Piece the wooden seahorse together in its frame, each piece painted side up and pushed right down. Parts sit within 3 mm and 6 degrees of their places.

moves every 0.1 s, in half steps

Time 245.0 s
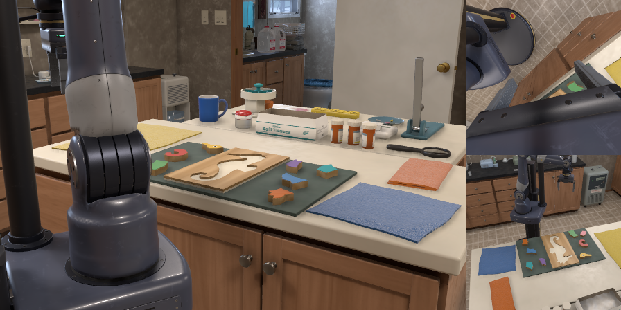C516 R405546538501600500453501588110e443472465

R502498498
B501504500
B503516500
B506531500
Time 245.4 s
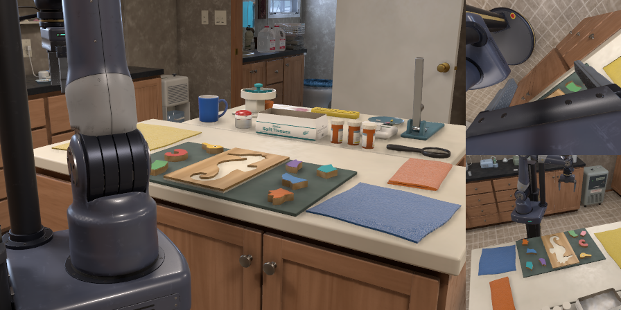C516 R405546540501600500453500588110e442472467

B508544500
R500502504 B510552500
B510555500
B510553500
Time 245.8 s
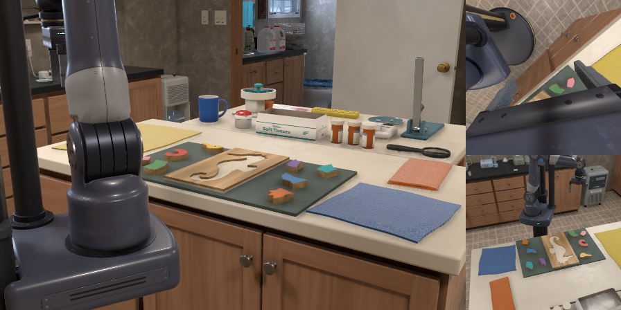C516 R398546562501600500453501588110e435472488

B509545500
B507535500
B504522500
hold
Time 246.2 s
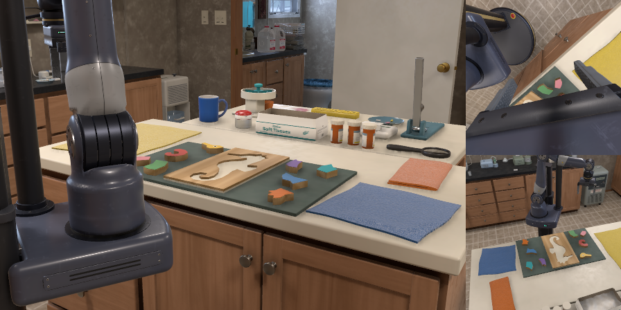C516 R393547578501600499453501588110e431472503

hold
hold
hold
R507500507500496500468
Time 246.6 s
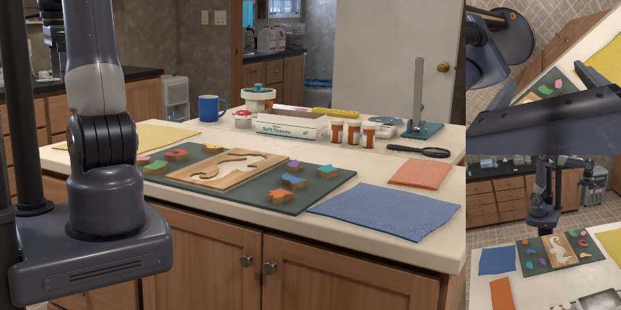C516 R393546577501600500452501588110e431472503

R521500510500488500500
R536506522500478500500
R551514531500470500500
R564524541500462500500
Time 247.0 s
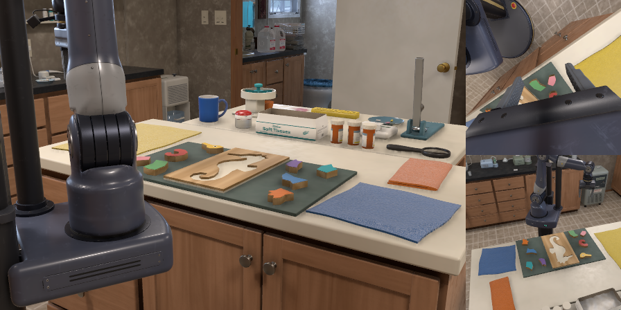C516 R402549583501600499437501578078e431472506

R572532545502456500500
R573540549502454500500
R575546550502454500500
R576550548500454500500
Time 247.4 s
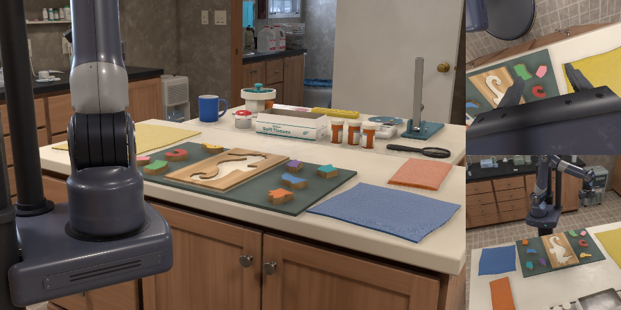C516 R418558594500600500414500552078e433474513

R576556548500454498500
R575562550502454498500
R574566548502454500500
R574570548502456500500
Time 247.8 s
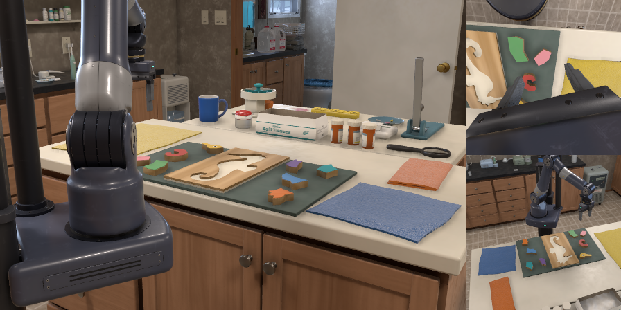C516 R434572605500600499402500519078e436478526

R573574549502456498500
R573580549502454498500
R574582548502454498500
R568580543502458498500
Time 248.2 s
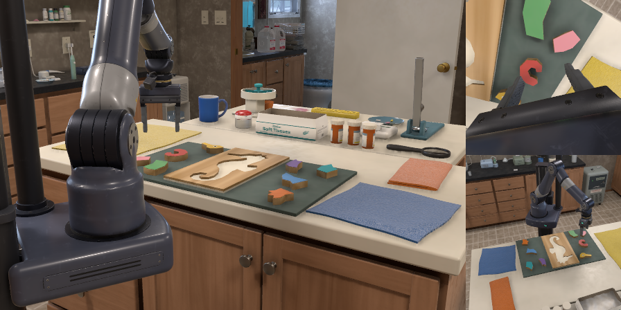C516 R448588614500600499401500489078e442486541

R557568538502464500500
R538548526502476500500
R523528514502486498500
R510512505502492498500
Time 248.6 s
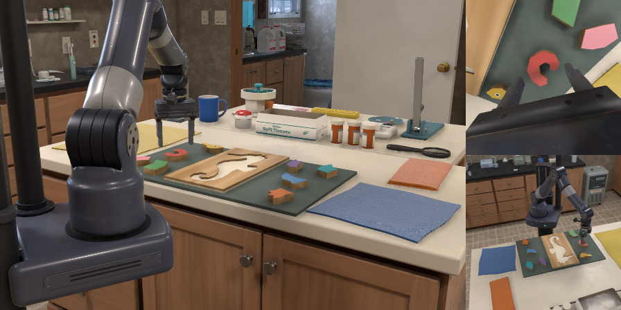C516 R458600620500600500405500469078e447494550

hold
R500498498
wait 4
R500496496
hold
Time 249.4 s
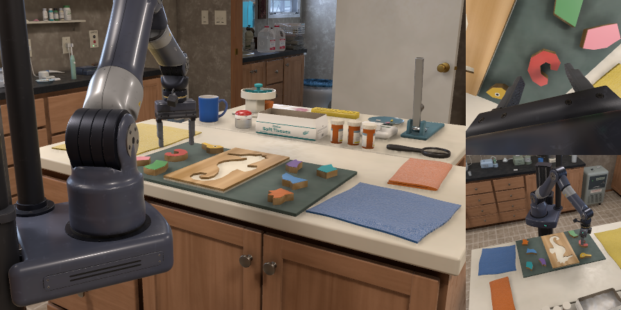C516 R458600620500600500405500468078e447494550

hold
hold
R498508496
R497518494498502500500
R499526494
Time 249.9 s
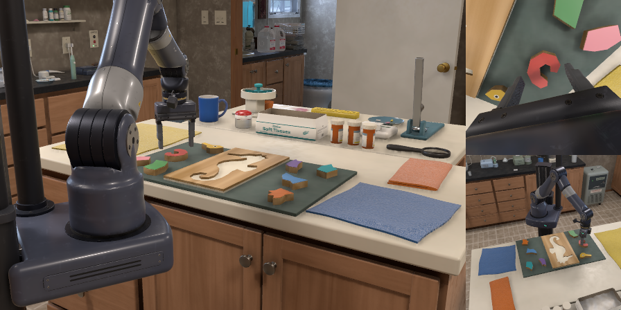C516 R458601620500600500405500469078e447494551

R500530496
R500526496
R498518498
hold
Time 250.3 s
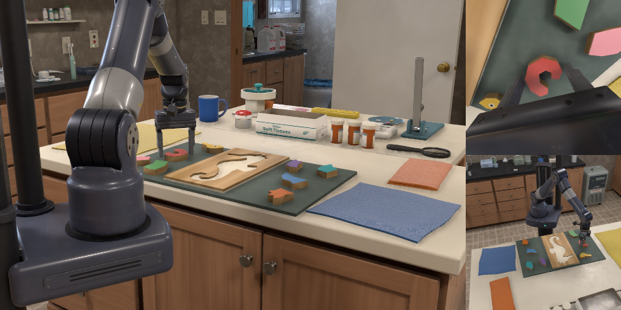C516 R458607619500600499405500469078e447497553

hold
R500498498500500500479
hold
hold
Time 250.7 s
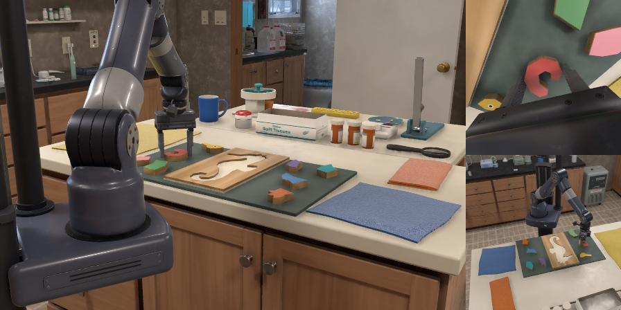C516 R458607619500600499405500469068e447497554

hold
hold
hold
R500476498
R500456496
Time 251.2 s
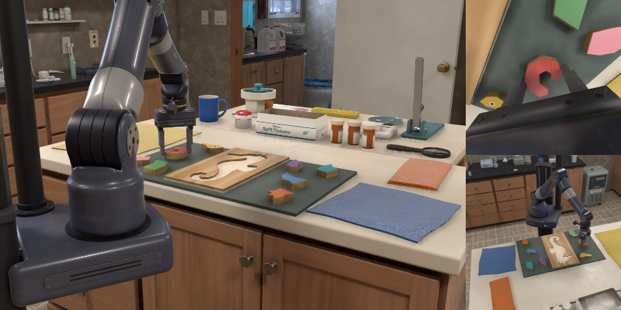C516 R458604619500600499405500469067e447496553

R505458488500510500500
R510472477500522500500
R520484458500540500500
R530492439500558500500
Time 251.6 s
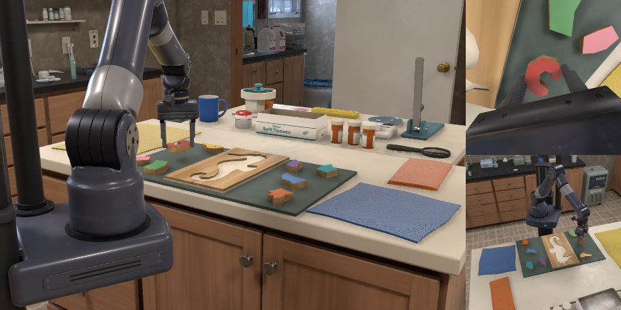C516 R461599613500600500400500492067e448491547

R538496423500572500500
R541498414500582500500
R541498410500586500500
R543498408500588500500
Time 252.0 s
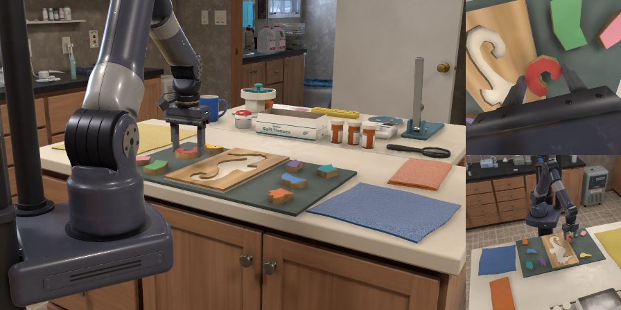C516 R469599594500600500414500551067e451484536

R543498410500586500500
R541500410498586500500
R538504417498578500500
R533508431500566500500
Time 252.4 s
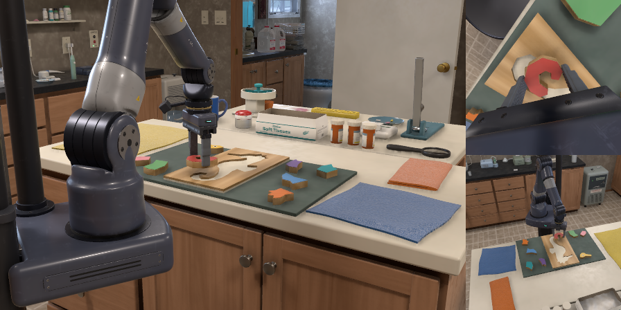C516 R478600576500600500459500591067e453479525

R523514450500548500500
R515518469500530500500
R508512485
hold
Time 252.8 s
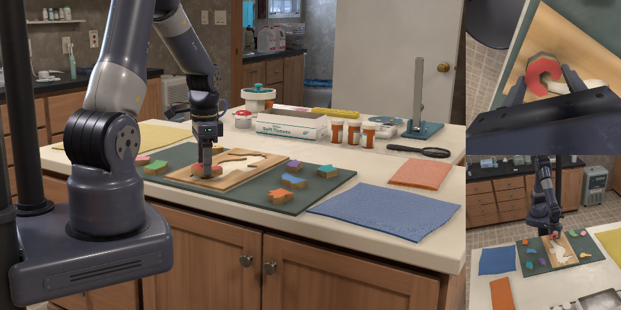C516 R481603570500600500478500597067e455478523

R498498498500500500500
hold
hold
R498500498
R494500495
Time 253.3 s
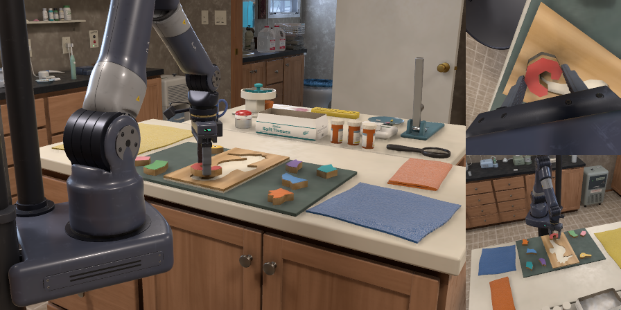C516 R480603570500600500478500597067e455478523

R494502495
R498504498
R500506498
R500506498
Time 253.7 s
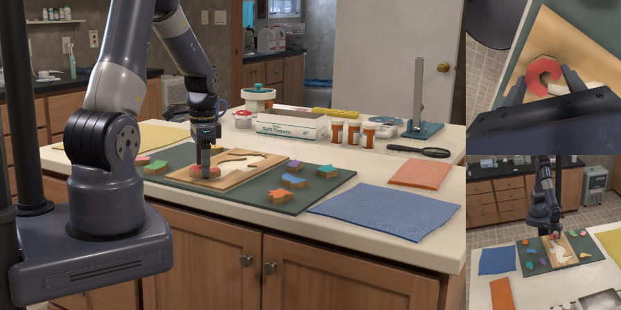C516 R480604570500600500478500597067e455479523

R500506498
R500508498
R500510498
R500508498498500500500
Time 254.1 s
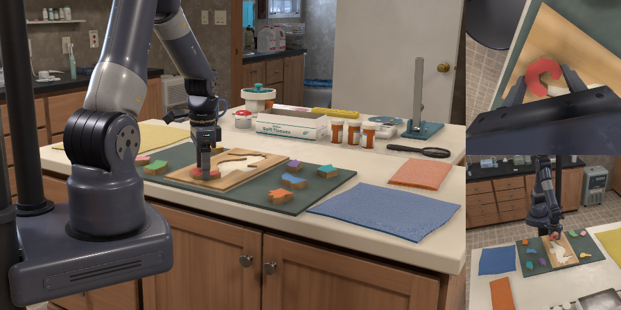C516 R480606570500600500478500597067e456479525

R500504498
hold
hold
R500498498
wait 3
R500500498500500500510
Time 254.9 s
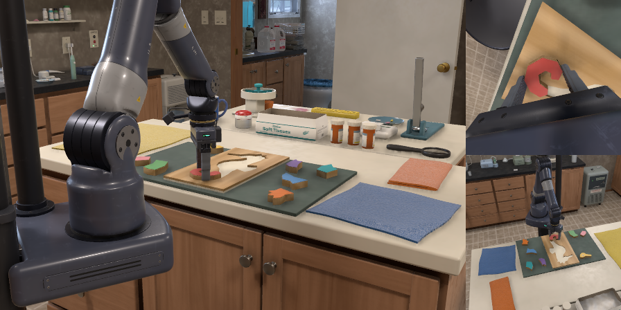C516 R480606570500600499478501597067e456480525

R500500498500500500506
hold
hold
R500492498
R500474498
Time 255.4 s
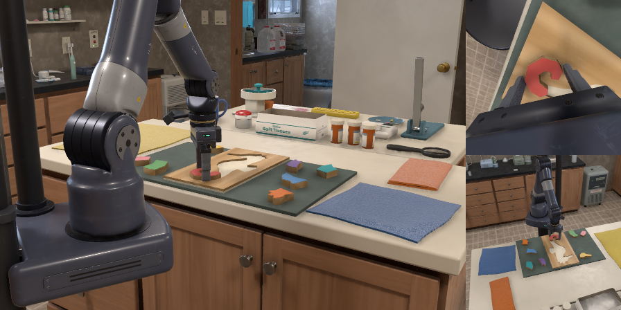C516 R480606570500600499478501597073e456479525

R504462500502498500500
R514466503502492500500
R531478509500482500471
R557488518500470500500
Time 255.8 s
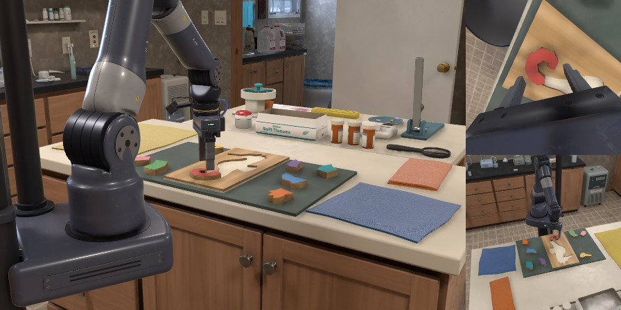C516 R483599571500600500471500596073e455478522

R578494524500458500500
R596498530500448498500
R603500532500444498500
R605500535500442498500
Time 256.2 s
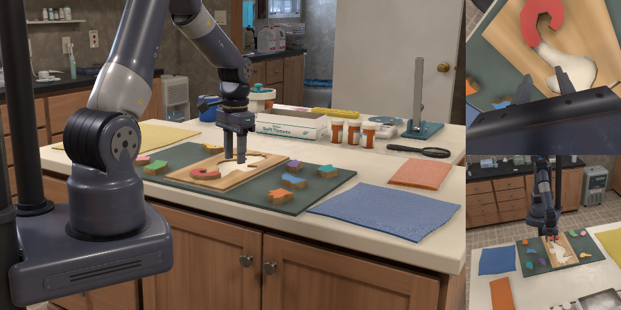C516 R503598578500600500439500579044e465483527

R607498535500440498500
R607498535500440498500
R601500532500444498500
R590504529500450500500
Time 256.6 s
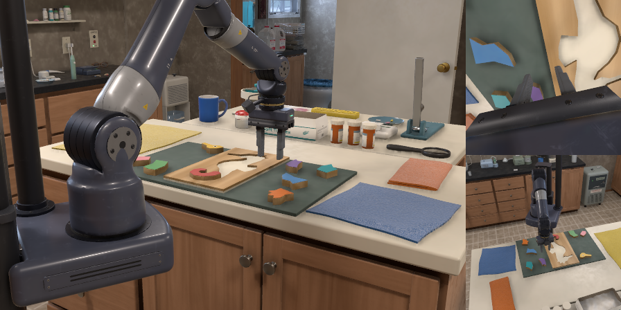C516 R526598585500600499411500545044e478492534

R574506523500458500500
R549508515500472498500
R525506507500484498500
R510502501
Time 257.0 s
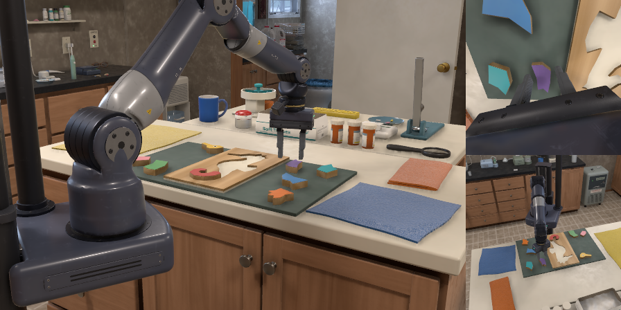C516 R537600589500600499403500524044e485500538

hold
hold
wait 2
R498506498
R498516498
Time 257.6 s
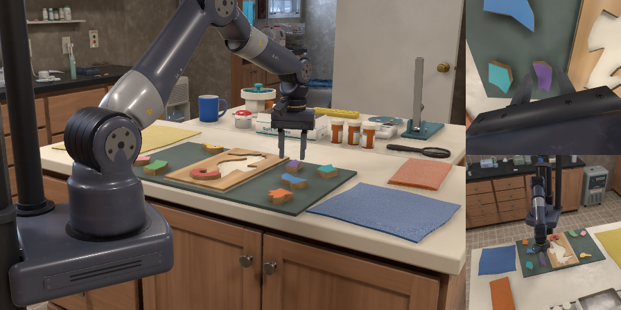C516 R538601589500600499403500523044e485500538

R500524498
R500528498
R498524498500502500500
R498514498
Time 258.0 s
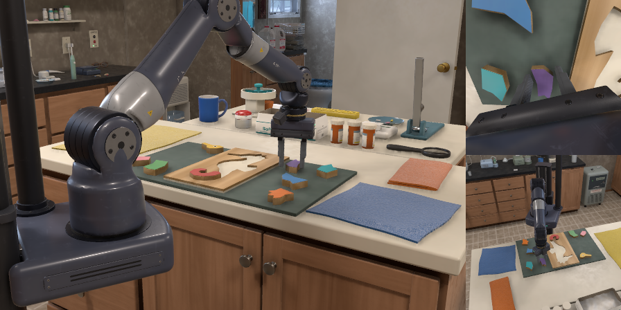C516 R538607589500600499403500524044e487503540

R500506498
hold
hold
R498498498502500500479
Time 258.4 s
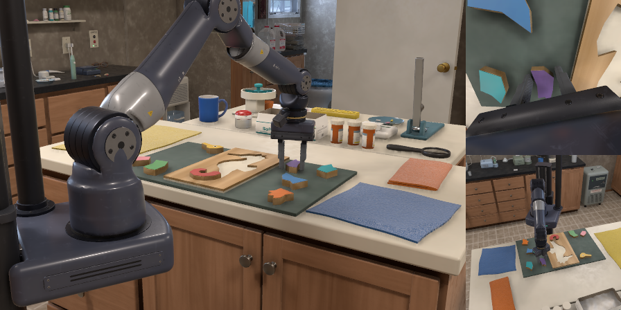C516 R538608589500600499403500524044e487503540

hold
hold
hold
hold
hold
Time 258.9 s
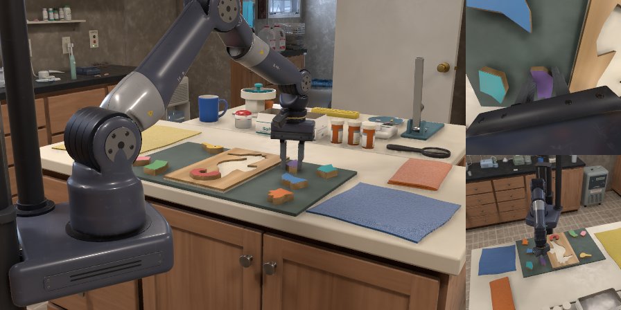C516 R538608589500600500403500524033e487503540

R498470498
R498446498
R494450497500510498500
R486470495500524500500
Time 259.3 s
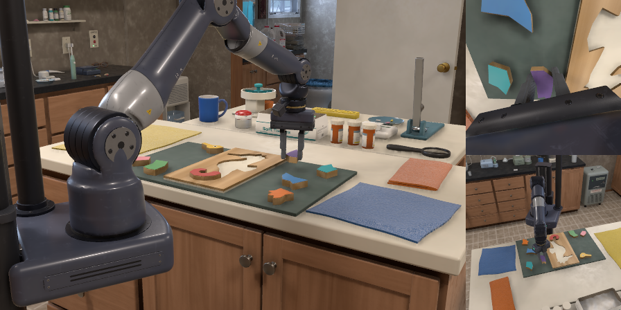C516 R538601589500600500403500525033e485500538

R477484494500544500500
R465492492500564500500
R457494492500582500500
R451498489500592502500
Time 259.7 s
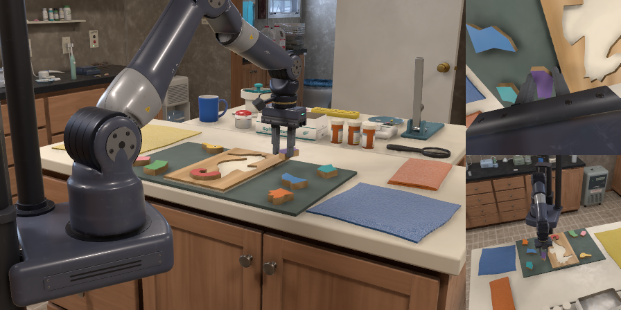C516 R531598588501600499426501567033e480495536

R449498489502596502500
R449498491502596500500
R449498491500598500500
R449498489500598500500
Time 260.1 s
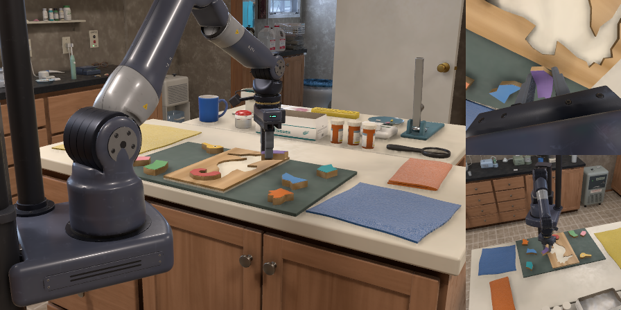C516 R520598587501600499489501599033e474491534

R449498489500598500500
R449498489500598502500
R449498489502598502500
R449498489502598500500
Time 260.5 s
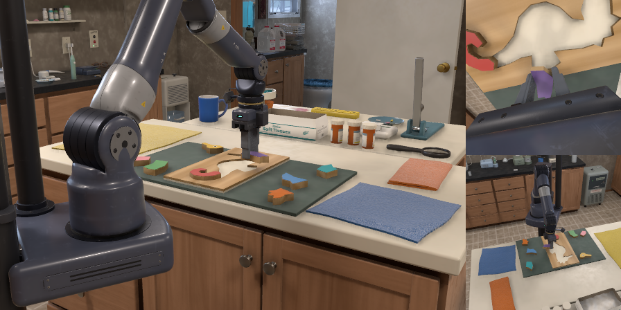C516 R510598585500600499551501586033e468487532

R449498489500598500500
R451500489500598500500
R457502492500588500500
R461506492500576500500
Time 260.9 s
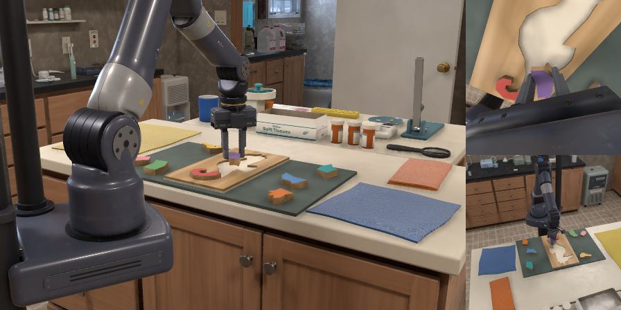C516 R498598583501600499597499523033e463484530

R473512493500554500500
R484514494502532500500
R492508495500516502500
hold
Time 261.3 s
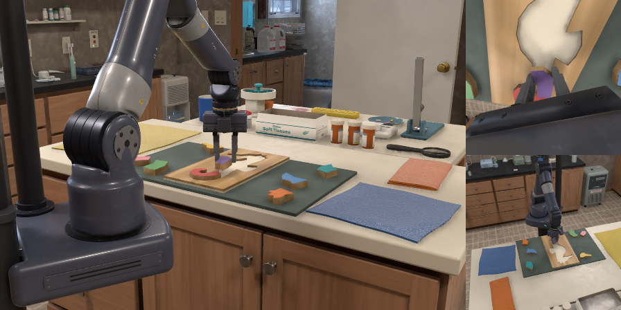C516 R494601582501600499600499495033e462483530

R500498500500500500500
R500500498
hold
hold
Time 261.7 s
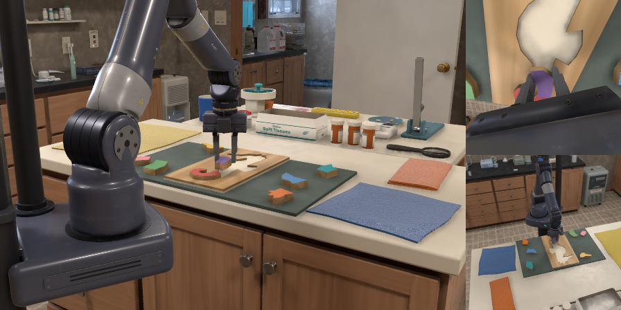C516 R494601582501600499600499494033e462484531

R500500498
R500504500
R500506500
R500508498
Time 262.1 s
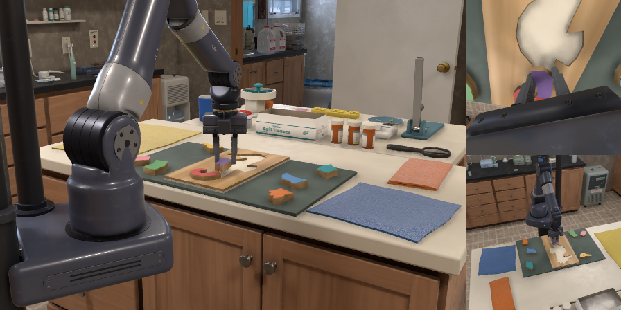C516 R494602582501600499600499494033e462484531

R498508496
R498508496500502500500
R498508498
R500510498
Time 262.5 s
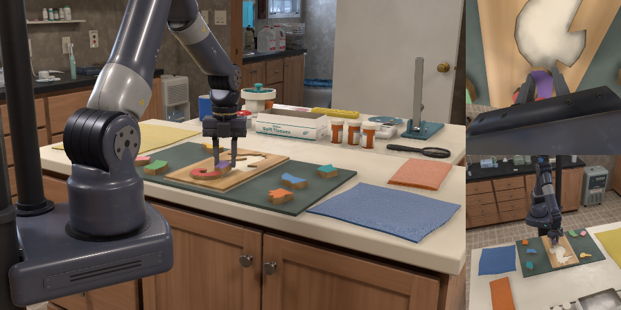C516 R493604582501600499600499493033e463485532

R500508498
R500508498
R500508498
R500508498
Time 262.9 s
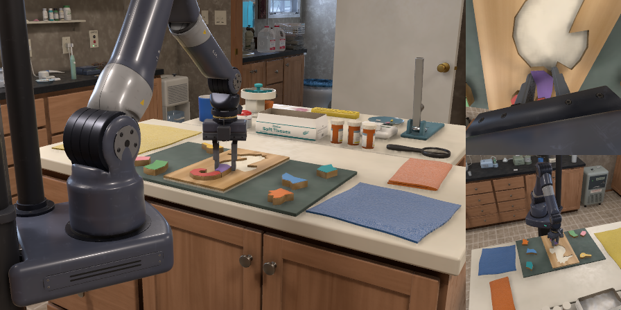C516 R494606582501600499600499493033e463486533

hold
hold
R500502496500500500510
R500502496500500500506
hold
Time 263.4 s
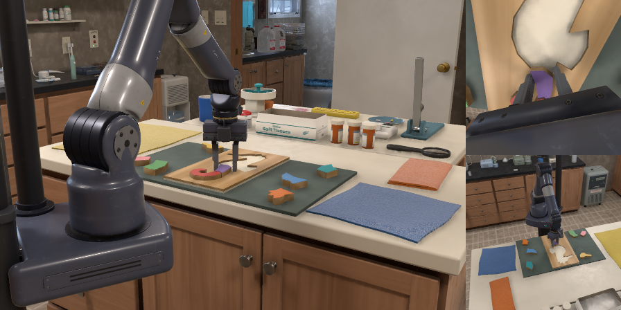C516 R494607582500600499600499493042e464486534

hold
R498498498
R498480498
R500462498
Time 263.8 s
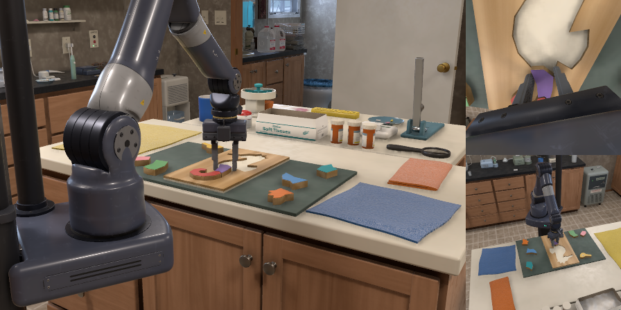C516 R493605582500600499600500493039e463485533

R509462495500490500500
R517472492500476500540
R531482487500456500540
R544490480500434500540
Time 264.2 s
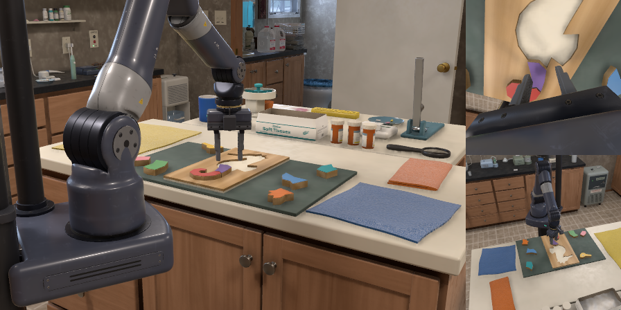C516 R497599581501600499599500512050e463483529

R557496475500416500537
R563498472500406500500
R567498472500402500500
R567498472500400500500
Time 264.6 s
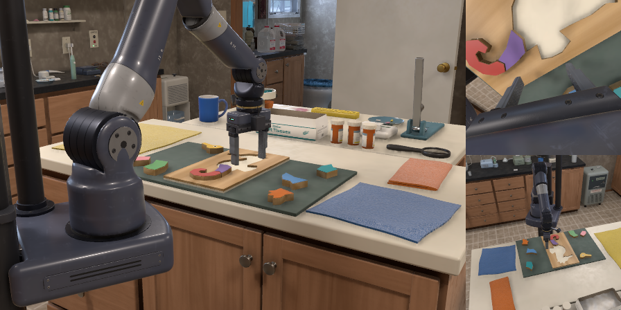C516 R510598575500600499570501571086e469484527

R567500470500400500500
R567500470500402500500
R567498472500402500500
R565498472500402498500
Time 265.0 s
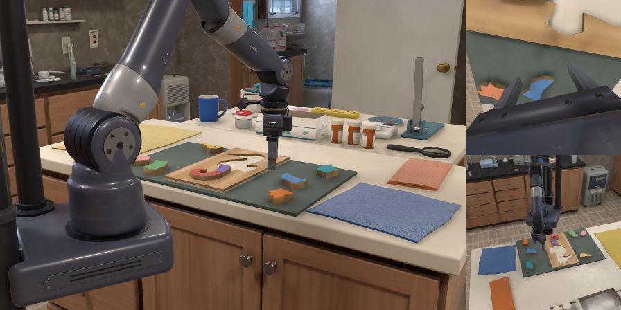C516 R525598569500600499502501600087e476487526

R559502474500410498500
R551504477500424500500
R536508483500446500500
R521508490500466498500
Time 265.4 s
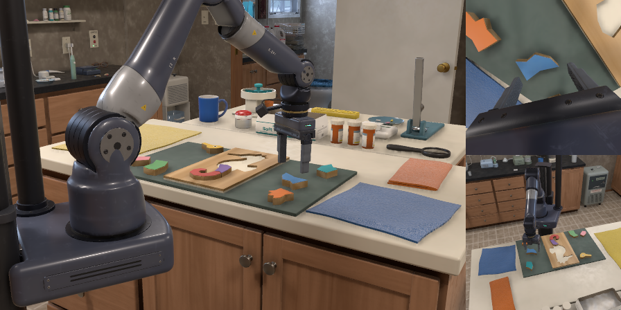C516 R536600565500600499449500586087e482490524

R509506495500484498500
R502500498
hold
hold
R498506500
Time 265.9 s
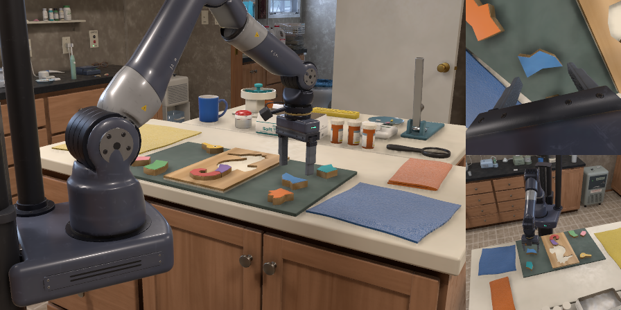C516 R538600564500600499443501582087e483490525

R498516500
R500524498
R500528498
R498524498
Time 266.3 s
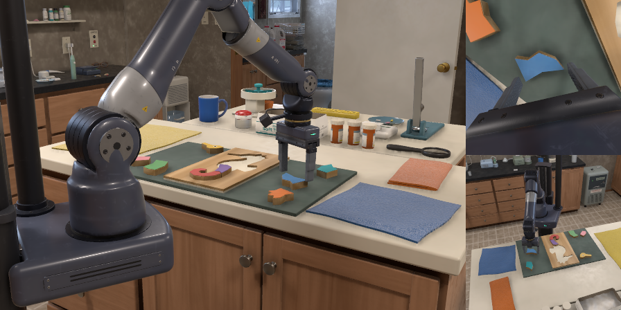C516 R538604565500600499443501582087e485493526

R498516498
hold
hold
R498498498500500500479
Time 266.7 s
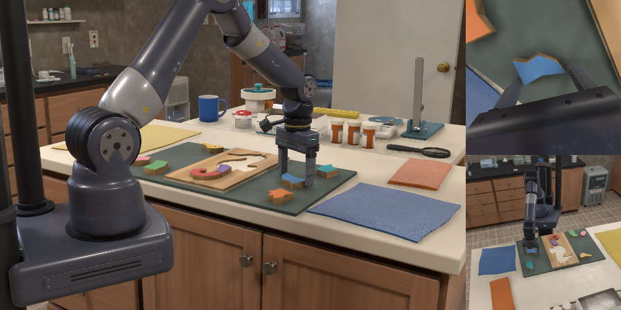C516 R538608565500600499443501582087e486493527

hold
hold
hold
hold
hold
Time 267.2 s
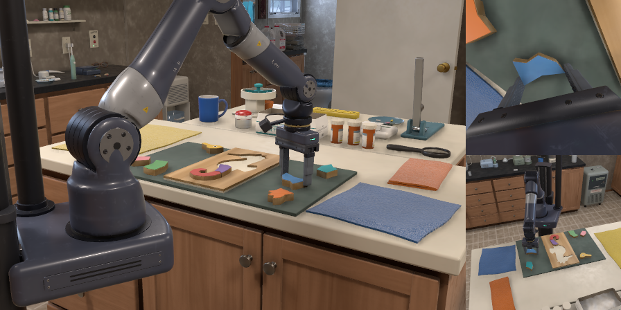C516 R538608565500600499443501582076e486493527

R500472498
R498448500
R487452505500498500500
R476468516500494500500
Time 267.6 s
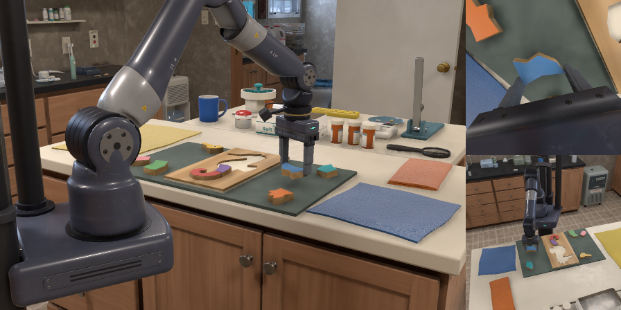C516 R537600565500600499442501582076e483490525

R457484530500490500500
R435492546500484500500
R418496558500480500500
R409498563500478500500
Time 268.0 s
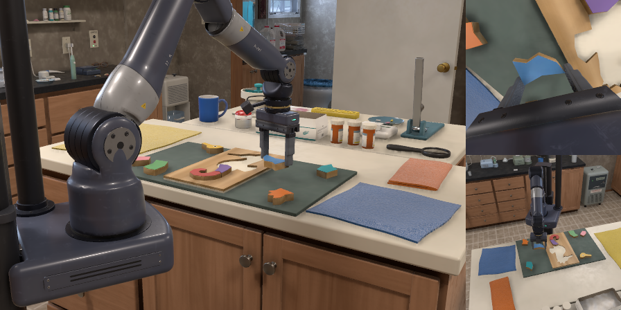C516 R526598573501600499435501576076e475488528

R405500565500478502500
R407500567502476502500
R416502560502478500500
R427506551502482500500
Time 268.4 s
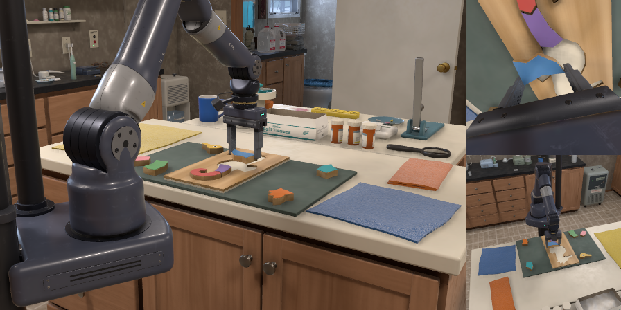C516 R504598590501600499422501562076e467487534

R448510535500488500500
R470512519500492502500
R487508509
hold
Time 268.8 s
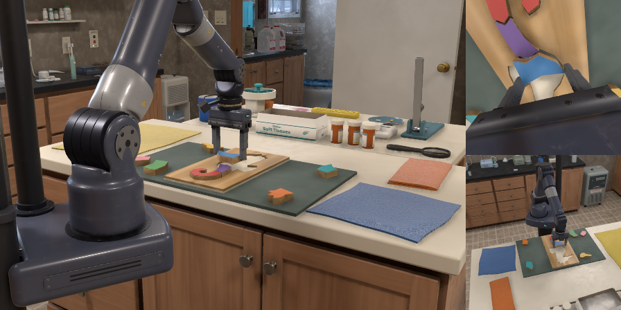C516 R496601595500600499418501557076e464489538

R500498498
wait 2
R500500498
R500504498
R500506498
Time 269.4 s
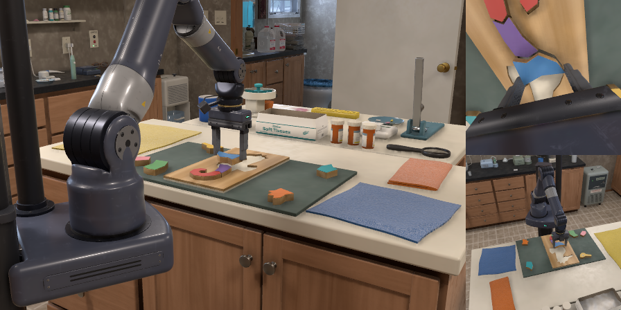C516 R496601595500600499418501557076e464489538

R500508496
R498508496500502498500
R498508496
R498508496
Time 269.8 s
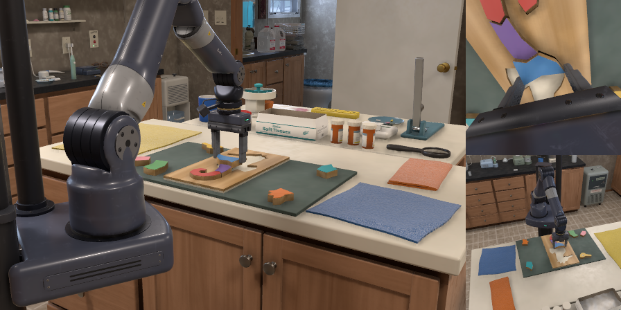C516 R496603595501600499418501557076e464490539

R500508496
R500508496
R500508498
R500508498
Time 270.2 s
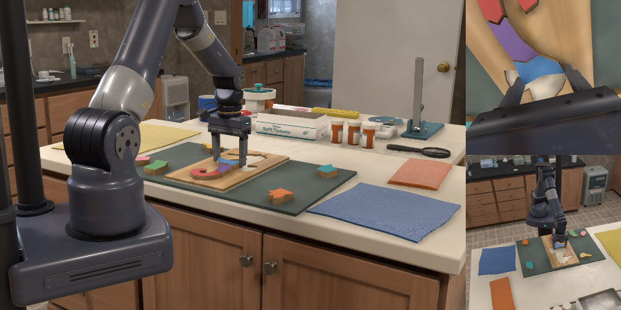C516 R496606595501600499418501557076e465490540

R500506498
hold
R498502498
hold
hold
R500498498
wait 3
R500498498500500500510
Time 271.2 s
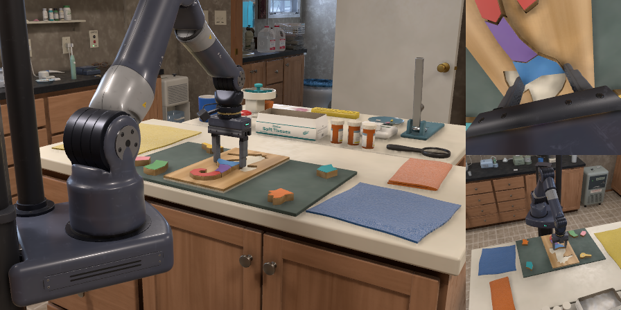C516 R496606595501600499418501557076e465491541

R500498498500500500506
hold
hold
R498492498
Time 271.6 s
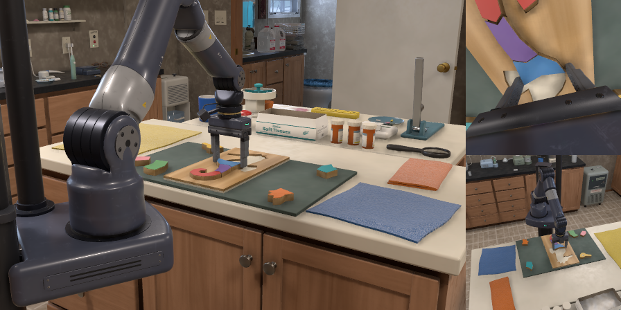C516 R496606595501600499418501557082e465491541

R498476496
R496464496502498500500
R488466497502488500500
R472476495500472500506
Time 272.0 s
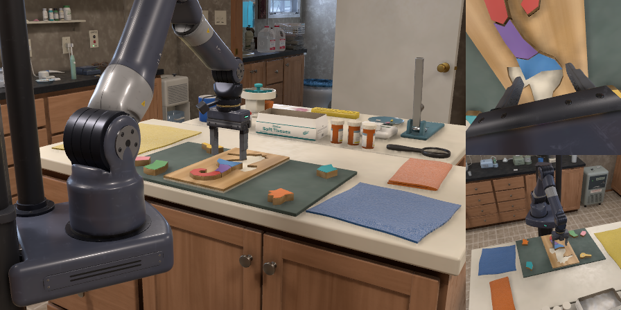C516 R496601595501600500417501556082e463488537

R453486491498452500500
R435492490500434500500
R421496488500420502500
R413498487500414500500
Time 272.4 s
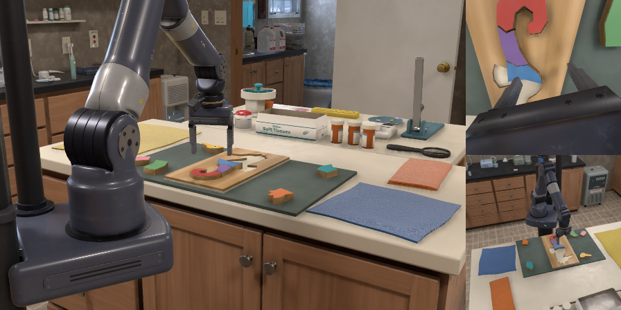C516 R484599594501600500402501519088e456484535

R409500489500410500500
R411498487500410500500
R411498487498410502500
R415500488498412502500
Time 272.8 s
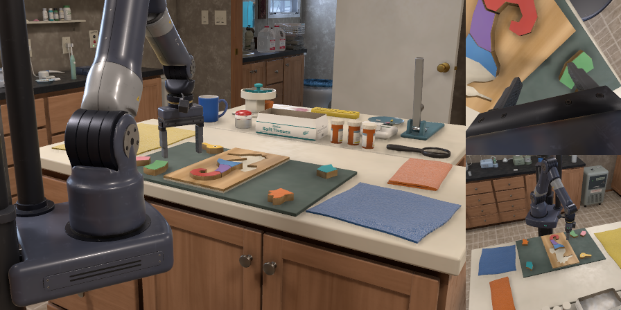C516 R462598591501600499417500445088e447481532

R425502489500422500500
R439504490502438500500
R456508494500458502500
R476508496500474502500
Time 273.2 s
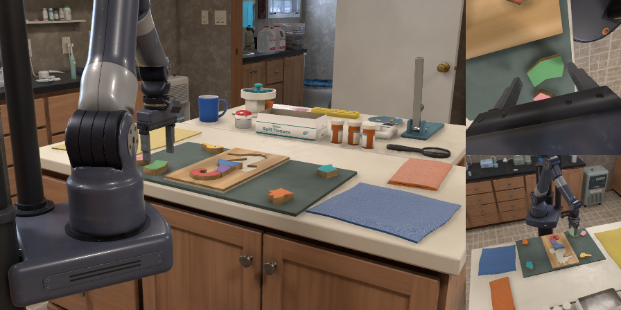C516 R449600590501600499451500413088e442480531

R492504497
hold
hold
hold
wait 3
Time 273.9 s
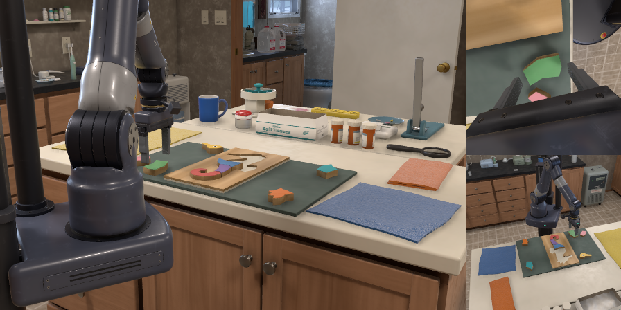C516 R448600590501600500456500410088e442480531

R502508500
R502518500
R502526500
R500528498
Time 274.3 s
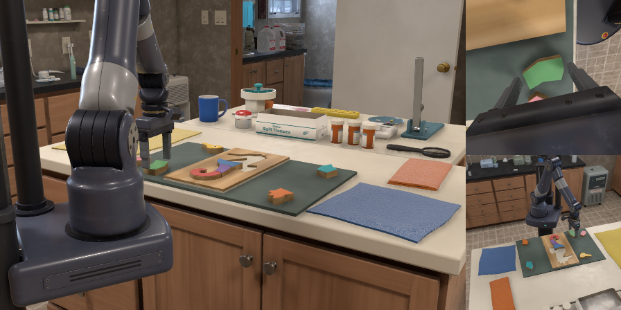C516 R448604590500600500456500410088e442482534

R500522498
R500514498
R500508498
hold
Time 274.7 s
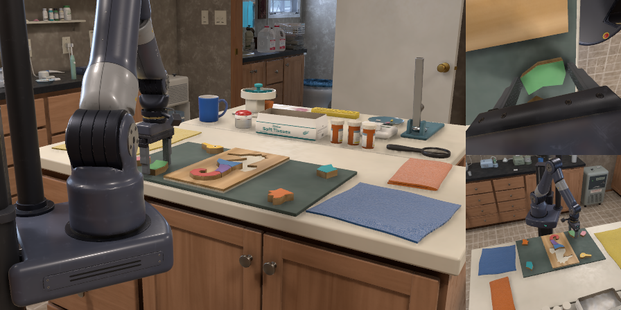C516 R448608590500600499456500410088e442483537

hold
R500498498500500500479
hold
hold
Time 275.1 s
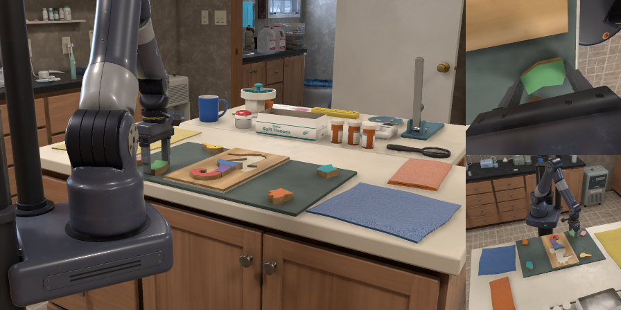C516 R448608590500600499456500410076e442483537

hold
hold
hold
R500472498
R502446498500502500500
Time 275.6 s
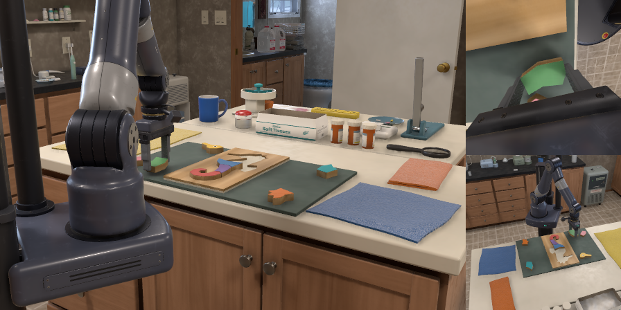C516 R448604590501600500455500411076e442483535

R510450499500510500500
R524472502500522500500
R545486509500542500500
R565492512500564500500
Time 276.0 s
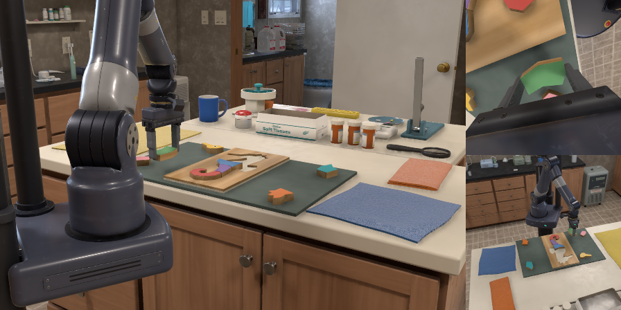C516 R455598591500600499435500424076e444480531

R581496514500580500500
R591498515500590500500
R595500515500594500500
R595498517500594498500
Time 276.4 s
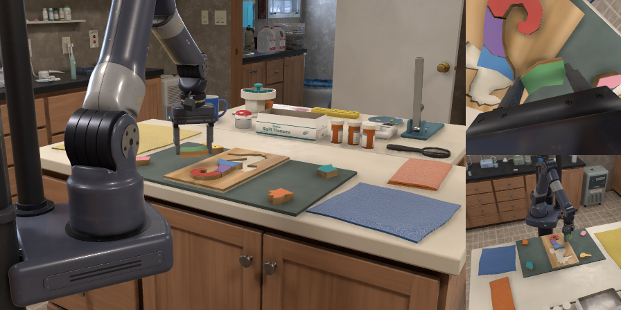C516 R475598595500600499402499483076e452483534

R595498515500594498500
R593500515500594498500
R585504512500584500500
R573506511500572500500
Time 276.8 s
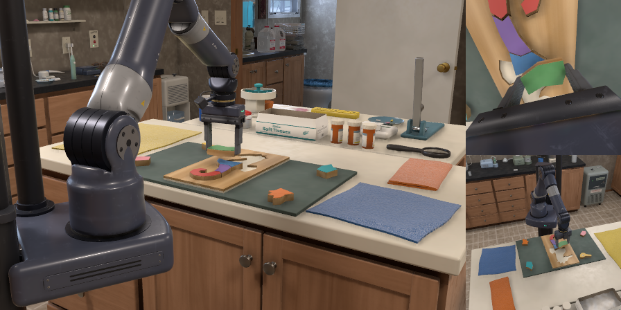C516 R494599598500600499412500547076e462488539

R551510509500552498500
R530514505500532498500
R512508499502514500500
R504502496502504500500
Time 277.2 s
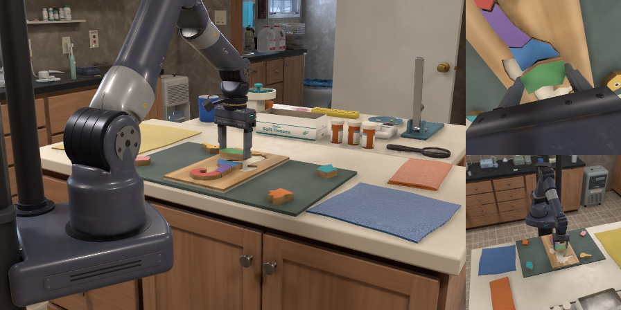C516 R500601599500600499424500565076e466492541

R500498498
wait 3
R498498498
hold
hold
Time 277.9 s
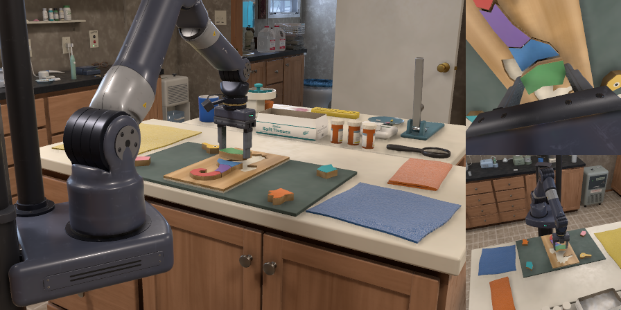C516 R500601600500600499424501564076e466491541

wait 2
R500502498
R500504498
R498506498
R498508496
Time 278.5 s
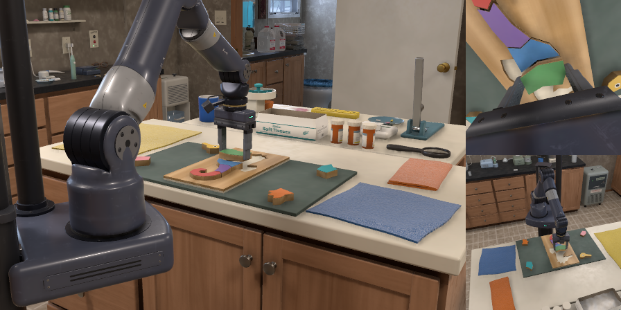C516 R500602600500600499424501564076e466492541

R499508494
R499508494500498500500
R498508496
R498508498
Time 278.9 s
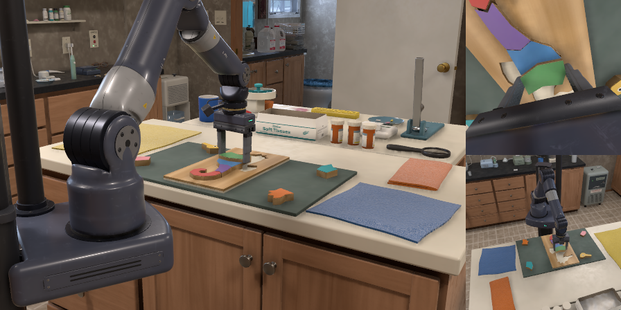C516 R499604599500600499423501564076e467493542

R500508498
R500508498
R500508498
hold
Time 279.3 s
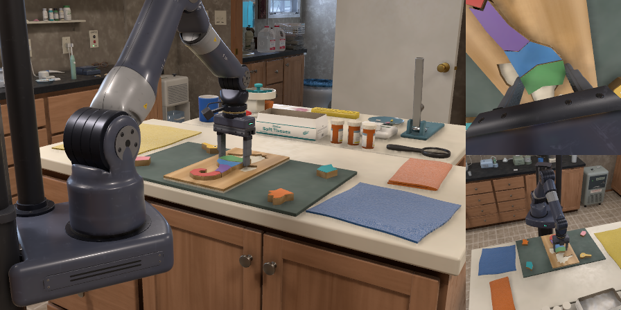C516 R499607599500600499423501564076e467494543

hold
R500500498
R500500498500500500510
R500500498500500500506
hold
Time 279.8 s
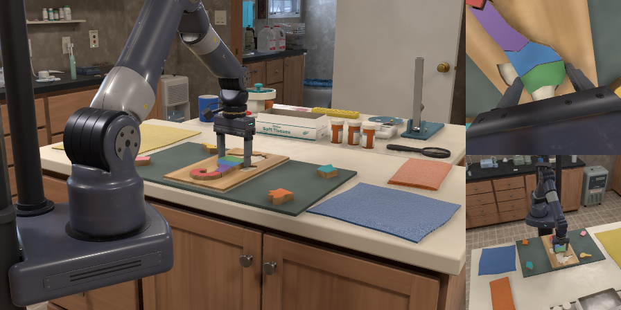C516 R500607599500600499423501564082e467494543

hold
R498494498
R498478498
R496462498
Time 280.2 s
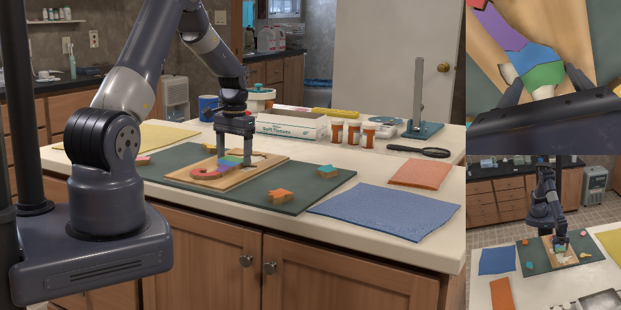C516 R499605599500600499423501564082e467493542

R484462498500496500500
R466470501500490500488
R439482504500482500500
R413490505500474500500
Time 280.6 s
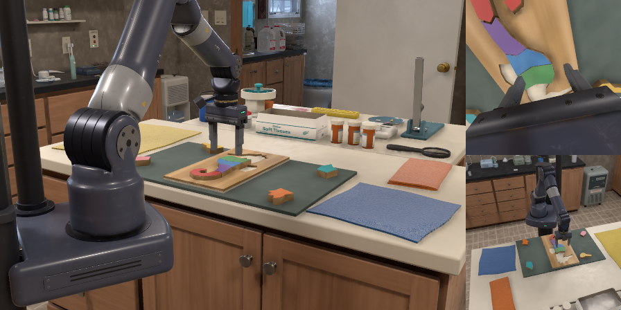C516 R492599600500600499418501558071e462489540

R393498505500468500500
R383498508500464500500
R381498508500464500500
R376498510502464502500
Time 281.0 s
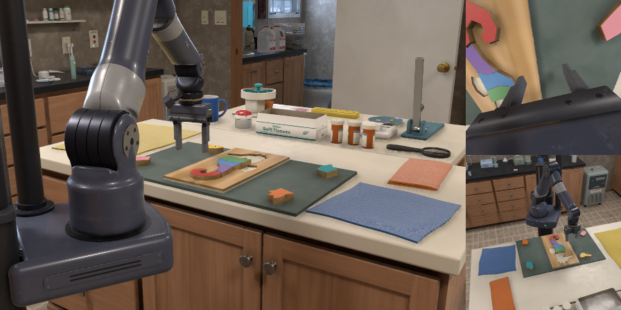C516 R467598602501600499406502535070e450486539

R377500508500464502500
R383500508500464500500
R393502507500468500500
R413504505500474502500
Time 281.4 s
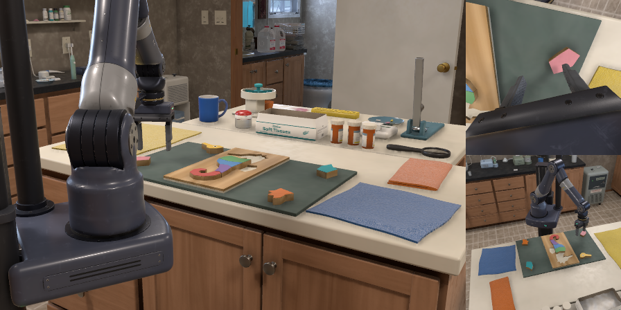C516 R444599605502600499401502512070e439485540

R441508504500482502500
R468508501500490502500
R486504501
hold
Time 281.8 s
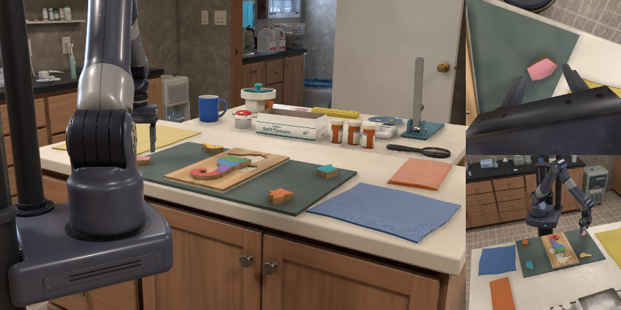C516 R433600606501600499400501500070e435487542

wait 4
R502500498
hold
hold
R502506498
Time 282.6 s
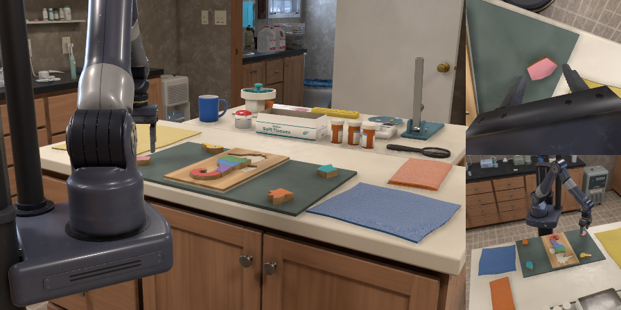C516 R433600606501600499400501500070e435487542

R502516498
R502524498
R500528498
R500524498
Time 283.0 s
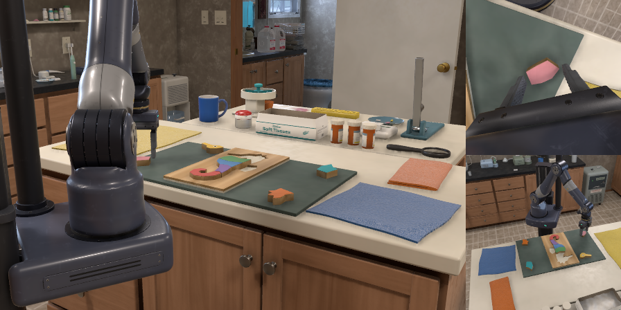C516 R433605606501600499400501500070e435489545

R500516498
hold
hold
R500498498502500500480
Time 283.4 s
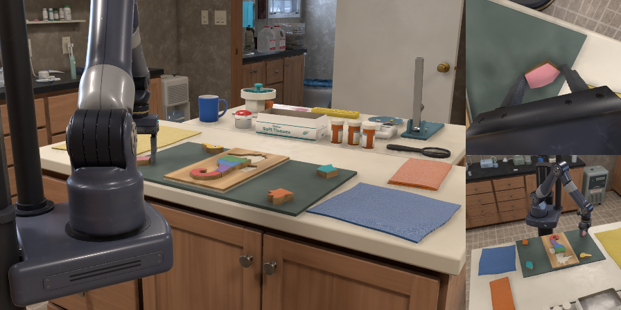C516 R433608606501600499400501500070e435489546

hold
hold
hold
hold
hold
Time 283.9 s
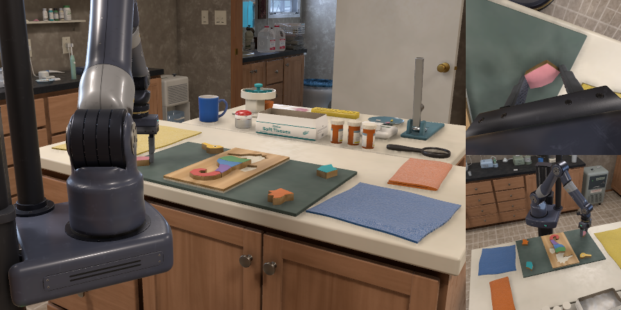C516 R433608606501600500400501500059e435489545

R502472498
R502448498
R510450497500508500500
R525470492500522500500
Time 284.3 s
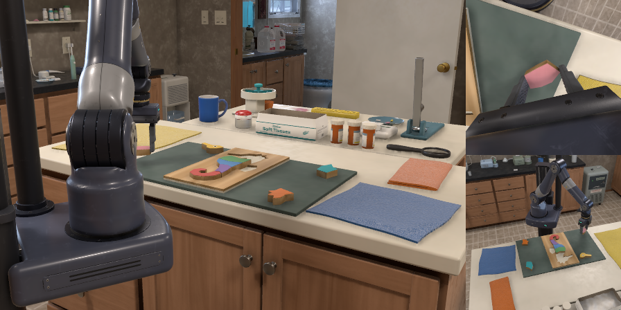C516 R435599605501600500400501505059e436486541

R547484489500542500500
R568494483500562500500
R587498478500578500500
R597498477500586500500
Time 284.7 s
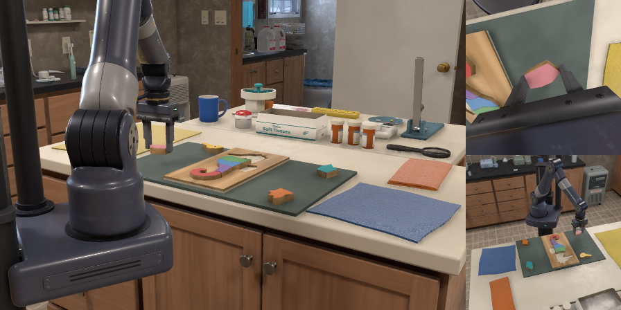C516 R451598602500600500415500552059e442484538

R601498476500590500500
R599498476500592498500
R599498476498592498500
R601498476500592500500
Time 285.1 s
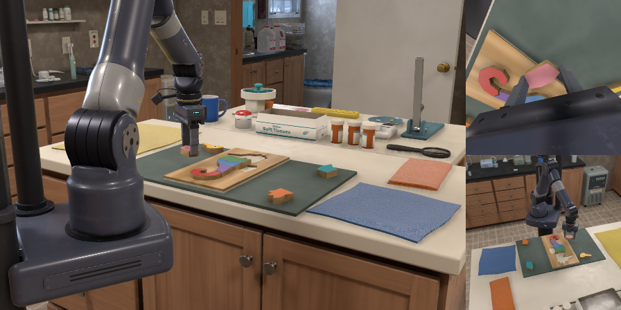C516 R472598597500600499469501595059e451484536

R601498476500592500500
R599500476500590498500
R599500476500590498500
R599498476500590498500
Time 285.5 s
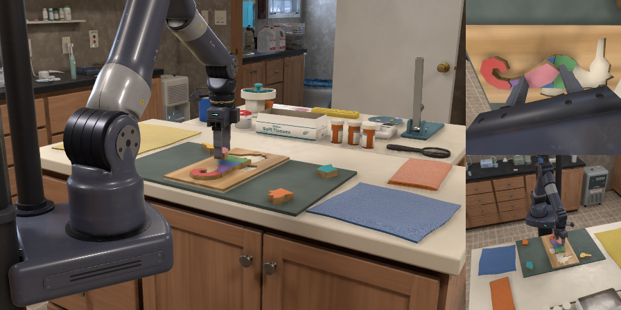C516 R494598591500600499537501593059e461485535

R591502477500584500500
R576508479500570500500
R554510485500548498500
R531512491500530498500
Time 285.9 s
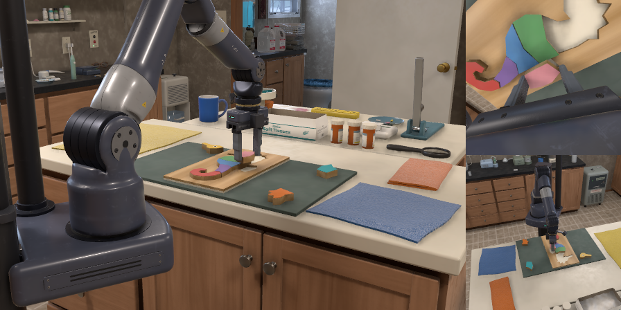C516 R509600588500600499574500567059e469488534

R513508495500514498500
R504502496
R500498498500500500500
hold
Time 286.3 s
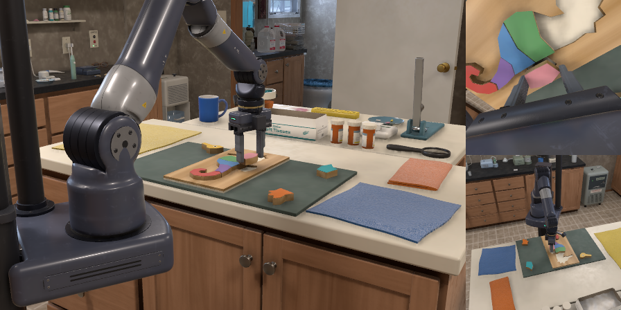C516 R510601588501600499577500564059e470489535

hold
R498502496
R498504496500498500500
R498506496
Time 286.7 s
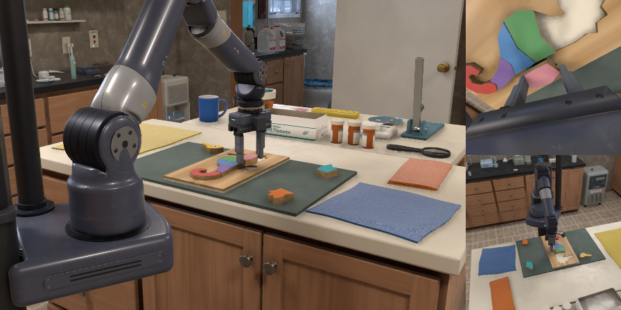C516 R510601588501600499576500564059e470489535

R500508498
R500508498
R498508498500502500500
R498508498
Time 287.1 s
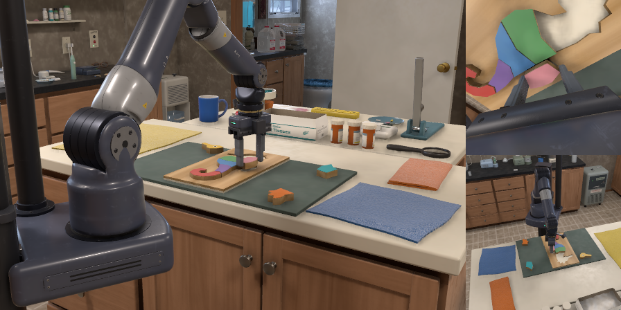C516 R510604588501600499577500564059e471490536

R498508498
R500508498
R500508498
R500508498
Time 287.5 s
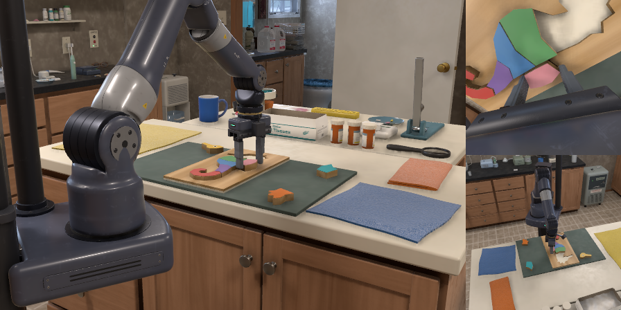C516 R510605588501600499577500564059e471491537

R500498498
hold
hold
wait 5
R500496498
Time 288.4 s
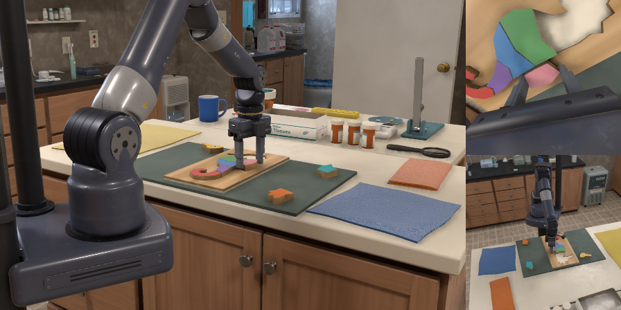C516 R510605588501600499577500564059e471491537

R500498498
R500504498
R498510498
R498512498
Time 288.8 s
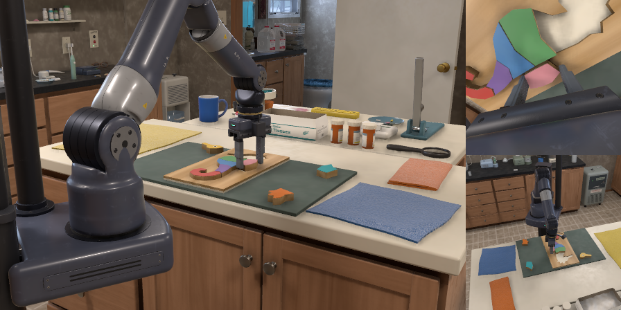C516 R510605588501600499577500564059e471491537

R500498498
hold
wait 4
R498498498
R498496498
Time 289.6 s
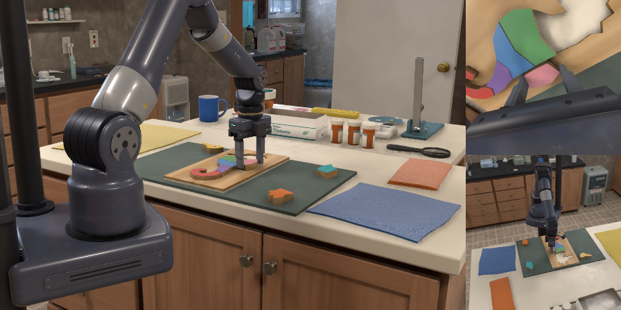C516 R510605588501600499577500564059e471491537

hold
R500502498
R500508498
R500510498
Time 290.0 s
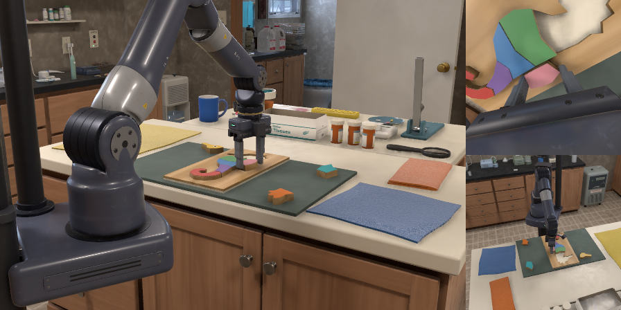C516 R510605588501600499577500564059e471491537

R500498498
hold
hold
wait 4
R498496498
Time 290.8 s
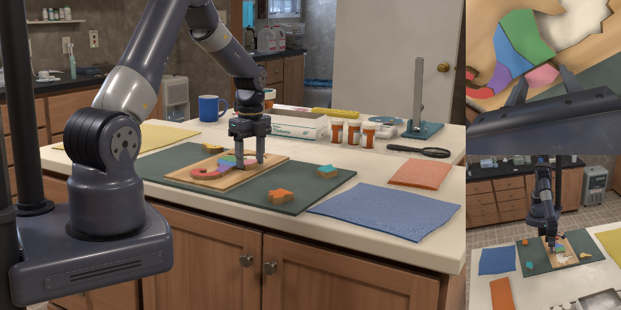C516 R510605588501600499577500564059e471491537

R498498498
R500504498
R500508498
R500498498
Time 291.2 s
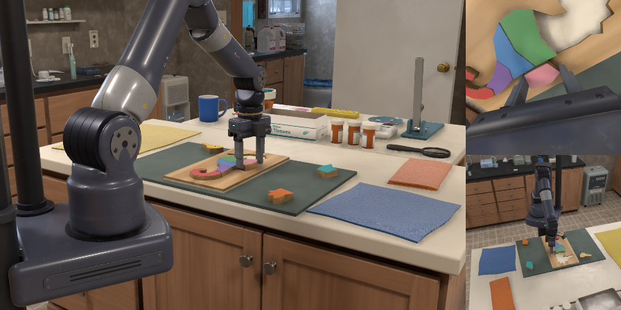C516 R510605588501600499577500564059e471491537

hold
hold
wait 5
R498496498
R498500498
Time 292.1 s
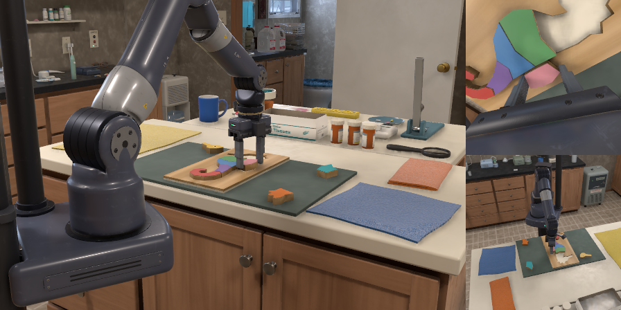C516 R510605588501600499577500564059e471491537

R500506498
R500510498
R500508498
R500504496
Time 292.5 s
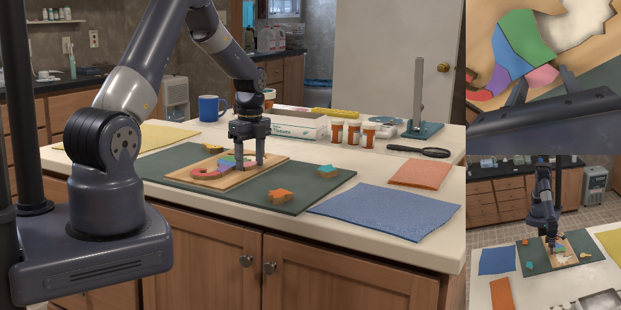C516 R510606588501600499577500564059e472492537

hold
hold
R500498498500500500500
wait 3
R500498498500500500510
R500498498500500500506
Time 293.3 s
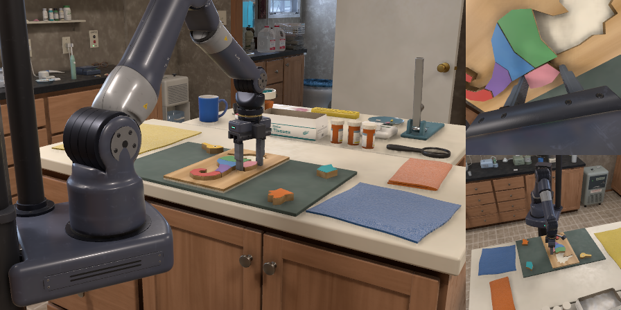C516 R510606588500600499577501564064e472492537

hold
hold
R498492498
R498476496
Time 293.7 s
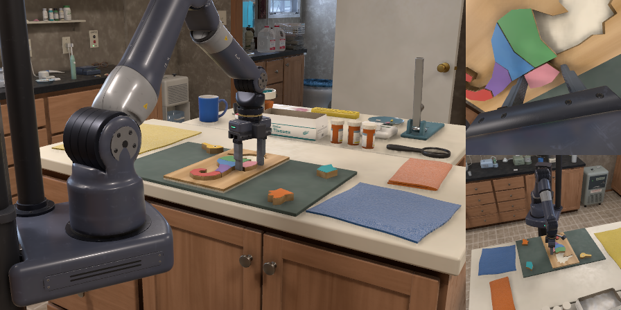C516 R510606588500600499577501564065e472491537

R504464496
R517466494500502500500
R535474491500504500494
R561484488500506500500
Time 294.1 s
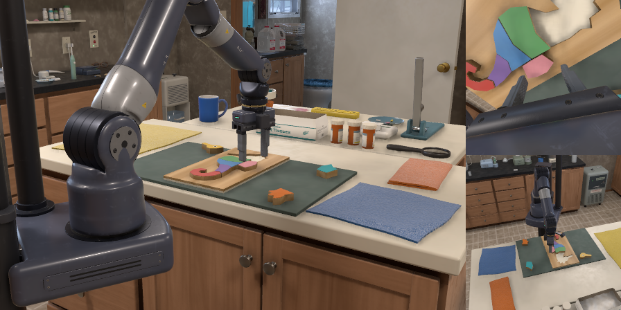C516 R512600587500600499578501563065e472490534

R586492482500506500500
R605498478500508500500
R615500477500510500500
R617498477500510500500
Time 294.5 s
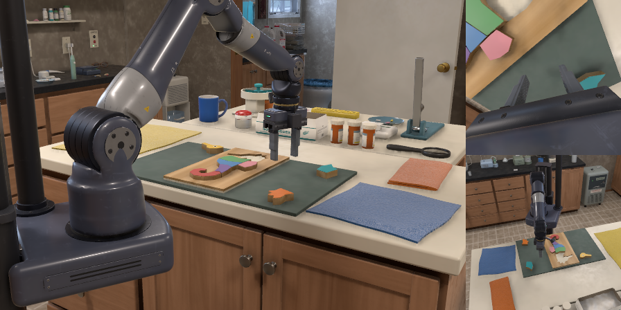C516 R532598584500600499581501559059e483496534

R613498479500508498500
R600502480500508498500
R580506484500508498500
R555508489
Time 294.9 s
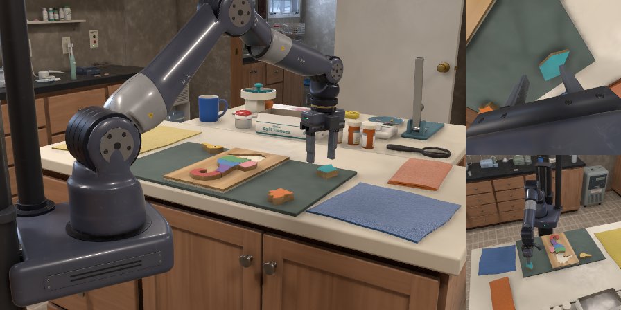C516 R557599579500600499585501552059e495506534

R531508493
hold
R502500498500502500500
hold
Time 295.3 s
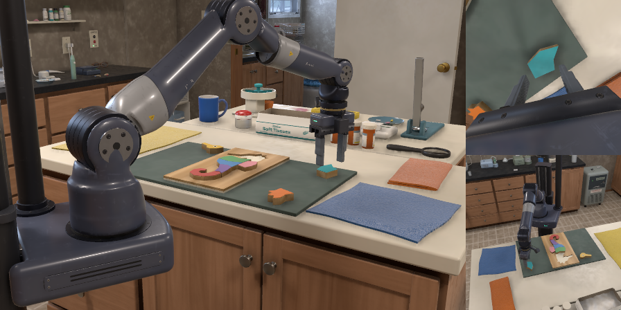C516 R561600578500600498586501552059e498509534

R498498498
R498500498
R498508498
R500518498
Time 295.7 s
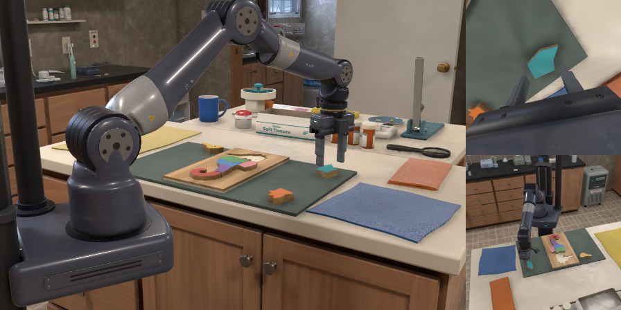C516 R561601578500600498586501551059e498509534

R500526498
R498526498
R498522498
R498512500
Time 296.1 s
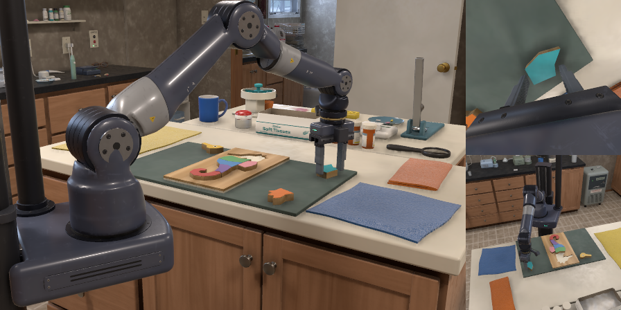C516 R562607578500600498586501551059e499511535

hold
R498500498
R500498498502500500479
R500498498
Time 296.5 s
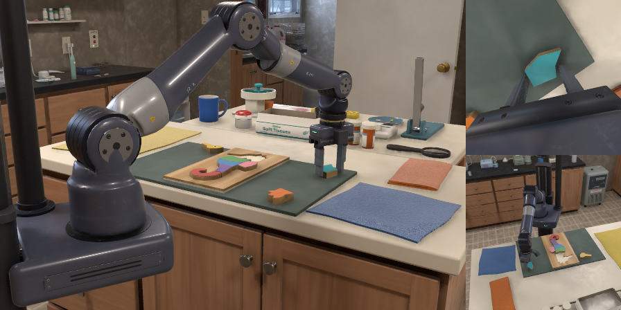C516 R561608579500600499586501551059e500512535

hold
hold
hold
hold
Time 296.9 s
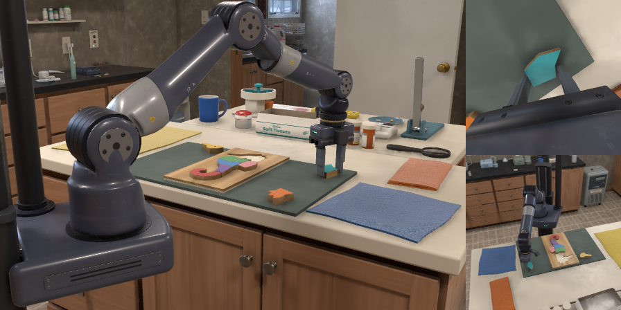C516 R562608578500600499586501551049e500512535

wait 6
R498498498
hold
hold
R498472498
R496446500500498500500
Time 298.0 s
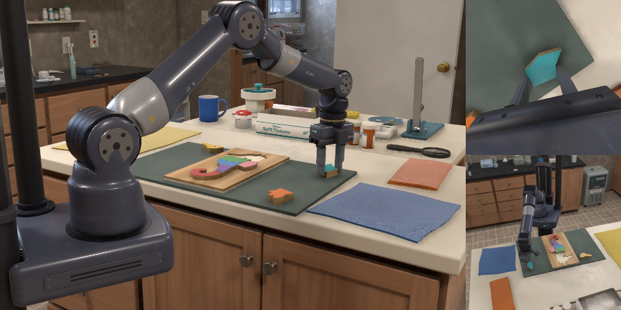C516 R561606578500600499586501551048e499511534

R488448503500490500500
R477470510500478500500
R458486522500458500500
R438492534500440500500
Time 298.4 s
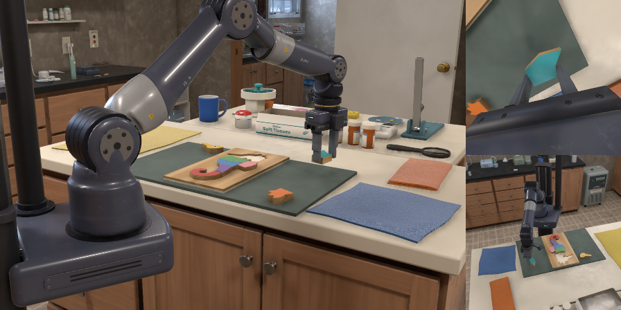C516 R556598581500600499575501566048e495506534

R419496542500424500500
R411498547500414500500
R407498551500410500500
R407498551500408500500
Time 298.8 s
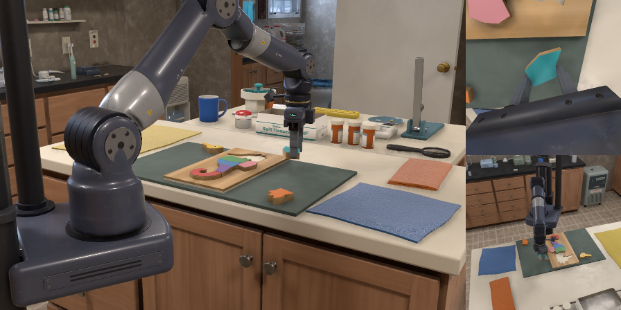C516 R541598590501600499531501595048e485501539

R407498549500408502500
R411498547500410502500
R417502544500418502500
R430506537500432500500
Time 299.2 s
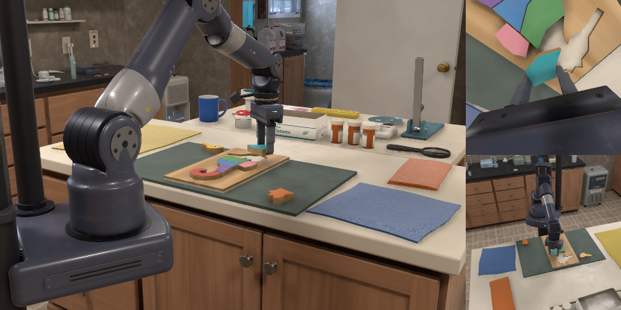C516 R519598603500600498457502590048e476498544

R449510525502450500500
R469512513502470502500
R487506505500486502500
R496500500500496500500
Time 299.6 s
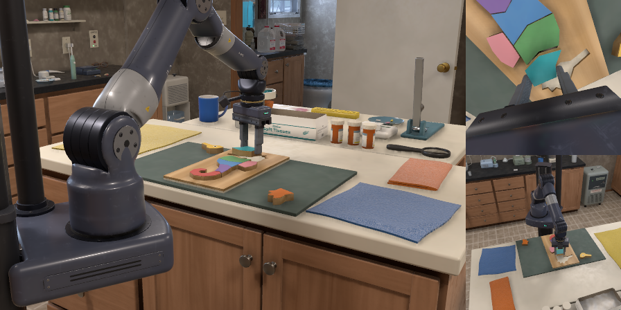C516 R511601607500600499435501576048e472499546

hold
hold
R500500498
R500502498
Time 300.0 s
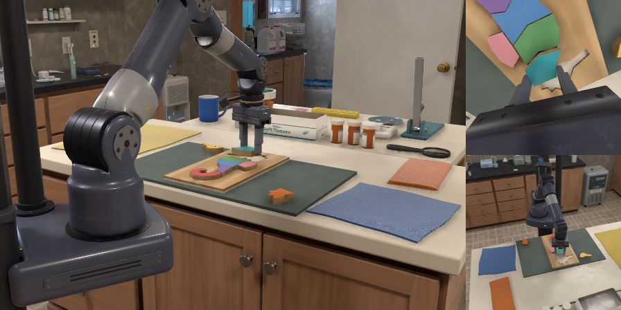C516 R511601607500600499435501576048e472499546

R500504498
R500506498
R500506496
R498508496
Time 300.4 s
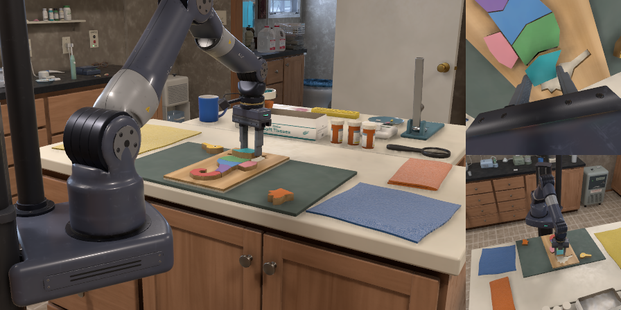C516 R511602607500600499435501576048e473499547

R498508496
R498508496
R498506496
R498506498
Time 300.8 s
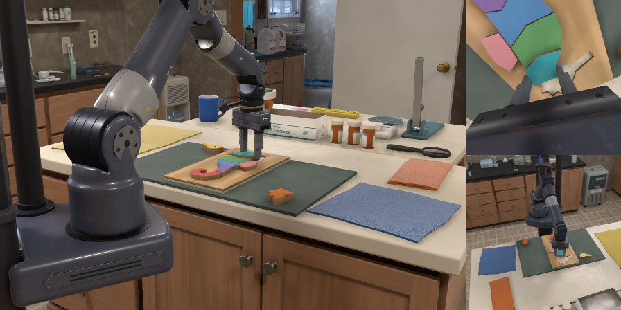C516 R511604607500600499435501576048e473500547

R500508498
R500508498
R500508498
hold
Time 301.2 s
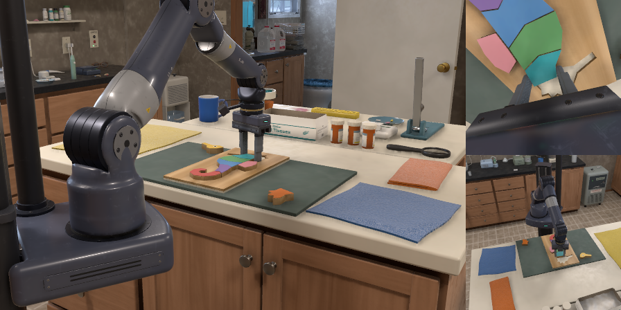C516 R511606607500600499435501576048e473501548

hold
R498500498502500500510
R498500498502500500506
hold
hold
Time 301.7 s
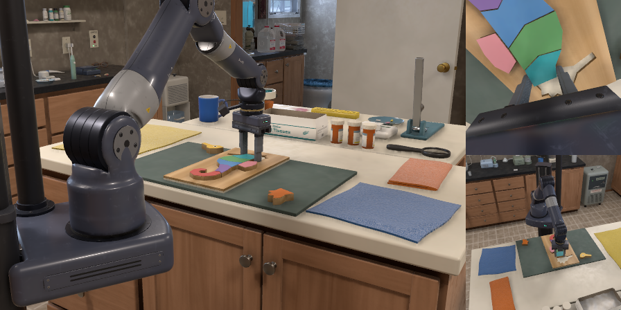C516 R511606607500600500435500576048e473501548

R500502498500500500500
hold
R500496498
R500480498
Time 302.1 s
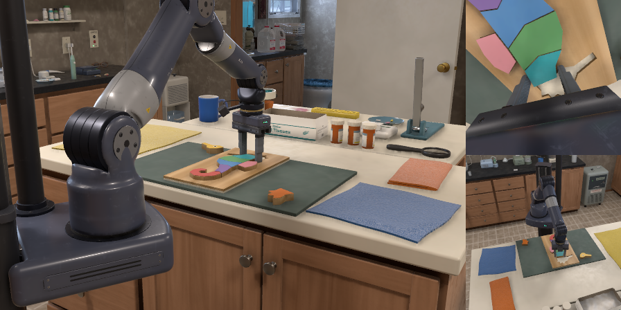C516 R511607607500600499435501576054e473501548

R498462498
R491460505
R482470516500502500535
R469482533
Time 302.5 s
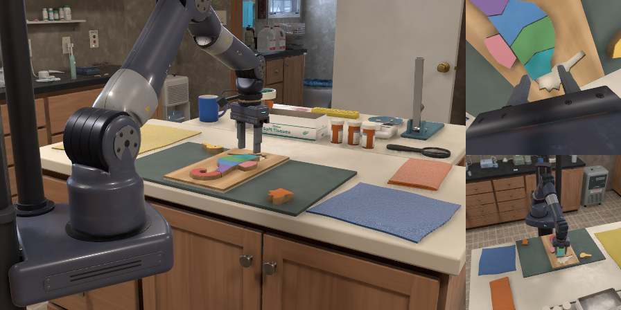C516 R509600609500600499435501576057e471498547

R455490548500504500500
R442496561500506500500
R433498572500508500500
R430498573500508500500
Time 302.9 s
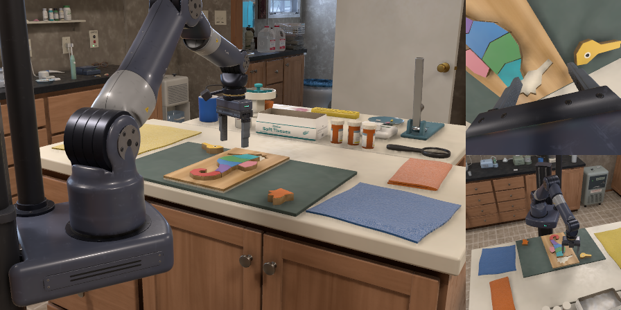C516 R500598620501600499438501578088e466503554

R433500572502508500500
R439502566502506500500
R448504555500506500500
R464506539
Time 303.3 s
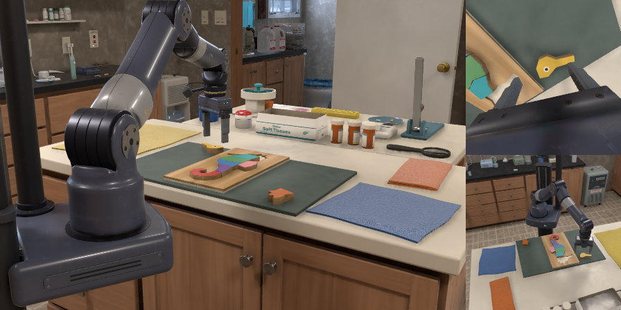C516 R485599637501600499443502582089e460511562

R478508522502502500500
R489504509
hold
hold
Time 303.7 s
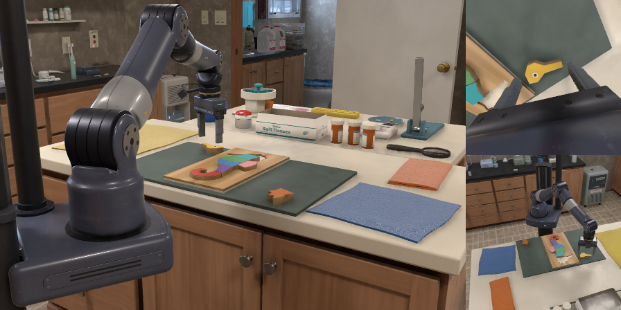C516 R482600641501600499444501583089e459513564

hold
hold
hold
R502498498
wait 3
R500506496
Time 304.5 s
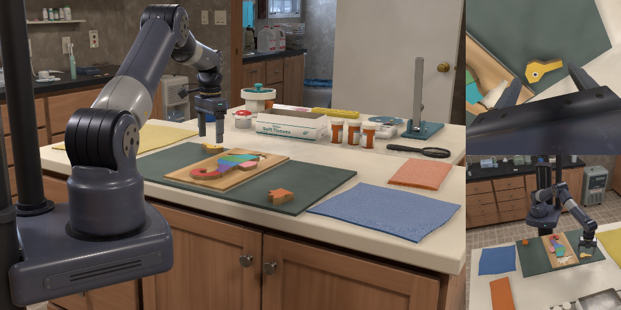C516 R482600641501600500444501583089e459513564

R500516496
R500524498
R500526500500502500500
R500522498
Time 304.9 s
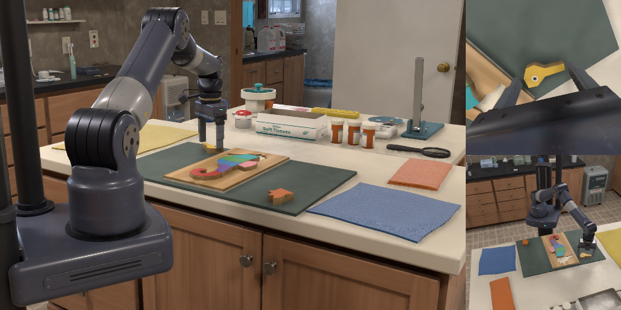C516 R482605641501600499444501583089e459515566

R500516498500500500500
hold
R500500498
R500498498500500500479
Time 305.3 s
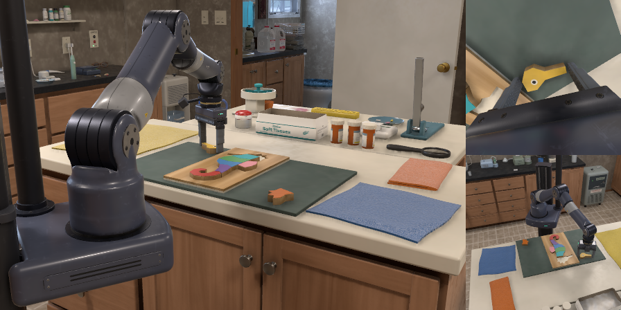C516 R482608641501600499444501583089e460516566

hold
hold
hold
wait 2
R498470496
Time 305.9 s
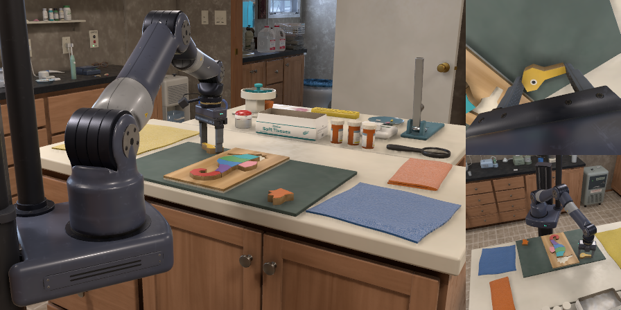C516 R482608641501600499444501583078e460517566

R500446496
R505450490502494500500
R516470481500486500500
R531484469500476500500
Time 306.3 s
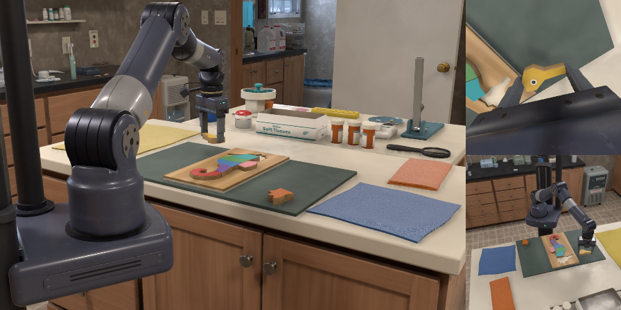C516 R484599639501600499440501580078e460511563

R545492456500466500500
R558496443500456500500
R564496440498452500500
R560502442498454500500
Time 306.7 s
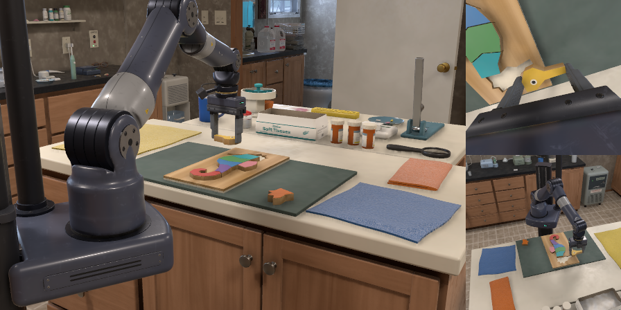C516 R496598628500600499418501558078e465506557

R551506451500460498500
R536510463500472498500
R520512476500482500500
R509508489
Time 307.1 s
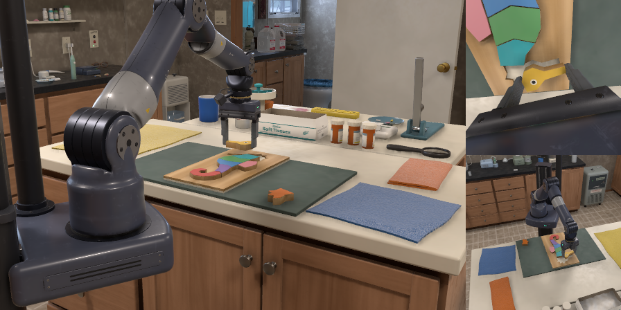C516 R504600620501600499408501539078e469504553

hold
R500498498
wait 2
R500502498
R498506498
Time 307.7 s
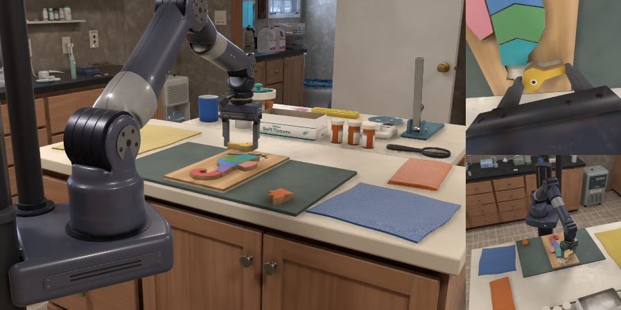C516 R505601620501600499407501537078e470504553

R498506498
R498506496
R500506496
R500506498
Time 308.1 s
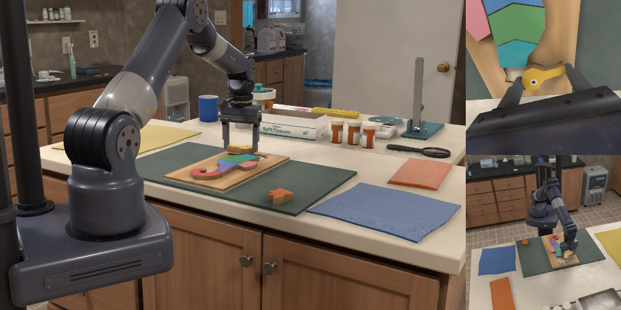C516 R504603620500600499407501537078e470505554

R500506498
R500508498
R500508498
R498508498
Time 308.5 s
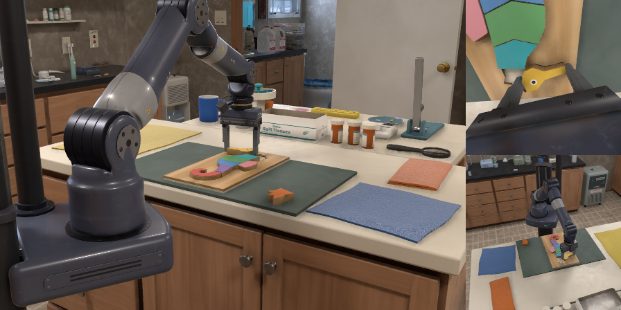C516 R505605620500600499407501537078e470506554

R498508498
R498506498
R500502498
hold
hold
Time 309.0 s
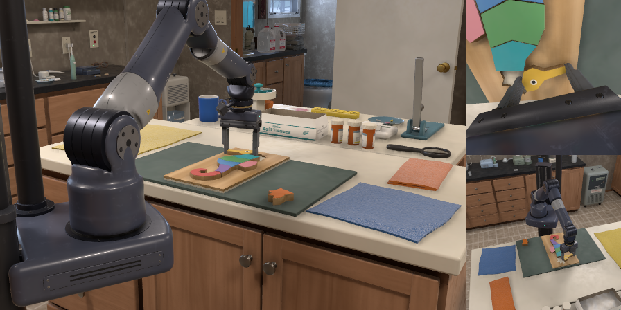C516 R504607620501600499407501537078e470506555

R500500498500500500510
R500500498500500500506
hold
hold
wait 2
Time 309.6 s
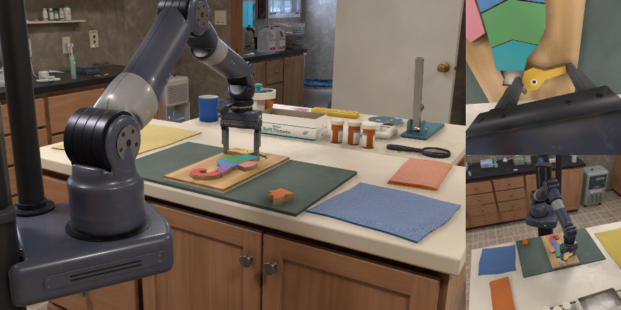C516 R505607620500600499407501537084e470506555

R498490498
R498470498
R501458492500494498500
R502464480500486500500
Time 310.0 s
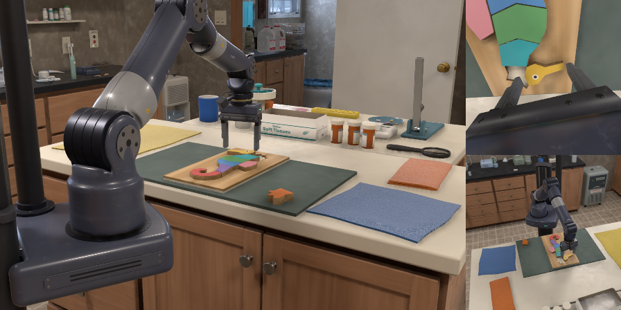C516 R505601619501600499406501534084e470504553

R506476456500472500475
R513486431500456500500
R517492411500440500500
R520496396500428500500
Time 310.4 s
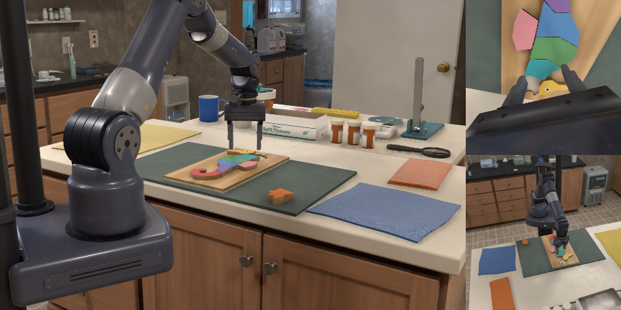C516 R508598603501600499400501497061e470496544

R521498386500420500500
R522498382500418500500
R522498384498418500500
R521498386498420500500
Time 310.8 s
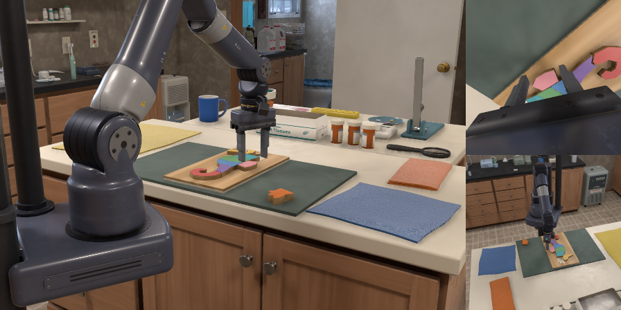C516 R512598581500600499416500446059e470486530

R523498386498420500500
R524498384500418500500
R522500384500418500500
R522500384498418500500
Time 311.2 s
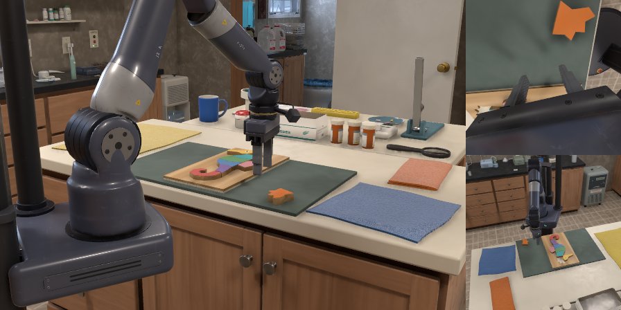C516 R517598553500600500469500405059e470481517

R521500392498424498500
R520502403498432500500
R516506423498446500500
R511508451500464500500
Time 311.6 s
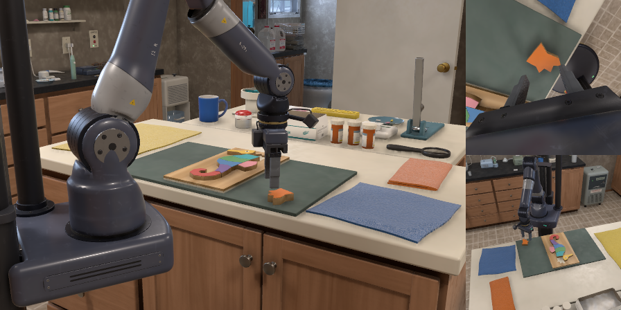C516 R520600534500600499514499401059e470478508

R505508472500480500500
hold
hold
hold
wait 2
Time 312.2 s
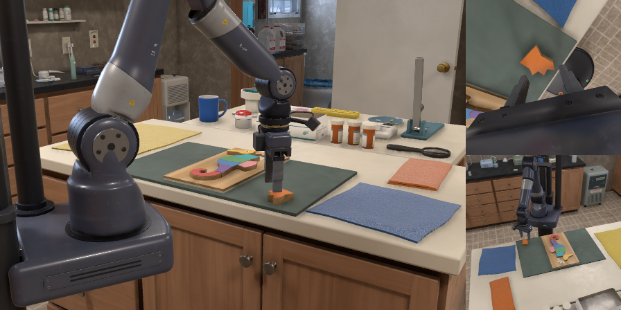C516 R521600532500600499519499402059e471478507

hold
R498500500
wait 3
R500508500
R500516500
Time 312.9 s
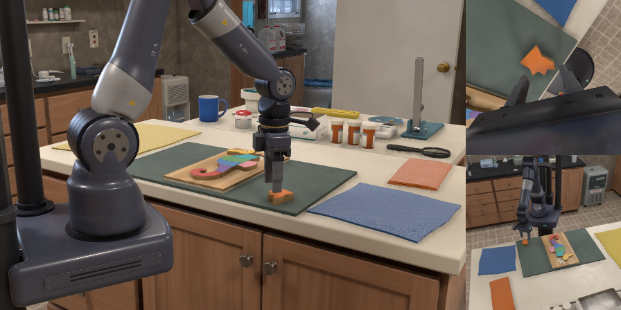C516 R521601533500600499519499402059e471479508

R498524500
R498528500
R498524498
R500516498
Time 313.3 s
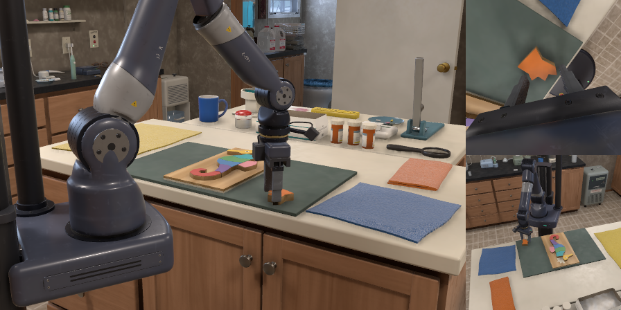C516 R520606533500600499519499402059e475481510

hold
hold
R500500500500500500479
hold
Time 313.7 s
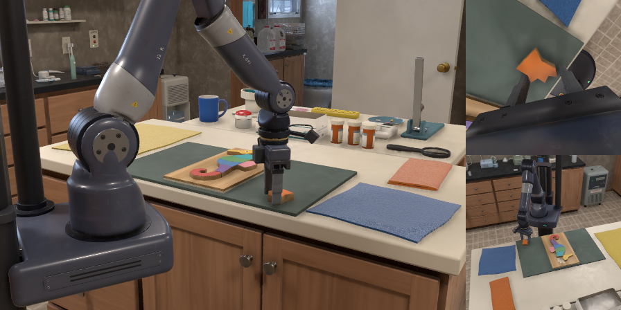C516 R521608533500600499519499402053e476481510

hold
R498498498
hold
hold
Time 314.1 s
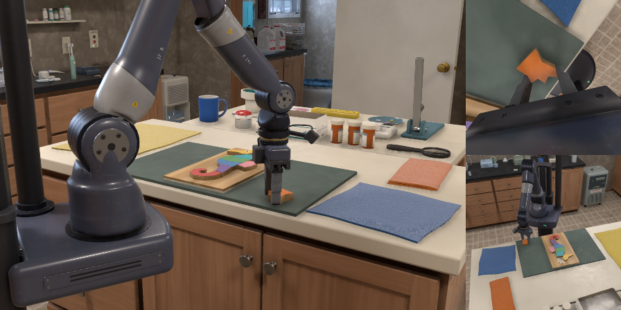C516 R520608533499600499519499402047e476481510

hold
R500472500
R500448502500502498500
R497452508500510500500
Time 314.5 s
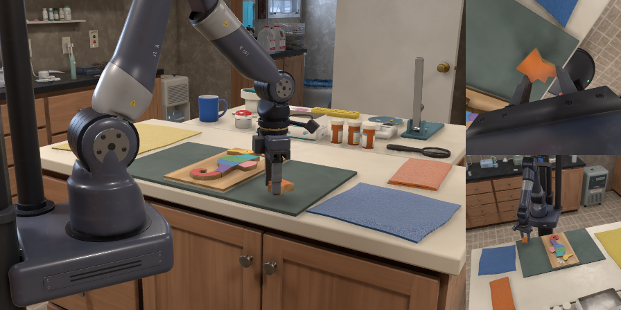C516 R520601533500600499518499402047e472479508

R498470520500522500500
R500484544500542500500
R500492564500562500500
R500498580500580500500
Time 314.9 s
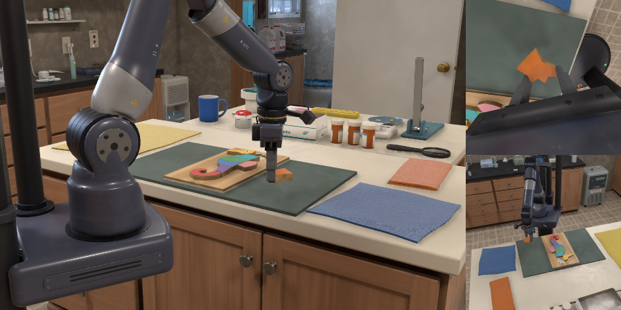C516 R521598544500600499480499402047e470479511

R499500590502592500500
R499500594502594500500
R498498596502596500500
R499498594502596500500
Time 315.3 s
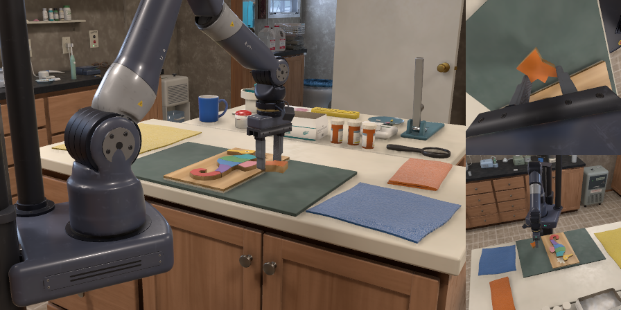C516 R521598565500600499421499439047e473483521

R499500592502596500500
R499500592502596500500
R499498594502598500500
R499498594502596500500
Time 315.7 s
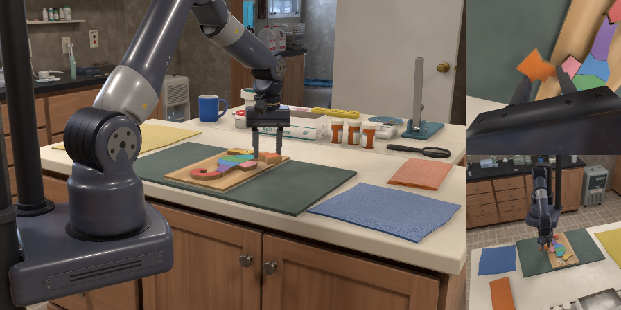C516 R521598583500600499400500498047e475490532

R499498594500596500500
R499498594500596500500
R499500592502594498500
R500504582502586498500
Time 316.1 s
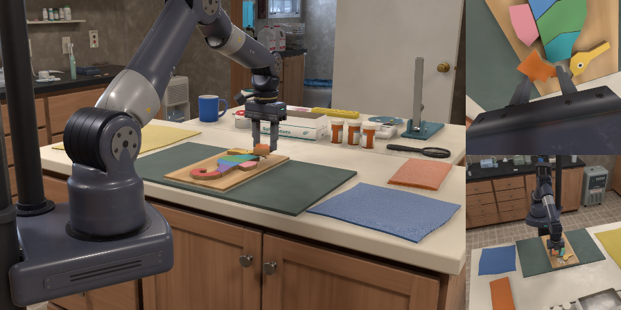C516 R521598607501600499429502570047e476500545

R499508568502574500500
R499512548502552500500
R499514528502532500500
R499508512502514500500
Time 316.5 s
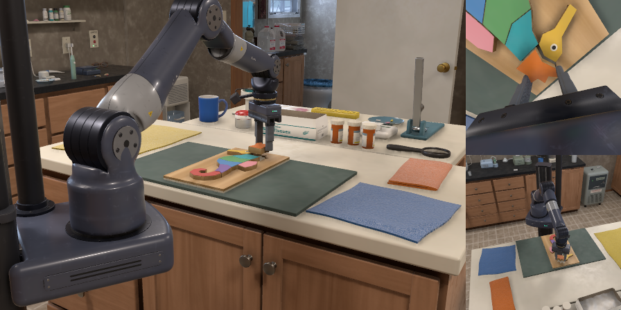C516 R521601617501600499457501590047e478508552

hold
hold
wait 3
R498496496
hold
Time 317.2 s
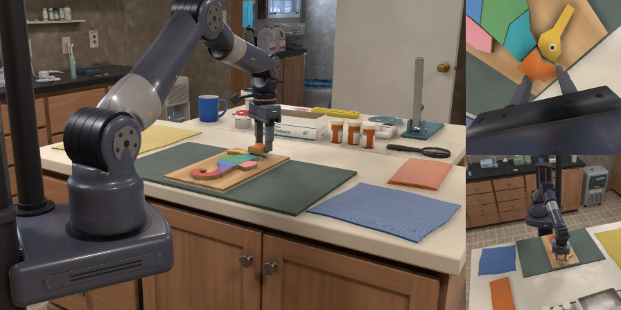C516 R521601617501600499457501590047e478508552

R500498496
R500498496500502500500
hold
R498498498
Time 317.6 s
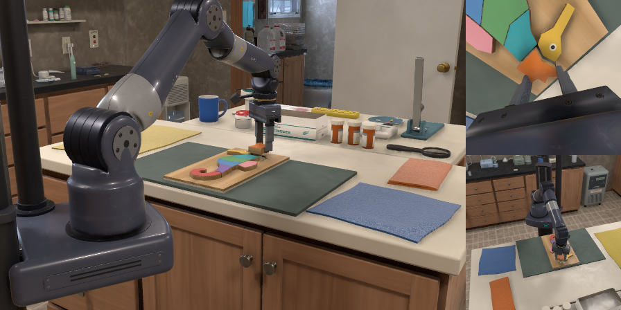C516 R521601616501600499458501591047e478508552

R500502498
R500504498
R500506498
R498506498
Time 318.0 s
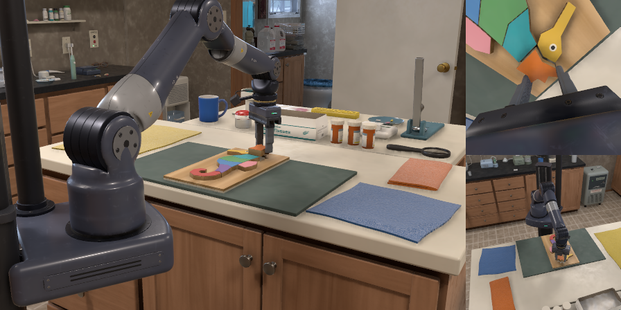C516 R521602616500600499458501591047e478509552

R498508498
R496508498500500498500
R496508498
R498506498
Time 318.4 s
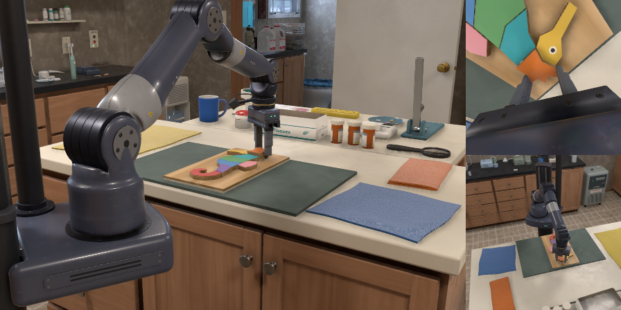C516 R520605617501600499458501591047e478509553

R500506496
R500508498
R500508498
R500512498
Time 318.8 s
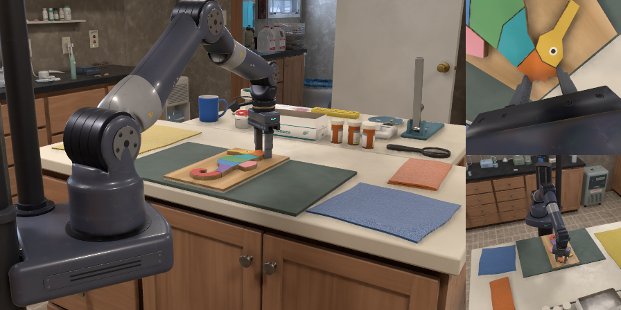C516 R521606617501600499458502591047e478510554

hold
R498502496
hold
hold
R500498498
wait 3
R498498498500500500510
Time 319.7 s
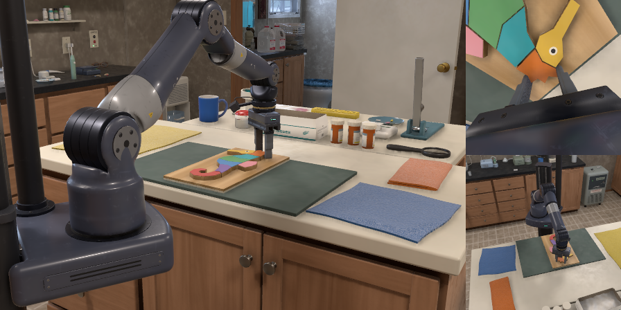C516 R521607617501600499458501591047e478510554

R498498498502500500506
hold
R500498496500500500500
R500494496
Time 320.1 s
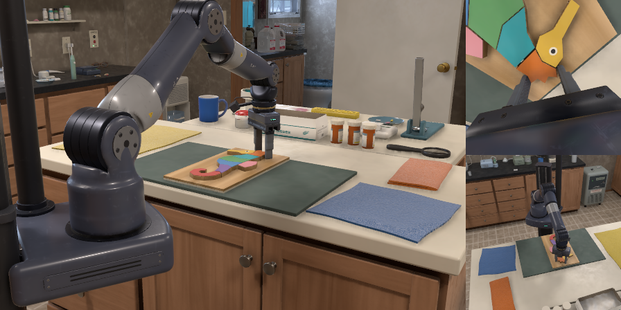C516 R521607617501600499458501591053e478510553

R498488496
R498472496
R496448496
R493424489500500500540
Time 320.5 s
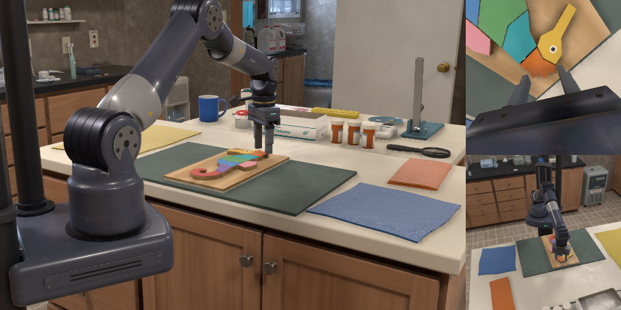C516 R520601616501600499458501591053e477507552

R486408479
R483406470
R479414468
R481430470
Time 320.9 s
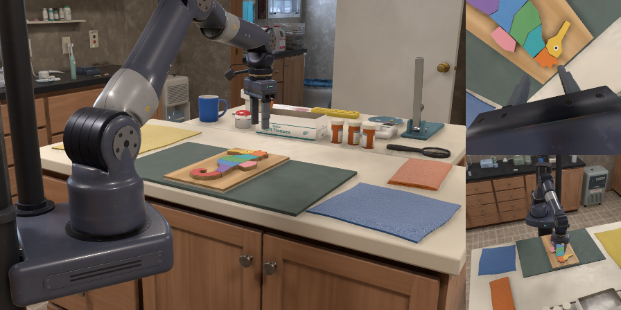C516 R517581611501600499458501591058e472497544

R486452479
R491472485
R497488492
hold
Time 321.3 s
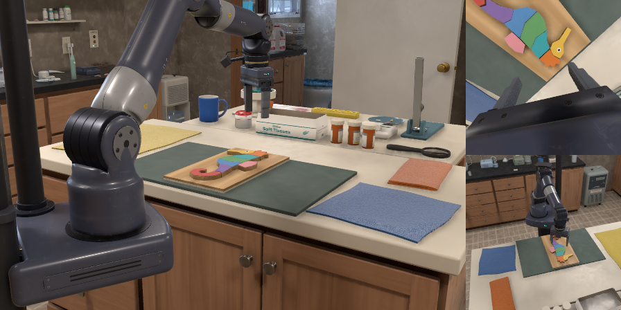C516 R515575608501600499458501591089e470493540

hold
hold
hold
hold
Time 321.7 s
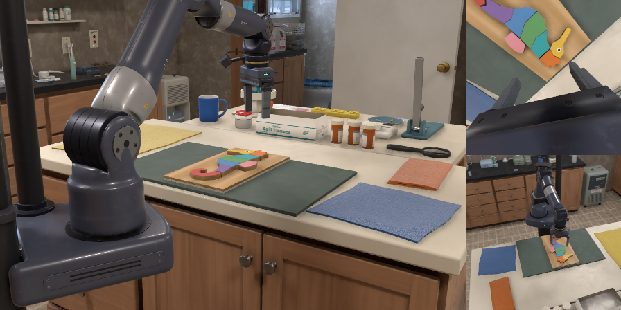C516 R515575608501600499458501591093e470493540

hold
hold
hold
hold
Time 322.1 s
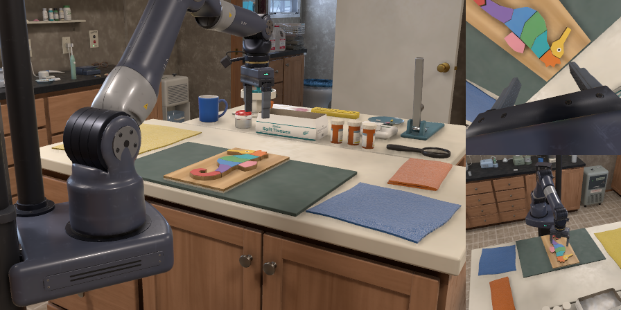C516 R515575608501600499458501591093e470493540

done
